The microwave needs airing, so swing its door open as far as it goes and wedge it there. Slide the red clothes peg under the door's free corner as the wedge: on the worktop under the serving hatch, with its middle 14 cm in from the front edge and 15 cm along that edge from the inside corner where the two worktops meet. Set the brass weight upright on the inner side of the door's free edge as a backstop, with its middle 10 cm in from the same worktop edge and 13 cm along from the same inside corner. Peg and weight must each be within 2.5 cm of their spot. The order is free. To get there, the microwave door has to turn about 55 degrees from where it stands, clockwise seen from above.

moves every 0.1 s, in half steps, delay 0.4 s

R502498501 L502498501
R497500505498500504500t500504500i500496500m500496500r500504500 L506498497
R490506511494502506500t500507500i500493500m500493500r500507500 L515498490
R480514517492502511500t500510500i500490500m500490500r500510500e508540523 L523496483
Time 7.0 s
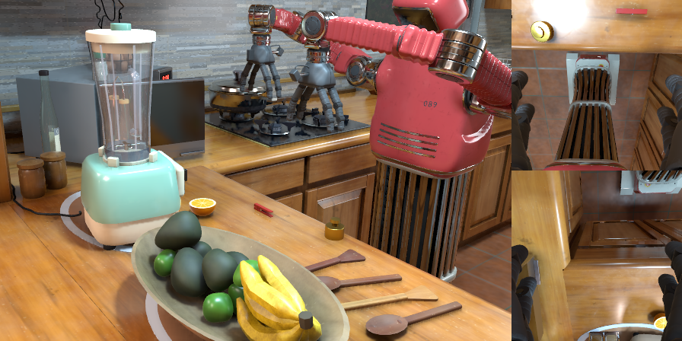C519 R506576678500600500562500421126t518426647i518574647m482574647r482426647e542528751 L540576576500600500438500579126t518574647i518426647m482426647r482574647e609529533

R473518522490502515500t500510500i500490500m500490500r500510500e524526528 L528496476
R472520524489502517500t500508500i500490500m500490500r500510500e541500529 L533496472
R466524530486504522500t500506500i500490500m500490500r500510500e561476530 L540498462
R455532537483504527500t500505500i500491500m500491500r500509500e574472532 L553498451
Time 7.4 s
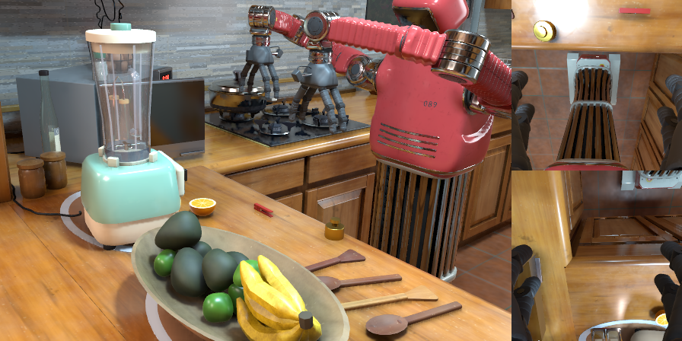C519 R504577680497600497561500421120t518432647i518568647m482568647r482432647e542532753 L542577575500600500438500579126t518574647i518426647m482426647r482574647e610529532

R448536543480504530500t500506500i500496500m500496500r500504500 L561496444
R446540546479506532500t500503500i500500499m500500499r500500499 L565498442
R443542547478506533500t500503500i500490500m500490500r500510500 L565498442
R444542545478506533500t500497500i500500499m500500499r500500499 L565498442
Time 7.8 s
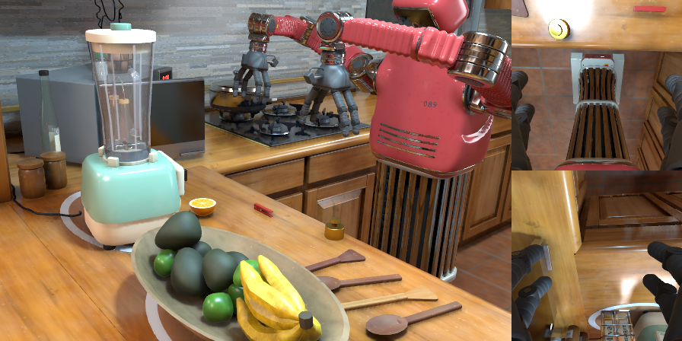C519 R498582684485598489560500420099t518442647i518557647m482557647r482443647e551533759 L548576569500600500438500579126t518574647i518426647m482426647r482574647e617530526

R444542545479506532500t500501500i500499500m500499500r500501500 L563496441
R443542544479506532500t500503500i500503500m500503500r500497500 L563496441
R444538538479504532500 L562498442e575510474
R446534530480504530500 L565498442e577510478
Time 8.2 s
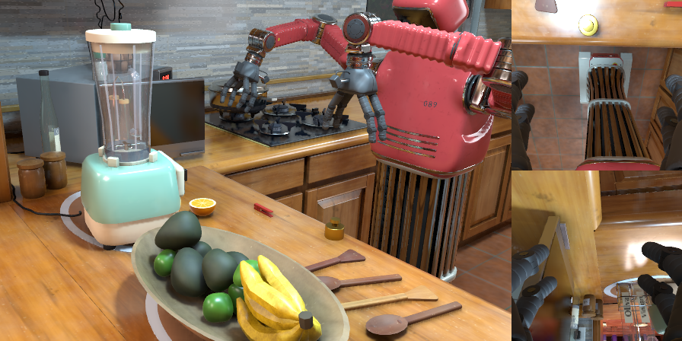C519 R485591693463589475556501417088t518447647i518551647m482551647r482449647e565531765 L561577556500600500438500579126t518574647i518426647m482426647r482574647e631532516

R440526516485504524500 L565498442e576514481
R430516495 L563498441e576518484
R436508471 L561498440e574516489
R463504442501504498500 L561498440
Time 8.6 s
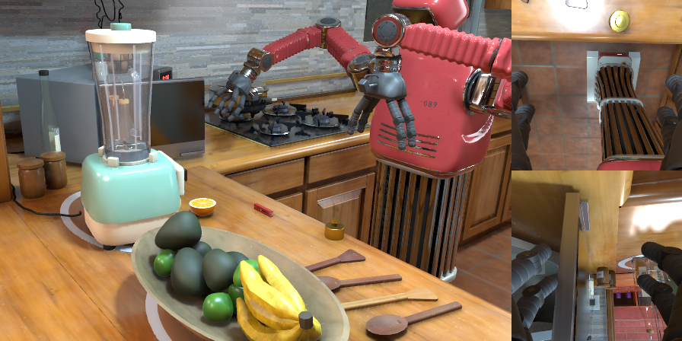C519 R471600702440571463553500415086t518449647i518551647m482551647r482449647e571534768 L576576542500600500438500579126t518574647i518426647m482426647r482574647e647534509

R499498420501506498500 L561498444
R531496408503508499500 L559496448
R543494401503508499500 L550498456
R543494398501510498500 L534498470
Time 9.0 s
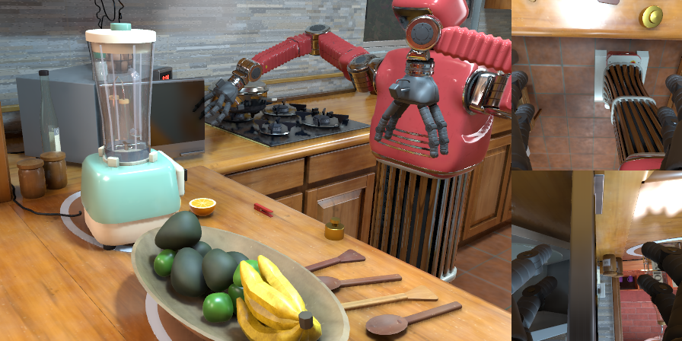C519 R458603700435564460552500415086t518449647i518551647m482551647r482449647e562541767 L588576530500600500438499579126t518574647i518426647m482426647r482574647e664538505

R535496396499510497500 L517498484
R527498394501510498500 L506498494
R518498394502510496500
R512496391502510496500
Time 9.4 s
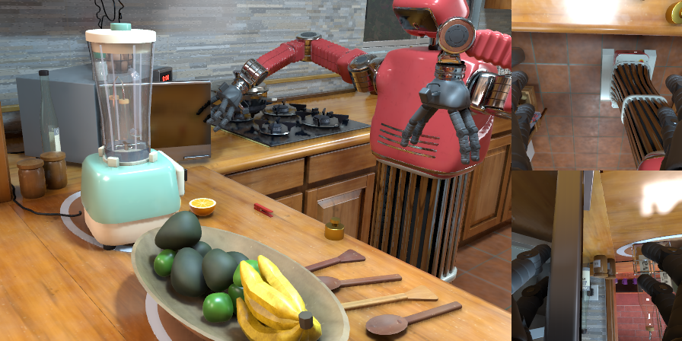C519 R463603679434566465547501412086t518449647i518551647m482551647r482449647e553547764 L601576518500600500438499579126t518574647i518426647m482426647r482574647e677542505

R506496395502508496500
R500498402502508496500e423550405
R493498415501508498500
R490496425501506498500
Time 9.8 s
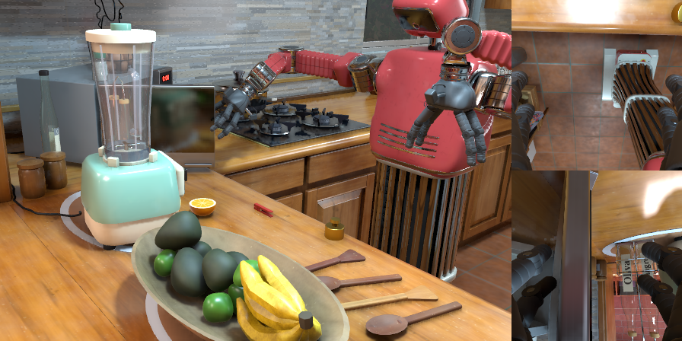C519 R468603656433568470540500408086t518449647i518551647m482551647r482448647e536559754 L603576517500600500438500579126t518574647i518426647m482426647r482574647e680543505

R491498436501506498500
R489498444
R489498456500504500500
R493496467
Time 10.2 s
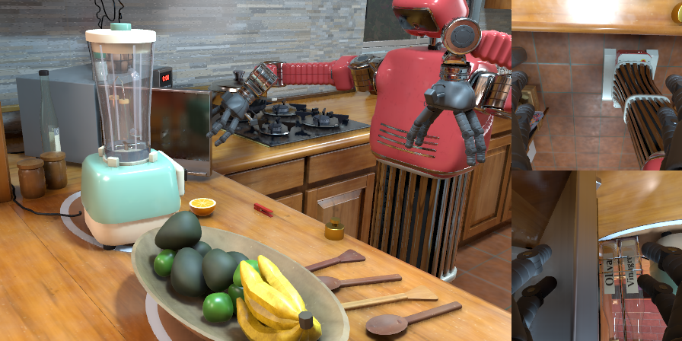C519 R467603636433570475535500406086t518449647i518551647m482551647r482449647e519570734 L603576517500600500438500579126t518574647i518426647m482426647r482574647e680543505

R495496479498502499500
hold
R501498498500500500500
R502498501
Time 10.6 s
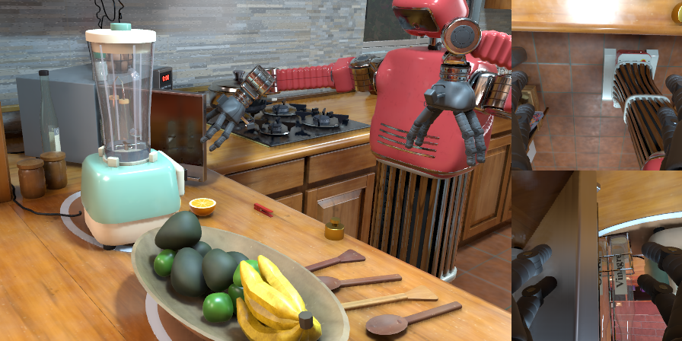C519 R465603625433570478532500405086t518449647i518551647m482551647r482449647e512574719 L603577517500600500438500579126t518574647i518426647m482426647r482574647e680543505

hold
hold
hold
R503494504 L504494502
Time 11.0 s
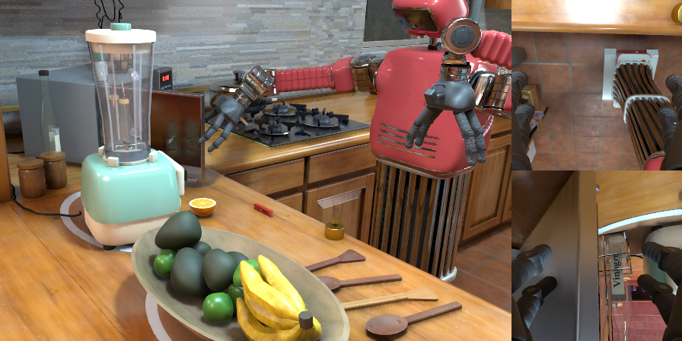C519 R464603623433571478531500405086t518449647i518551647m482551647r482449647e511575716 L603576517500600500438500579126t518574647i518426647m482426647r482574647e680543505

hold
hold
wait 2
R500498500
R499498497
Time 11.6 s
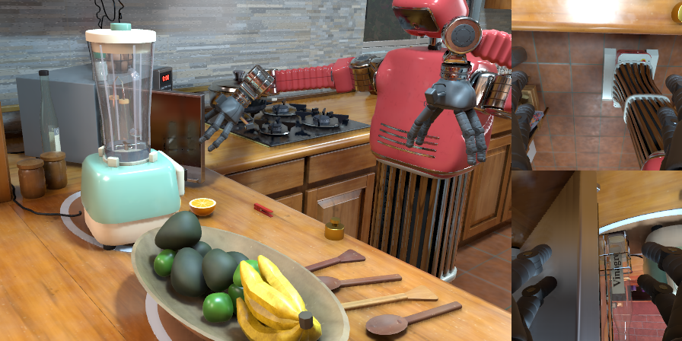C519 R464603623433571478531500405086t518449647i518551647m482551647r482449647e511575716 L603576517500600500438500579126t518574647i518426647m482426647r482574647e680542505

R497498492
R497496489
R497496489
R497496492
R497498492
R497498492
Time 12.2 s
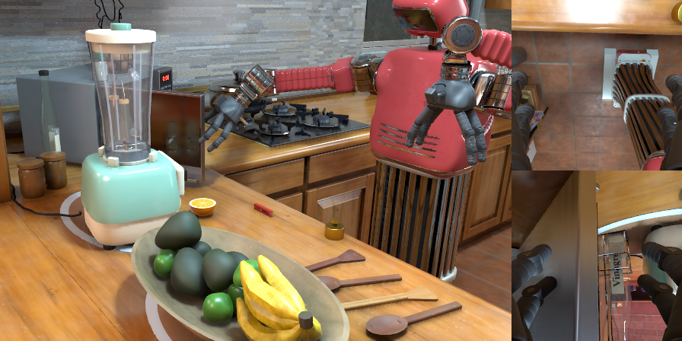C519 R464603622433571478531500405086t518449647i518551647m482551647r482449647e511575715 L603576517500600500438500579126t518574647i518426647m482426647r482574647e680542505

R496496491
R501496503r500504501
Rr500506501
Rr500506501
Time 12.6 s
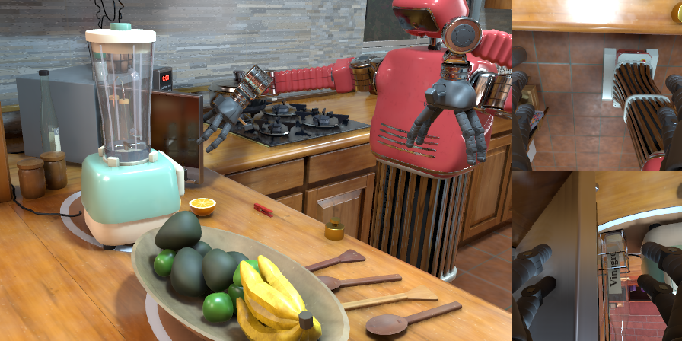C519 R463603620433571478531500405086t518449647i518551647m482551647r482447646e510576713 L603576517500600500438500579126t518574647i518426647m482426647r482574647e680542505

Rr500505500
Rr500505500
Rr500506500
R506498501500498500500
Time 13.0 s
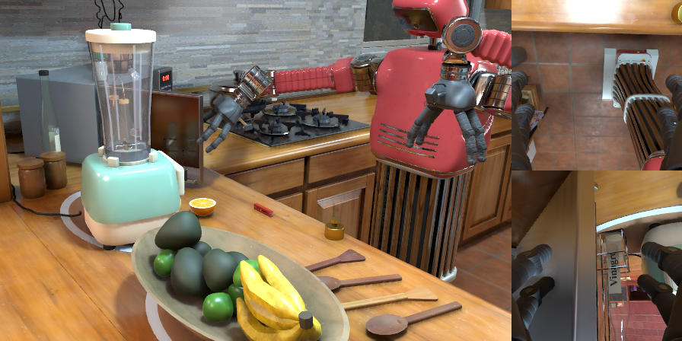C519 R463603620433571478531500405085t518450647i518551647m482551647r482447647e510576713 L603576517500600500438500579126t518574647i518426647m482426647r482574647e680542505

R514500499500496500500
R533502497500490500500
R553504494500484500500r500505501
R569506489500478500500
R577510482500476500500r500501500
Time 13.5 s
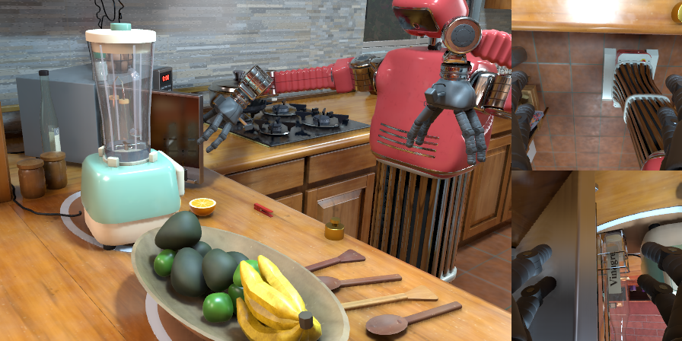C519 R464603620433571478531500405085t518449647i518551647m482551647r482449646e511576713 L603576517500600500438500579126t518574647i518426647m482426647r482574647e680542505

R575514474504478493500r500497500
R561516462511484483500
R544518451517490477500e480502431
R538522441519492472500
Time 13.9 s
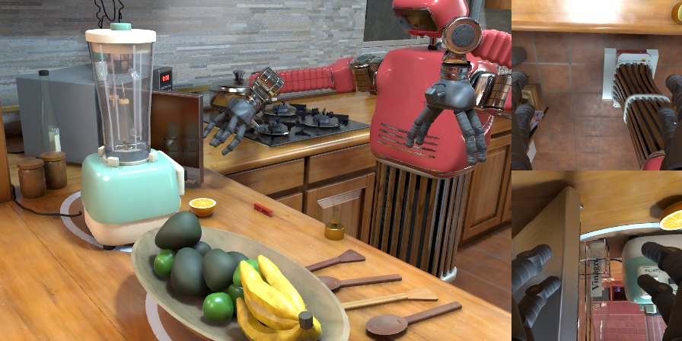C519 R476604618436570469543500410085t518449647i518551647m482551647r482453647e512576716 L603576517500600500438500579126t518574647i518426647m482426647r482574647e680542505

R536524436520494470500
R537526434520494470500
R538526432520494470500
R536526431519492472500
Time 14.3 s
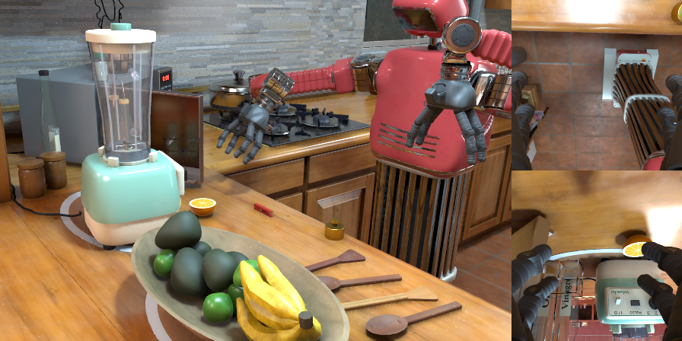C519 R488609609449580470553501415085t518449647i518551647m482551647r482450647e510578709 L603576517500600500438500579126t518574647i518426647m482426647r482574647e680542505

R534524432519492472500
R536524433519494472500
R535524435518494474500
R533524438518494475500
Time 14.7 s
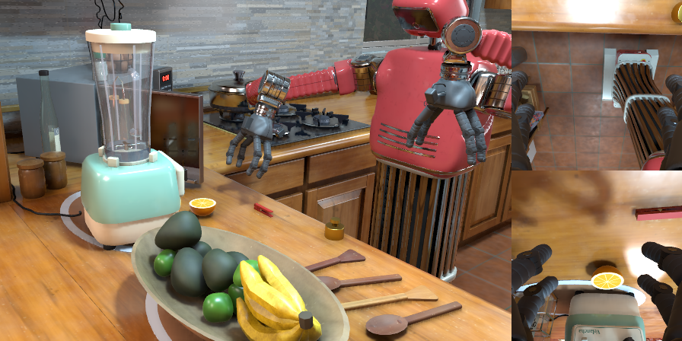C519 R496616594470593481557502418085t518449647i518551647m482551647r482450647e507580688 L603576517500600500438500579126t518574647i518426647m482426647r482574647e680542505

R525518452513496480500
R517512468507498486500
R510504485504498493500
R505500496
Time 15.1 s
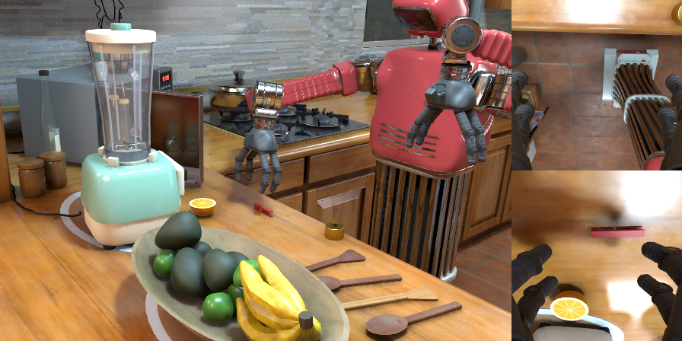C519 R504622580491599494562501421085t518449647i518551647m482551647r482450647e510581666 L603576517500600500438500579126t518574647i518426647m482426647r482574647e680542505

R503498499500500500500
hold
hold
R496502503
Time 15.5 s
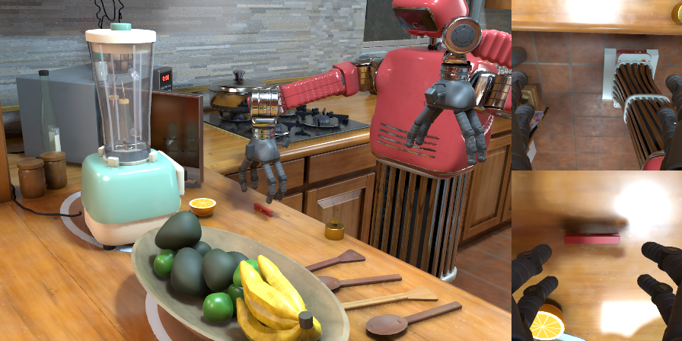C519 R508624574500600500563500423085t518449647i518551647m482551647r482450647e513581655 L603576517500600500438500579126t518574647i518426647m482426647r482574647e680542505

R494512503
R494526503500502500500
R493536505500504500500
R494540503
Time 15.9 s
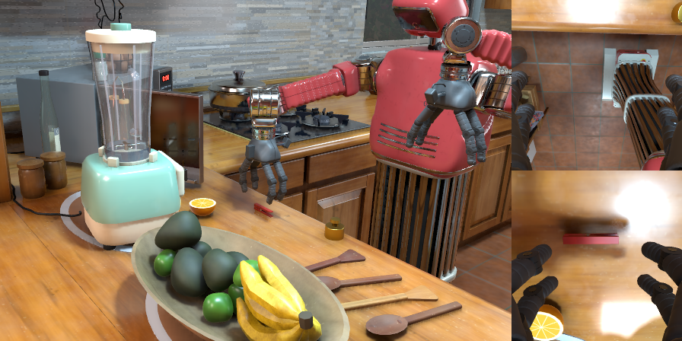C519 R508625574500600500563500422085t518449647i518551647m482551647r482450647e513581654 L603576517500600500438500579126t518574647i518426647m482426647r482574647e680542505

R496538503
R502528501
R502516501
R502506501
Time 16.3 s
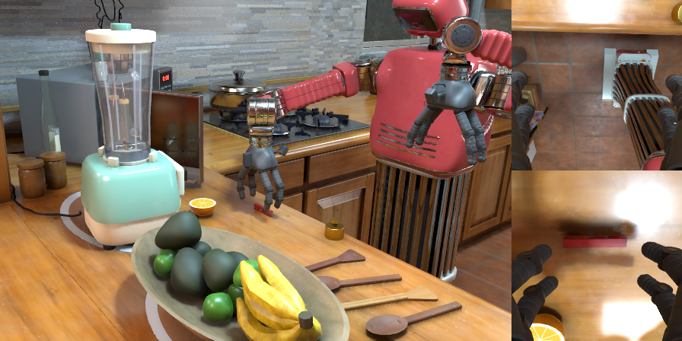C519 R506631575500600500562500421085t518449647i518551647m482551647r482450647e514583655 L603576517500600500438500579126t518574647i518426647m482426647r482574647e680542505

hold
hold
Rt500502500i500498500m500498500r500501500
Rt500505500i500495500m500495500r500504500
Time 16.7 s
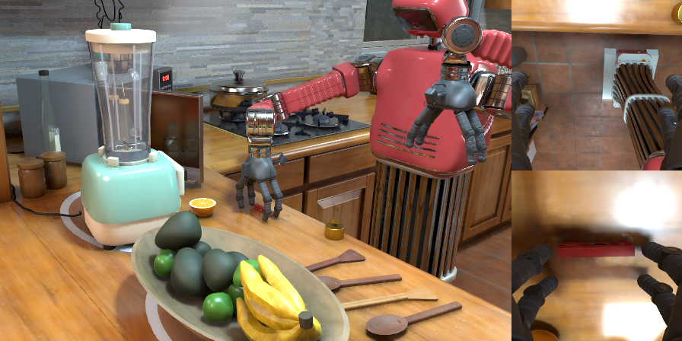C519 R505637575500600500562500421085t518449647i518551647m482551647r482450647e514586656 L603576517500600500438500579126t518574647i518426647m482426647r482574647e680542505

Rt500509500i500492500m500492500r500508500
Rt500510500i500490500m500490500r500510500
Rt500508500i500495500m500495500r500504500
Rt500500499i500499500m500495500r500504500
Rt500500499i500497500m500498500
Rt500504499i500491499m500493499r500508499
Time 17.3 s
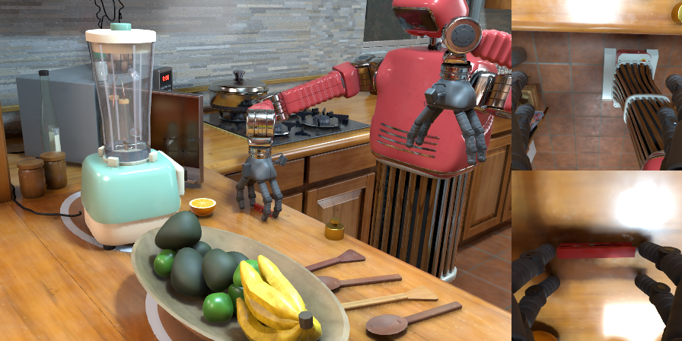C519 R506637575500600500562500421076t518454647i518547647m482547647r482453647e514586656 L603576517500600500438500579126t518574647i518426647m482426647r482574647e680542505

Rt500506500i500490499m500492499r500508499
Rt500508500i500490499m500492499r500508499
Rt500509499i500490499m500493499r500506499
Ri500489499
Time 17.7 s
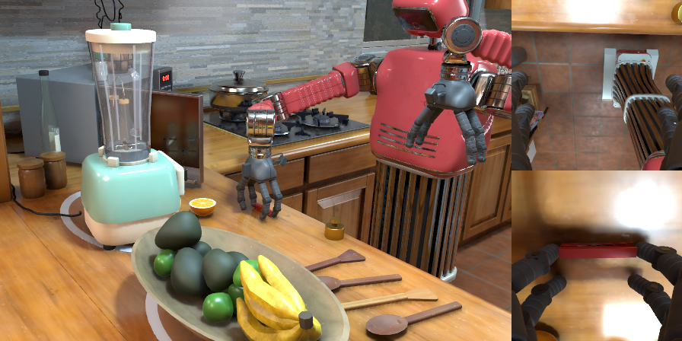C519 R506637575500600500562500421070t518458646i518544647m482540647r482460647e514586656 L603576517500600500438500579126t518574647i518426647m482426647r482574647e680542505

Rm500498500
R502496501t500505500i500492500m500502501r500498501
R502486501t500504500i500494500m500504501r500496501
R501474503t500503500i500495500m500505501r500495501
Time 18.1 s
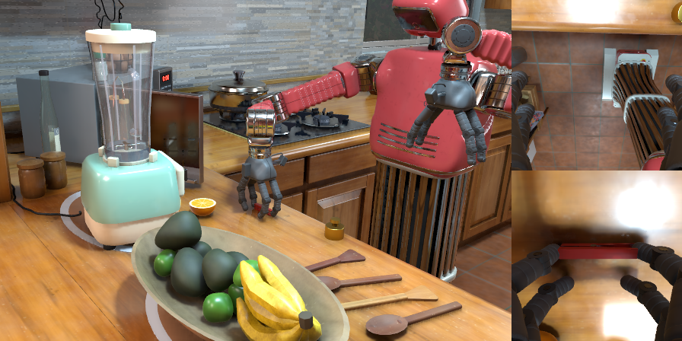C519 R506637575500600500562500421065t518460647i518541646m482531645r482468646e514586656 L603576517500600500438500579126t518574647i518426647m482426647r482574647e680542505

R496458507
R495446513499498502500t500505500i500493500m500501500r500500499
R493454521492494507500t500508499i500490499m500496499r500504499
R490472531484490514500i500489499m500495499r500505499
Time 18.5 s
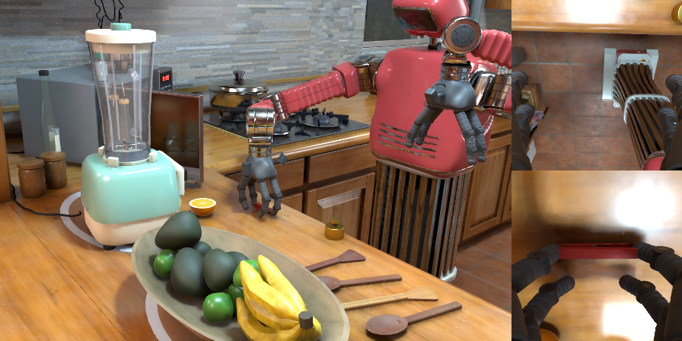C519 R506636575500600500562500421066t518459647i518541646m482532646r482468646e514586656 L603576517500600500438500579126t518574647i518426647m482426647r482574647e680542505

R486486540477486517500i500488499
R484492543475484518500t500507499i500489499m500499500r500501500
R483496545475482518500t500505500i500492500m500502501r500498501
R482496547475482518500t500504500i500493500m500504501r500496501
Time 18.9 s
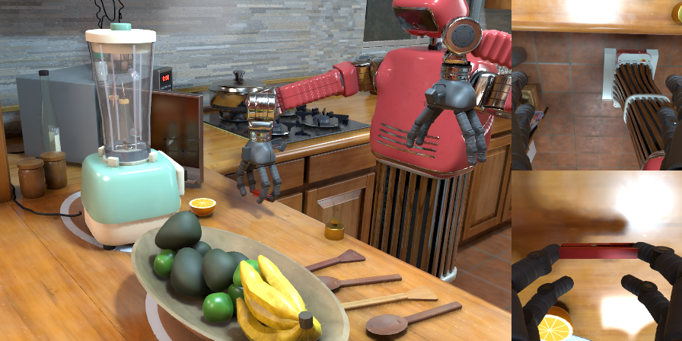C519 R504627578496600496564499423065t518460647i518541646m482532646r482468646e512582659 L603576517500600500438500579126t518574647i518426647m482426647r482574647e680542505

R480496551474484520500t500503500i500494500m500504501
R480496551474484520500i500495500m500504500r500497500
R480498551475482518500t500505500i500493500m500500499r500500499e511498608
R481498549475484518500t500507499i500490499m500496499r500504499e516492606
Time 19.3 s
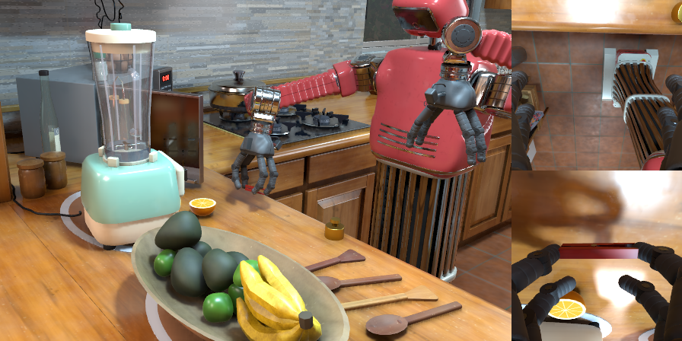C519 R500626586484596476573495432066t518460647i518541647m482531646r482469646e509585678 L603576517500600500438500579126t518574647i518426647m482426647r482574647e680542505

R481498549474484520500t500508499i500489499m500495499
R481498549474482520500m500496500r500504500
R479500548475482521500t500507499m500499500r500501500
R479502543476484519500t500505499i500492499m500502500r500498500
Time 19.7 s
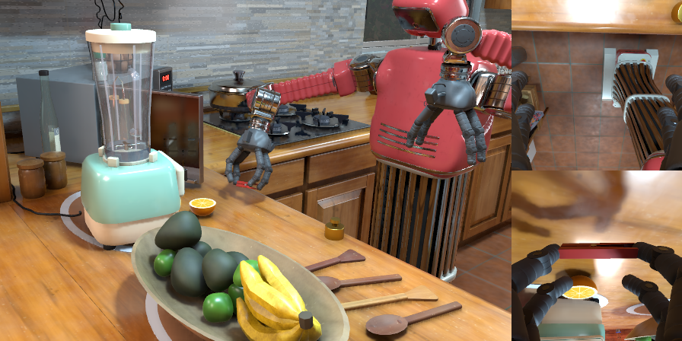C519 R496625595476588459581494442066t518459647i518542647m482534646r482466646e510586701 L603576517500600500438500579126t518574647i518426647m482426647r482574647e680542505

R479508539481488515500t500504500i500493500m500504501r500496501
R477516535485490510500t500503500i500494500m500504501r500495501
R475528525491494504500i500495500m500504501
R475534516t500506499i500492499m500499500r500501500
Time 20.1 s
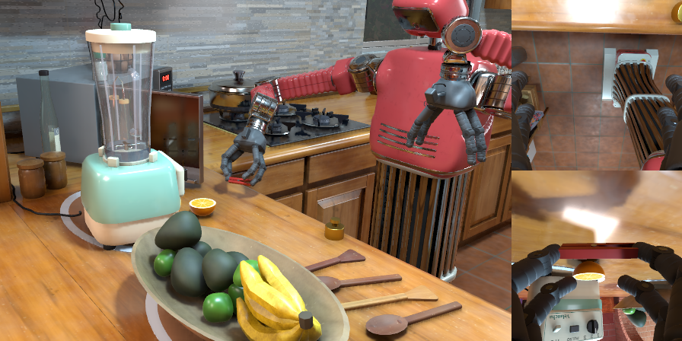C519 R491625606470572438589498455065t518460647i518541647m482530646r482470646e516584722 L603576517500600500438500579126t518574647i518426647m482426647r482574647e680543505

R481532510t500508499i500490499m500496499r500505499
R486520506499502502500t500506499i500492499m500496499r500504499
R493510505t500502500i500497500m500501500r500499500
Rt500499500i500501500m500504501r500496501
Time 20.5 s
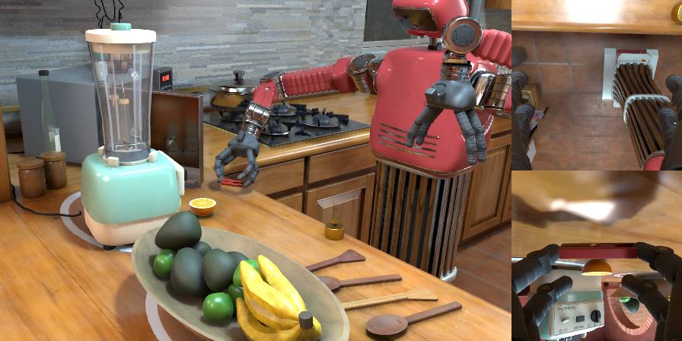C519 R486629612470564430592500460066t518459647i518541647m482534646r482466646e521581733 L603576517500600500438500579126t518574647i518426647m482426647r482574647e680542505

Rt500499500
Rt500499500i500501500m500503500r500497500
Rt500498500i500501500m500503500r500497500
Rt500496500i500503500m500504500r500496500
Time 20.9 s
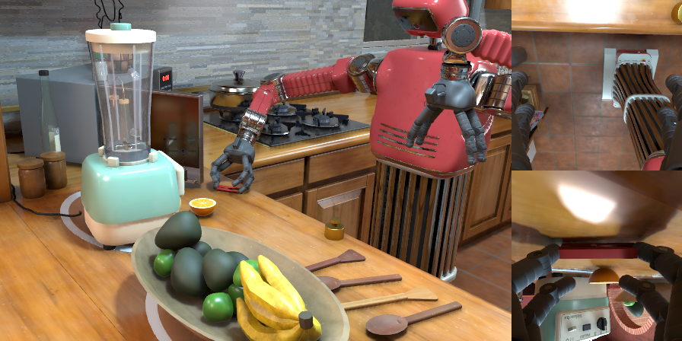C519 R483634613469564429592500460066t518459647i518542647m482532646r482468646e522582733 L603576517500600500438500579126t518574647i518426647m482426647r482574647e680543505

Rt500494500i500507500m500509500r500491500
Rt500493500i500508500m500513500r500487500
Rt500496500i500505500m500510500
Rt500499500i500501500
Ri500499500
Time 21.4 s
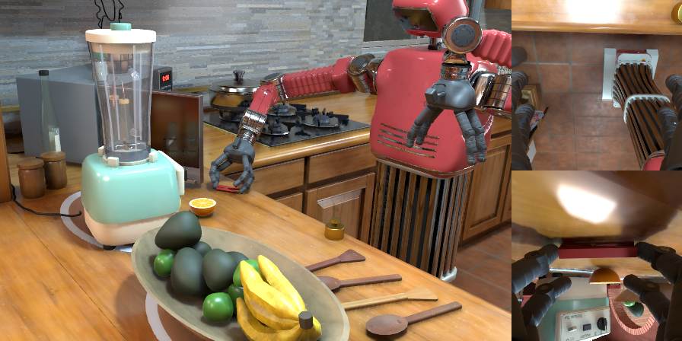C519 R483634613469564430591500460071t518456647i518544647m482536647r482464646e522582733 L603576517500600500438500579126t518574647i518426647m482426647r482574647e680542505

hold
hold
R503498504503506499500
R504498509503516499500
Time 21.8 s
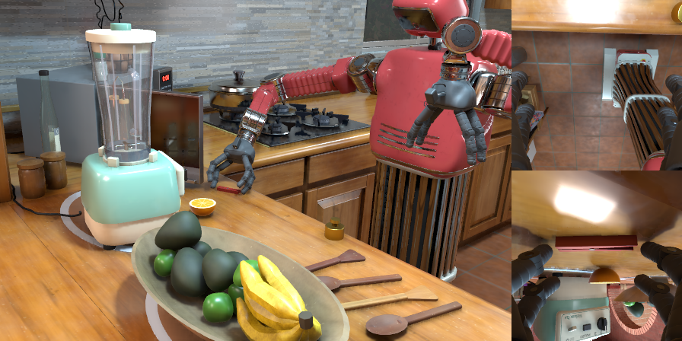C519 R483634613469564430591500460083t518451647i518550647m482548647r482451647e522582733 L603576517500600500438500579126t518574647i518426647m482426647r482574647e680543505

R506496514500526500500
R507498517500534500500
R506496519502538501500e501516494
R507496517502538501500e498516487
R505496516502540501500
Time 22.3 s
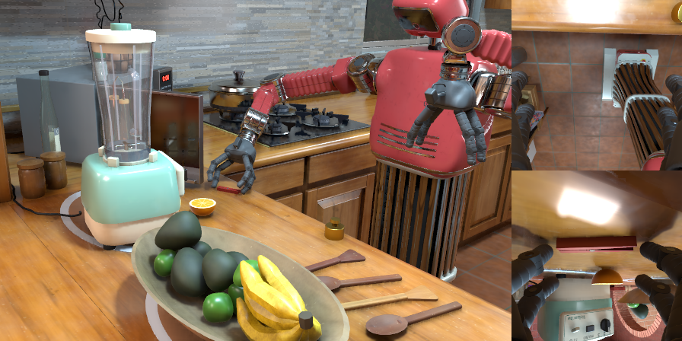C519 R483634614465565432589500455083t518451647i518549647m482548647r482451646e522583733 L603576517500600500438500579126t518574647i518426647m482426647r482574647e680542505

R503498515501538498500
R500496513501536498500
R492498516503530499500
R475498518502518501500
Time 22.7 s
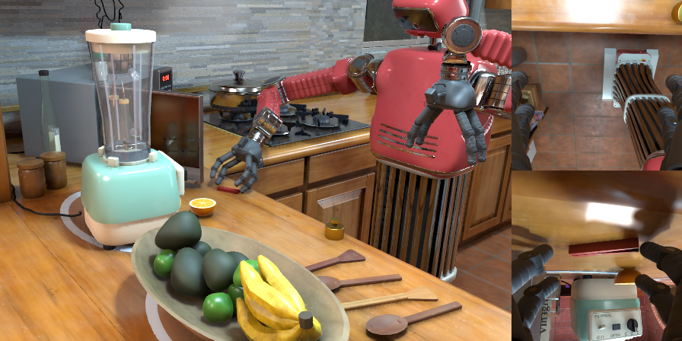C519 R483634618449565444574501433083t518451647i518549647m482548647r482451646e522586732 L603576517500600500438500579126t518574647i518426647m482426647r482574647e680543505

R458498519
R450498521
R449498520
R450496521
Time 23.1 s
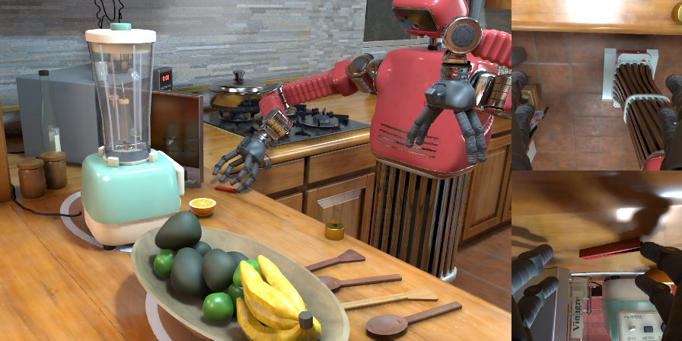C519 R483634622437566460555501416083t518451647i518549647m482548647r482451646e522592728 L603576517500600500438500579126t518574647i518426647m482426647r482574647e680543505

R451496519
R462496516e499486506
R473498513e497484505
R486496506e499494502
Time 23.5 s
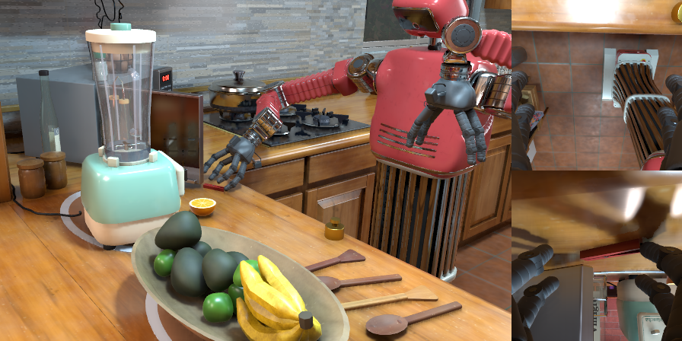C519 R473634626435566461552502415083t518451647i518549647m482548647r482451646e522589730 L603576517500600500438500579126t518574647i518426647m482426647r482574647e680543505

R496498503
hold
hold
hold
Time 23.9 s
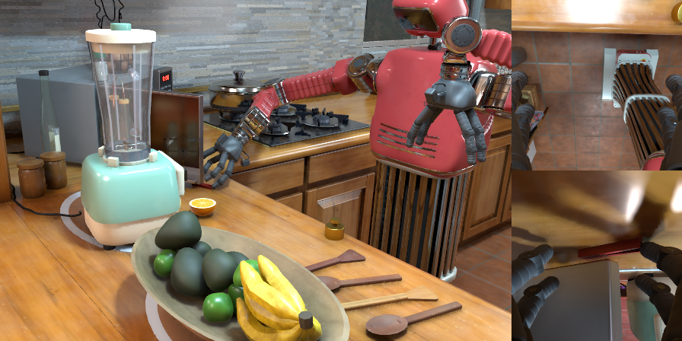C519 R464634629435566461552502415083t518451647i518549647m482548647r482451646e522586731 L603576517500600500438500579126t518574647i518426647m482426647r482574647e680542505

hold
R503498499
hold
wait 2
R510492503t500504500i500497500m500497500r500504500
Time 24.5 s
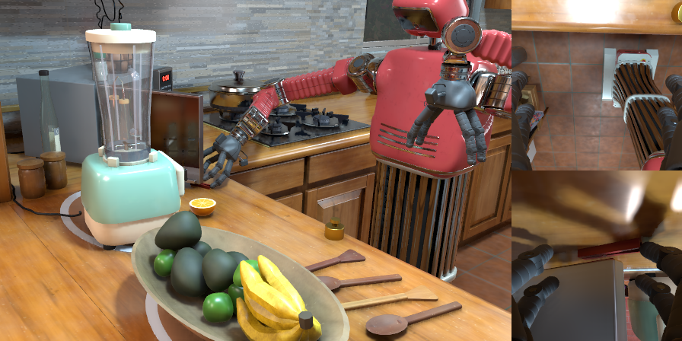C519 R463634630435566461552502415083t518451647i518549647m482548647r482451646e522586731 L603576517500600500438500579126t518574647i518426647m482426647r482574647e680542505

R522484505t500505500i500495500m500495500r500505500
R539474507r500505500
R551466507501498498500i500495500m500496500r500504500
R554464501506488494500t500501500
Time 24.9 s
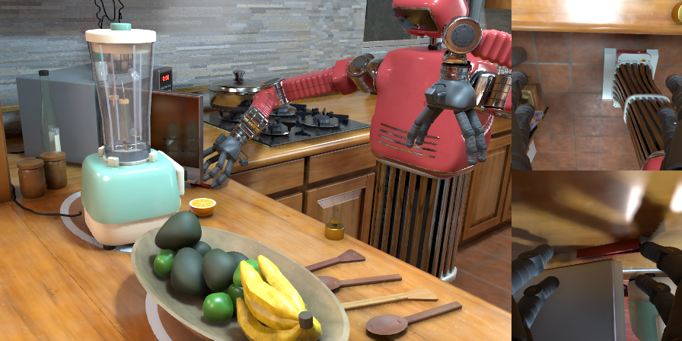C519 R464634629435566461552502415082t518451647i518549647m482548647r482451646e522587731 L603576517500600500438500579126t518574647i518426647m482426647r482574647e680542505

R549466492511476488500t500499500i500499500
R548468487513470484500t500504500i500493500m500492500r500508500
R548468482513468484500t500501500i500499500m500499500r500501500
R548470478513468484500t500502500i500497500m500498500r500502500
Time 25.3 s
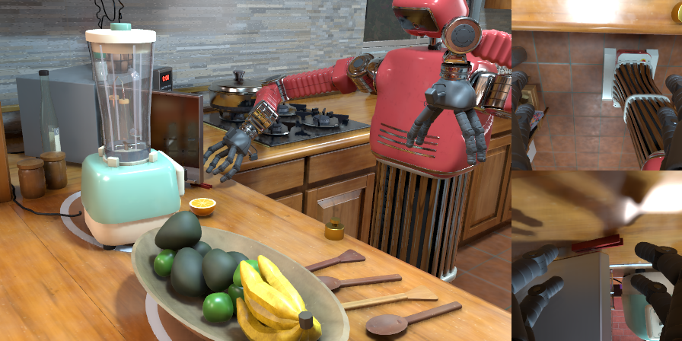C519 R473629630437567461554502416072t518456647i518544647m482543647r482457646e523584734 L603576517500600500438500579126t518574647i518426647m482426647r482574647e680542505

R550472470514470482500i500502500m500503500r500497500
R553478460512476486500e476504460
R558484449510480489500
R563490436508484493500
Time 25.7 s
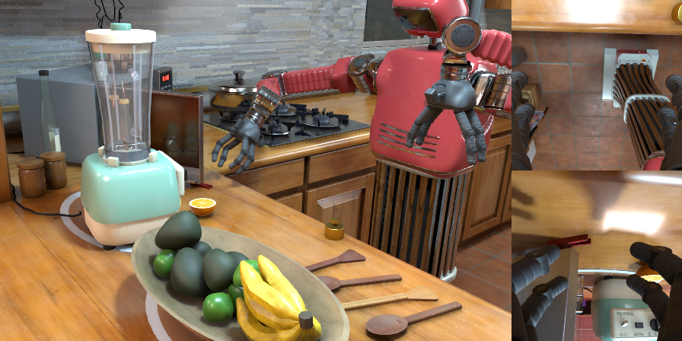C519 R483623627454577456571502430067t518458647i518540647m482539647r482461647e522580735 L603576517500600500438500579126t518574647i518426647m482426647r482574647e680542505

R569494426507486495500
R571496418506488497500
R569498417506490497500
R569498417506490497500e483522391
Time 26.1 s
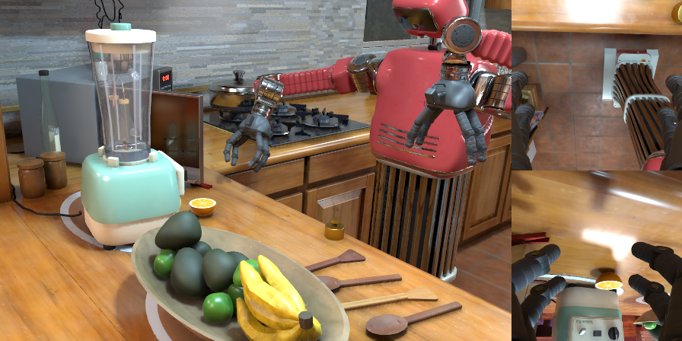C519 R495619618469584456582500443067t518458647i518541647m482541647r482458646e517580727 L603576517500600500438500579126t518574647i518426647m482426647r482574647e680543505

R571498418508488497500e487512387
R568498418508488497500e495510389
R568498418506490497500e503510391
R571498418506490497500e509504389
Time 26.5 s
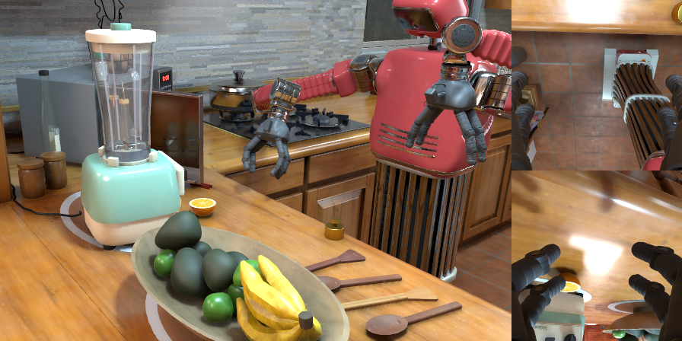C519 R510619600475587458587501451068t518458647i518542647m482542647r482458646e512588706 L603576517500600500438500579126t518574647i518426647m482426647r482574647e680543505

R570498419506488497500e516502393
R572496416506488497500
R571496418506488497500
R568498418506490497500
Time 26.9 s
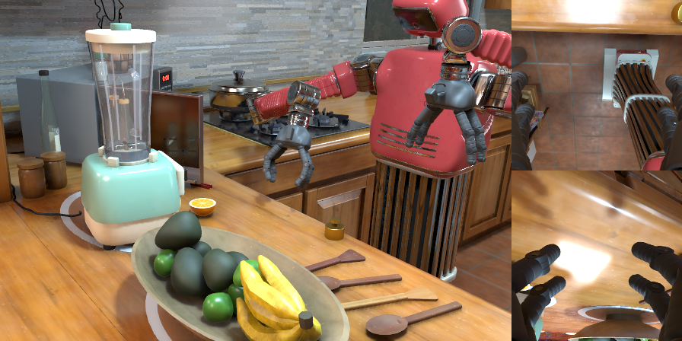C519 R525619582481590461591501458068t518458647i518542647m482542647r482458646e510590682 L603576517500600500438500579126t518574647i518426647m482426647r482574647e680542505

R567498420506490497500
R563498427506490497500
R552498439504490497500
R539496457501494498500
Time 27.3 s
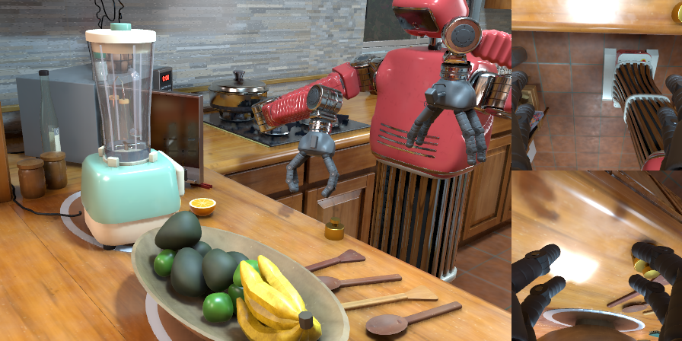C519 R540620564486593465594501466068t518458647i518542647m482542647r482458646e515590658 L603576517500600500438500579126t518574647i518426647m482426647r482574647e680542505

R525496475501496498500
R512498490
R504498497
hold
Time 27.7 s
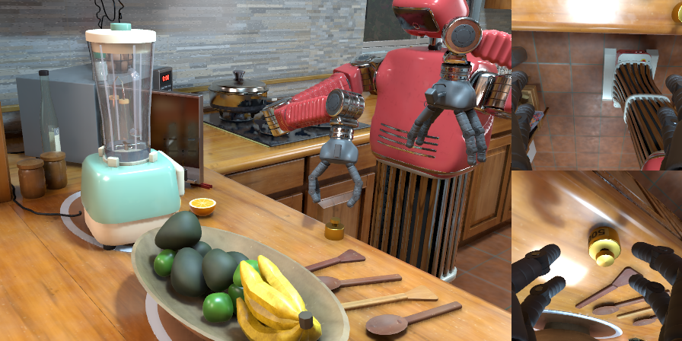C519 R552620550490594468596500472068t518458647i518542647m482542647r482458646e523588640 L603576517500600500438500579126t518574647i518426647m482426647r482574647e680542505

hold
hold
hold
hold
R499496502
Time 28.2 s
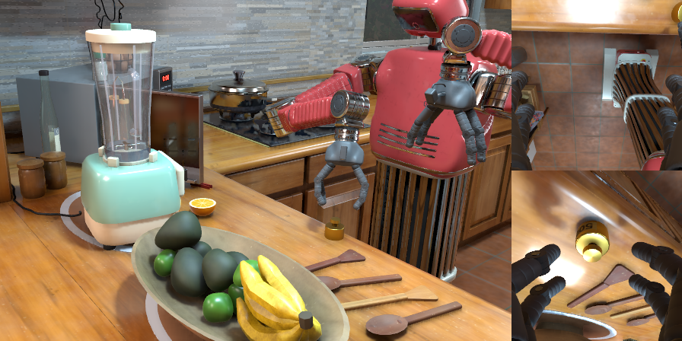C519 R555620547492595468597500474068t518458647i518542647m482542647r482458646e526588636 L603576517500600500438500579126t518574647i518426647m482426647r482574647e680542505

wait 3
R500506500
R499518497
R496534491
R495546488t500502500i500498500m500498500r500502500
R495550488i500497500m500497500r500503500
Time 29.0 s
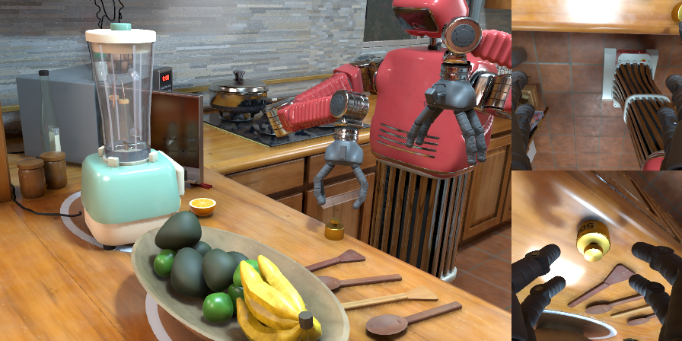C519 R554620547492594468597500474068t518458647i518542647m482542647r482458646e526588636 L603576517500600500438500579126t518574647i518426647m482426647r482574647e680543505

R498546490t500509499i500487499m500487499r500513499
R499534493t500501500i500499500m500499500r500501500
R500522496t500499500
Rt500497500
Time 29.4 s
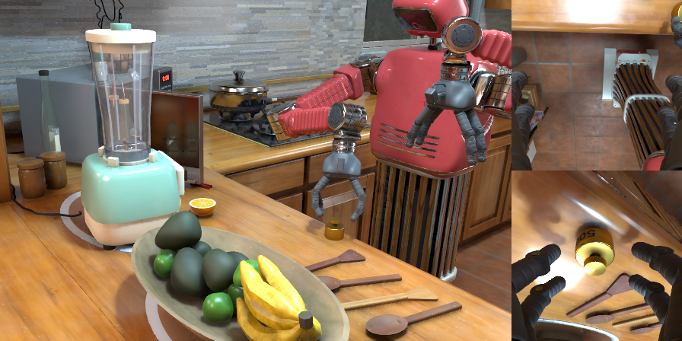C519 R553627545492595469597500474067t518458647i518541647m482541647r482459646e527591637 L603576517500600500438500579126t518574647i518426647m482426647r482574647e680543505

Rm500502500r500498500
hold
Rt500503500i500496500m500496500r500504500
Rt500507500i500492500m500493500r500507500
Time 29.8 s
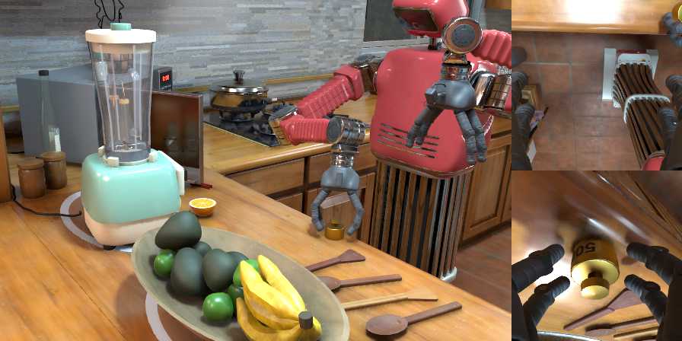C519 R553636543492595469597500474061t518461647i518538647m482538647r482462646e528594637 L603576517500600500438500579126t518574647i518426647m482426647r482574647e680542505

Rt500510500i500489500m500490500r500510500
Rt500511500i500489500m500489500r500511500
Rt500511500i500488500m500488500r500512500
Ri500496500m500492500r500508500
R502498501t500505498i500491497m500492497r500509497
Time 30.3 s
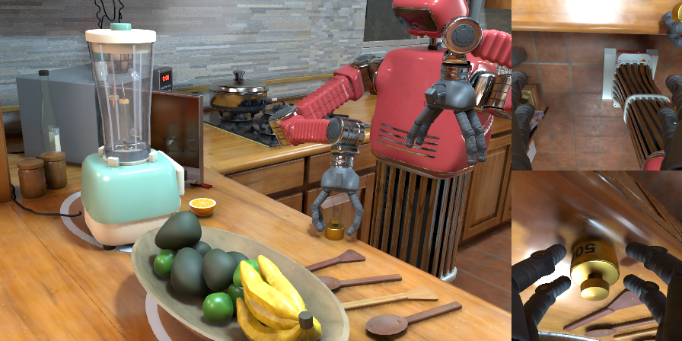C519 R553636543492594468597500474053t518465646i518534647m482534647r482466647e528594637 L603576517500600500438500579126t518574647i518426647m482426647r482574647e680542505

Rt500513495i500479492m500481492r500520492
Rt500521491i500468485m500470486r500531486
Ri500470487
Ri500473488m500472488
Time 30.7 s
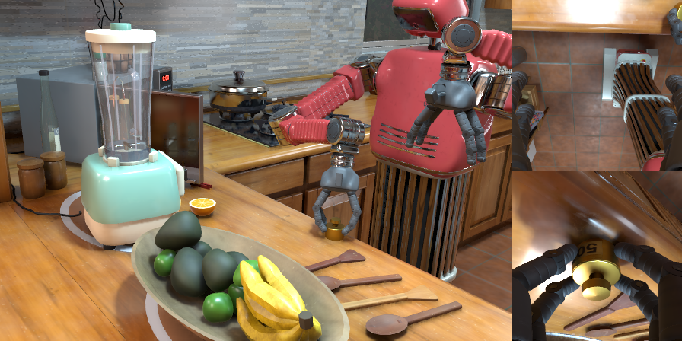C519 R553635543492594468597500474034t518475647i518525647m482525647r482475647e528594637 L603576517500600500438500579126t518574647i518426647m482426647r482574647e680543505

Rr500528488
hold
hold
R501486503
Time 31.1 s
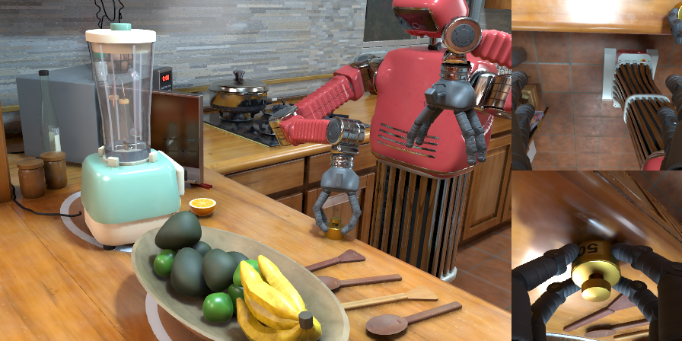C519 R553636543492595469597500474028t519477645i518521645m482522645r482477645e528594637 L603576517500600500438500579126t518574647i518426647m482426647r482574647e680543505

R501472503
R498448504
R494432511500502500500
R476434537
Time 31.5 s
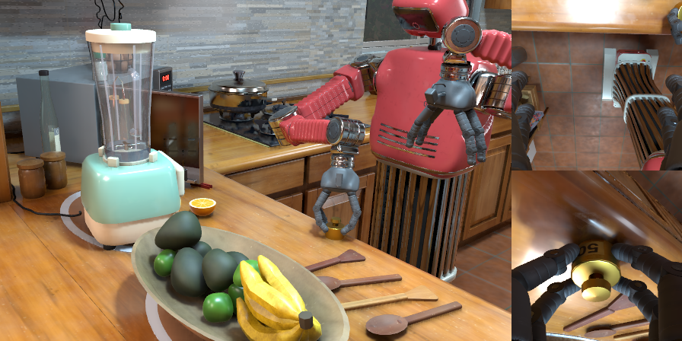C519 R553636543492595469597500474028t519477645i518522645m482522645r482477645e528594637 L603576517500600500438500579126t518574647i518426647m482426647r482574647e680543505

R456454563502504501500
R439476581
R437490584500504500500
R438496587500504500500
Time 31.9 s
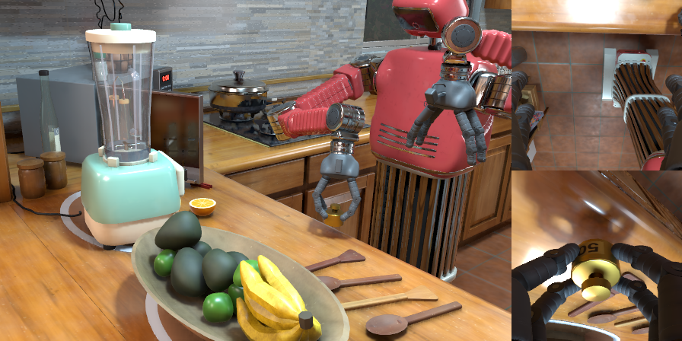C519 R552626545492595469596500473028t519477645i518521645m482522645r482478645e527591636 L603576517500600500438500579126t518574647i518426647m482426647r482574647e680542505

R437496589500504500500
R438496587503504499500e469496592
R436496586503504499500e474490592
R439496585502504501500e479492595
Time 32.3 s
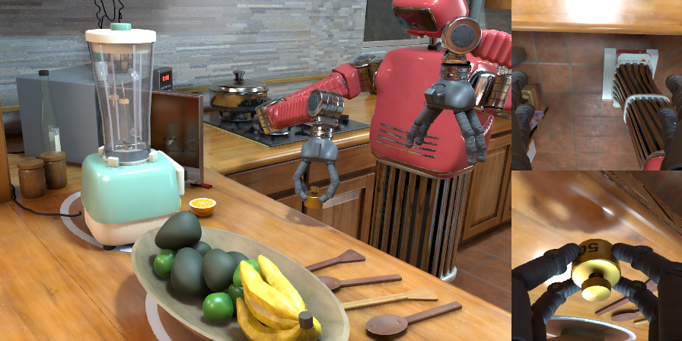C519 R539622561490595469596500471028t520477645i518521645m482522645r482478645e518590650 L603576517500600500438500579126t518574647i518426647m482426647r482574647e680543505

R439496585500504500500e486492595
R439494585500504500500e492490596
R439494585502504501500e497486596
R438496587502504501500e502486594
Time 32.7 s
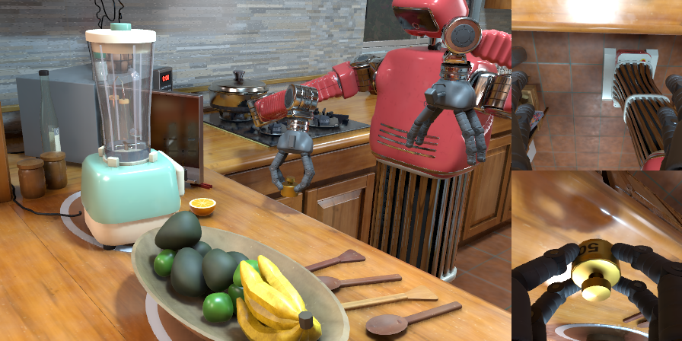C519 R525622580490595470595500468028t520477645i518521645m482522645r482478645e511589671 L603576517500600500438500579126t518574647i518426647m482426647r482574647e680542505

R440496584503504499500e505482589
R437496584500506500500i501473488m501473489r501527488e511478587
R437494584500506500500e514474584
R439494585502504501500i501473488m501473489r501527488
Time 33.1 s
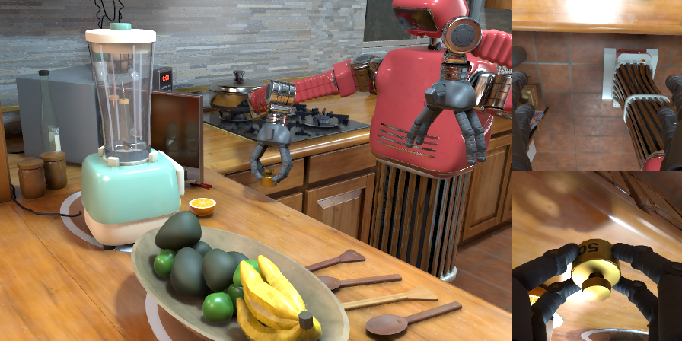C519 R511622598489595471594500465028t520477645i518521645m482522645r482478645e509587692 L603576517500600500438500579126t518574647i518426647m482426647r482574647e680542505

R435498584502504501500i501473488m501473489r501527488
R434502574502504501500i501473488m501473489r501527488
R433506562i501473488m501473489r501527488
R431512545500502500500i501473488m501473489r501527488
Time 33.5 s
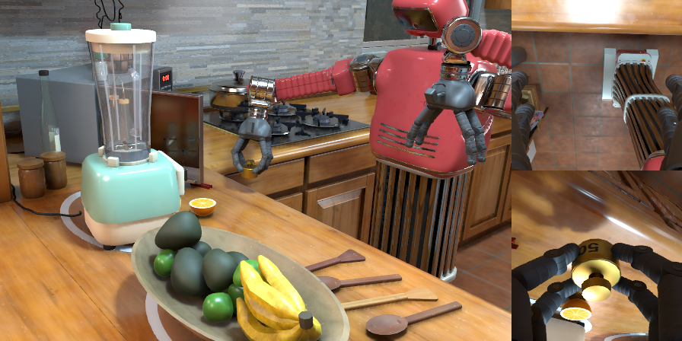C519 R498622616488595472592500462028t520477645i518521645m482522645r482478645e512583711 L603576517500600500438500579126t518574647i518426647m482426647r482574647e680542505

R431518532i502473488m502473489r502527488
R433524519t498519493i502473488m502473489r502527488
R437524512i502473488m502473489r502527488
R452522509i502473488m502473489r502527488
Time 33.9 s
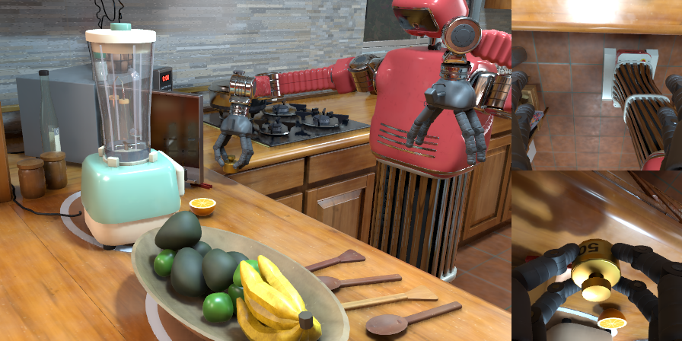C519 R483624631488595473592500460028t520477645i518521645m482522645r482478645e515579724 L603576517500600500438500579126t518574647i518426647m482426647r482574647e680542505

R472520506i502473488m502473488r502527488
R489518503i502473488m502473488r502527488
R497514501i502473488m502473488r502527488
R502506501i502473488m502473488r502527488
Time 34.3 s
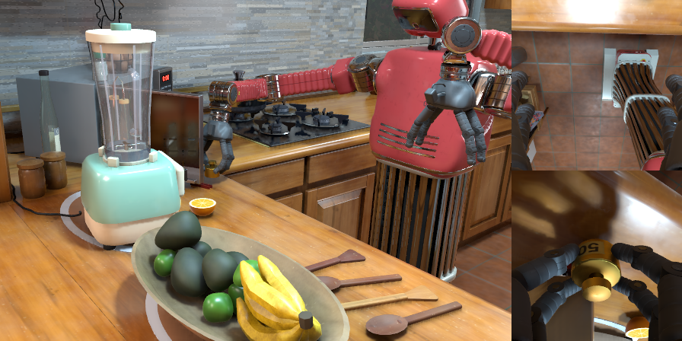C519 R469631635488595473591500460028t519477645i518521645m482522645r482478645e516580723 L603576517500600500438500579126t518574647i518426647m482426647r482574647e680543505

Ri502473488m502473488r502527488
Ri502473488m502473488r502527488
Ri502473488m502473488r502527488
R502498501t499515495i501479492m501479492r501521492
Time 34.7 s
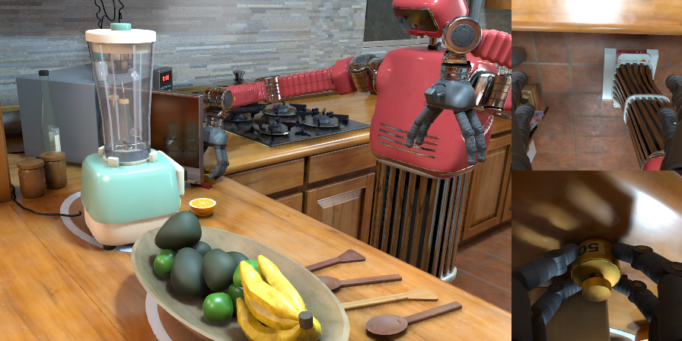C519 R466636635488595473591500460028t519477645i518521645m482522645r482478645e515582722 L603576517500600500438500579126t518574647i518426647m482426647r482574647e680542505

Rt500505499i501493498m501493498r501507498
Rt500499500i500501500m500500501r500500501
Rm500501500r500500499
Ri500501500r500500499
Rt500499500m500501499
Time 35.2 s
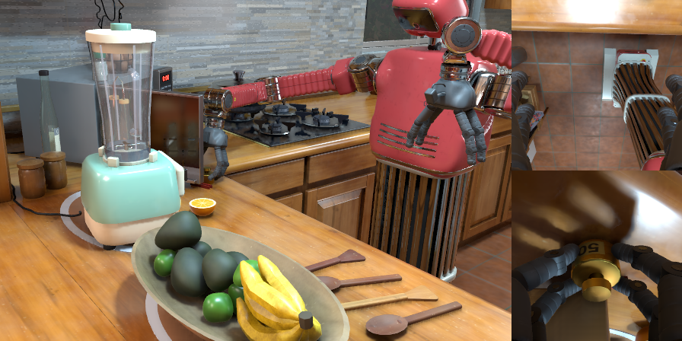C519 R466636635487595473591500459029t519477645i518522645m482522645r482478645e515582722 L603576517500600500438500579126t518574647i518426647m482426647r482574647e680542505

Rt500497500i500502500m500503500r500499500
Rt500492500i500509500m500509500r500493500
Rt499490501i500512501m500510501r500489501
Rt499494501i500509501
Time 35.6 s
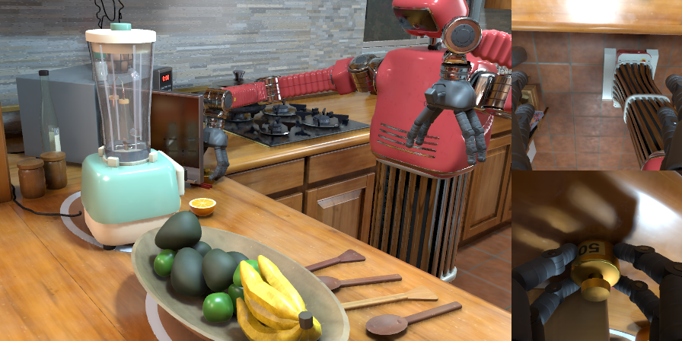C519 R466636635488595473591500459033t519475646i518524646m482524646r482475646e515582722 L603576517500600500438500579126t518574647i518426647m482426647r482574647e680542505

Rr500496501
hold
R502494501t500498500i500502500m500503500r500499500
R503488504t500495500i500505500m500506500r500495500
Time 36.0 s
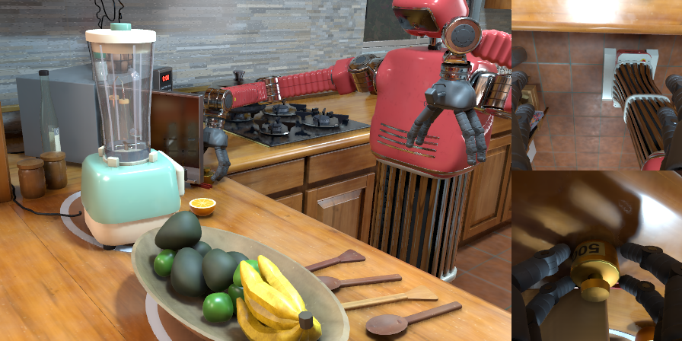C519 R466636635487595473591500459050t519466646i518533646m482532646r482467646e515582722 L603576517500600500438500579126t518574647i518426647m482426647r482574647e680542505

R503478506
R505460512
R509444518
R517436527
R527438535
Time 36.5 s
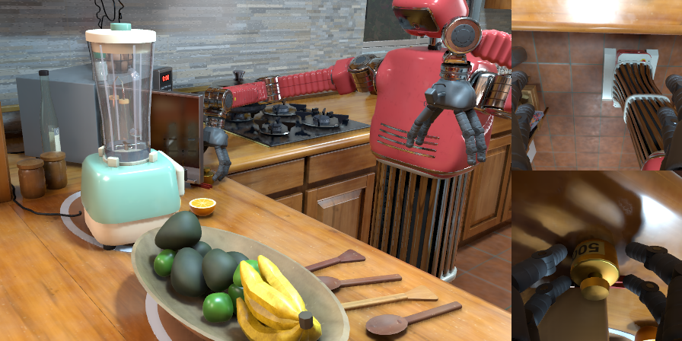C519 R466635636487595473591500459057t518463647i518536647m482536646r482463647e515582722 L603576517500600500438500579126t518574647i518426647m482426647r482574647e680542505

R538442547
R549450557
R550460556
R543468547
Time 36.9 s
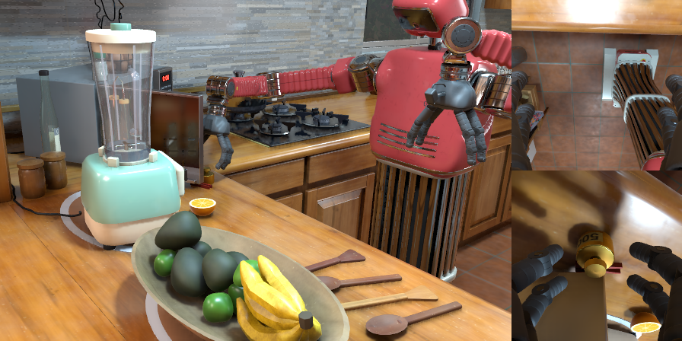C519 R468625639487595473591501459063t518461647i518539647m482540646r482460647e516578726 L603576517500600500438500579126t518574647i518426647m482426647r482574647e680542505

R530478534
R517488518
R509494509
hold
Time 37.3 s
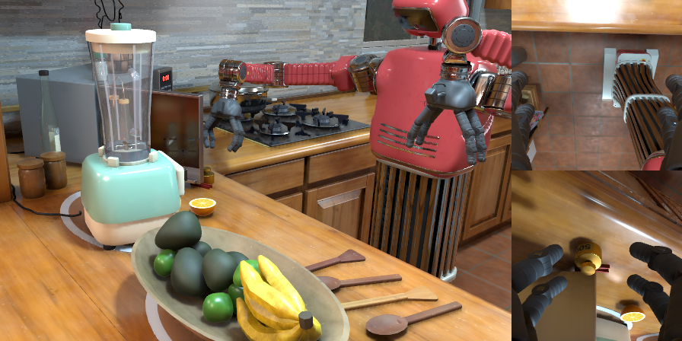C519 R477614650487595473591501459063t518461647i518539647m482540646r482460647e522570738 L603576517500600500438500579126t518574647i518426647m482426647r482574647e680542505

hold
R500498500
hold
hold
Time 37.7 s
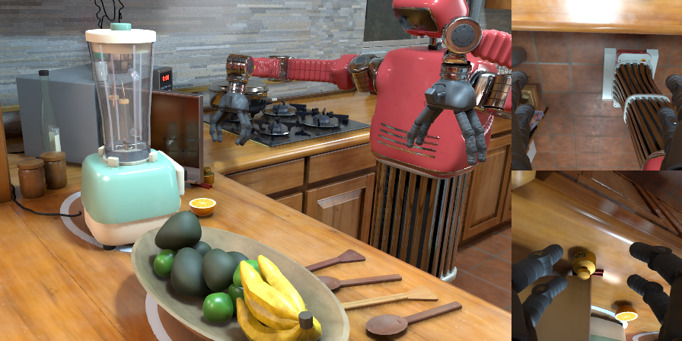C519 R482611655487595473591501459063t518461647i518539647m482540646r482460647e526566744 L603576517500600500438500579126t518574647i518426647m482426647r482574647e680542505

hold
hold
hold
hold
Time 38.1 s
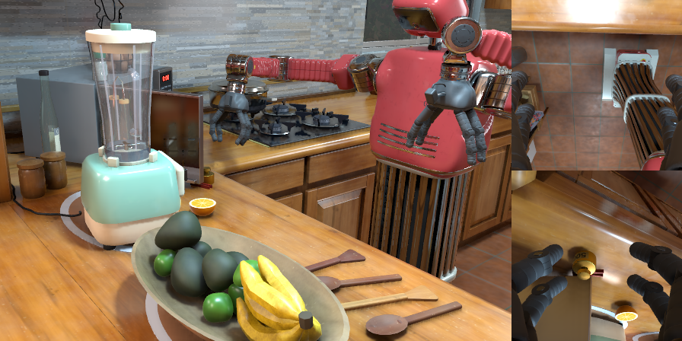C519 R482611655487595473591500459063t518461647i518539647m482540646r482460647e526566744 L603576517500600500438500579126t518574647i518426647m482426647r482574647e680542505

hold
hold
hold
hold
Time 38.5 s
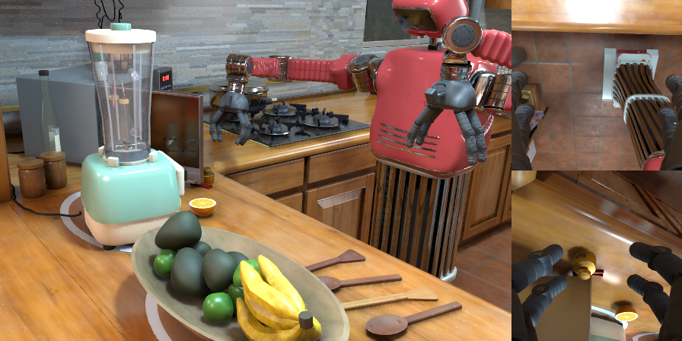C519 R482611655487595473591500459063t518461647i518539647m482540646r482460647e526566744 L603576517500600500438500579126t518574647i518426647m482426647r482574647e680542505

hold
hold
hold
hold
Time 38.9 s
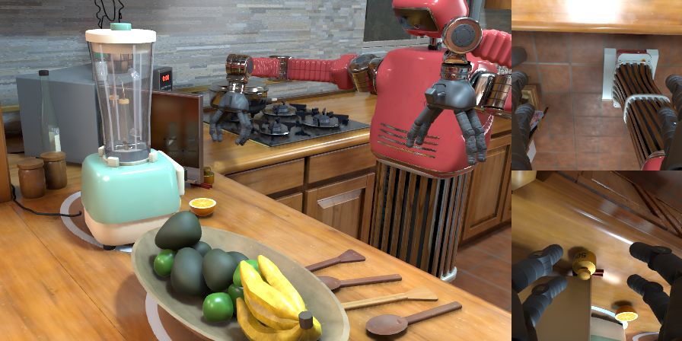C519 R482611655487595473591500459063t518461647i518539647m482540646r482460647e526566744 L603576517500600500438500579126t518574647i518426647m482426647r482574647e680542505

done
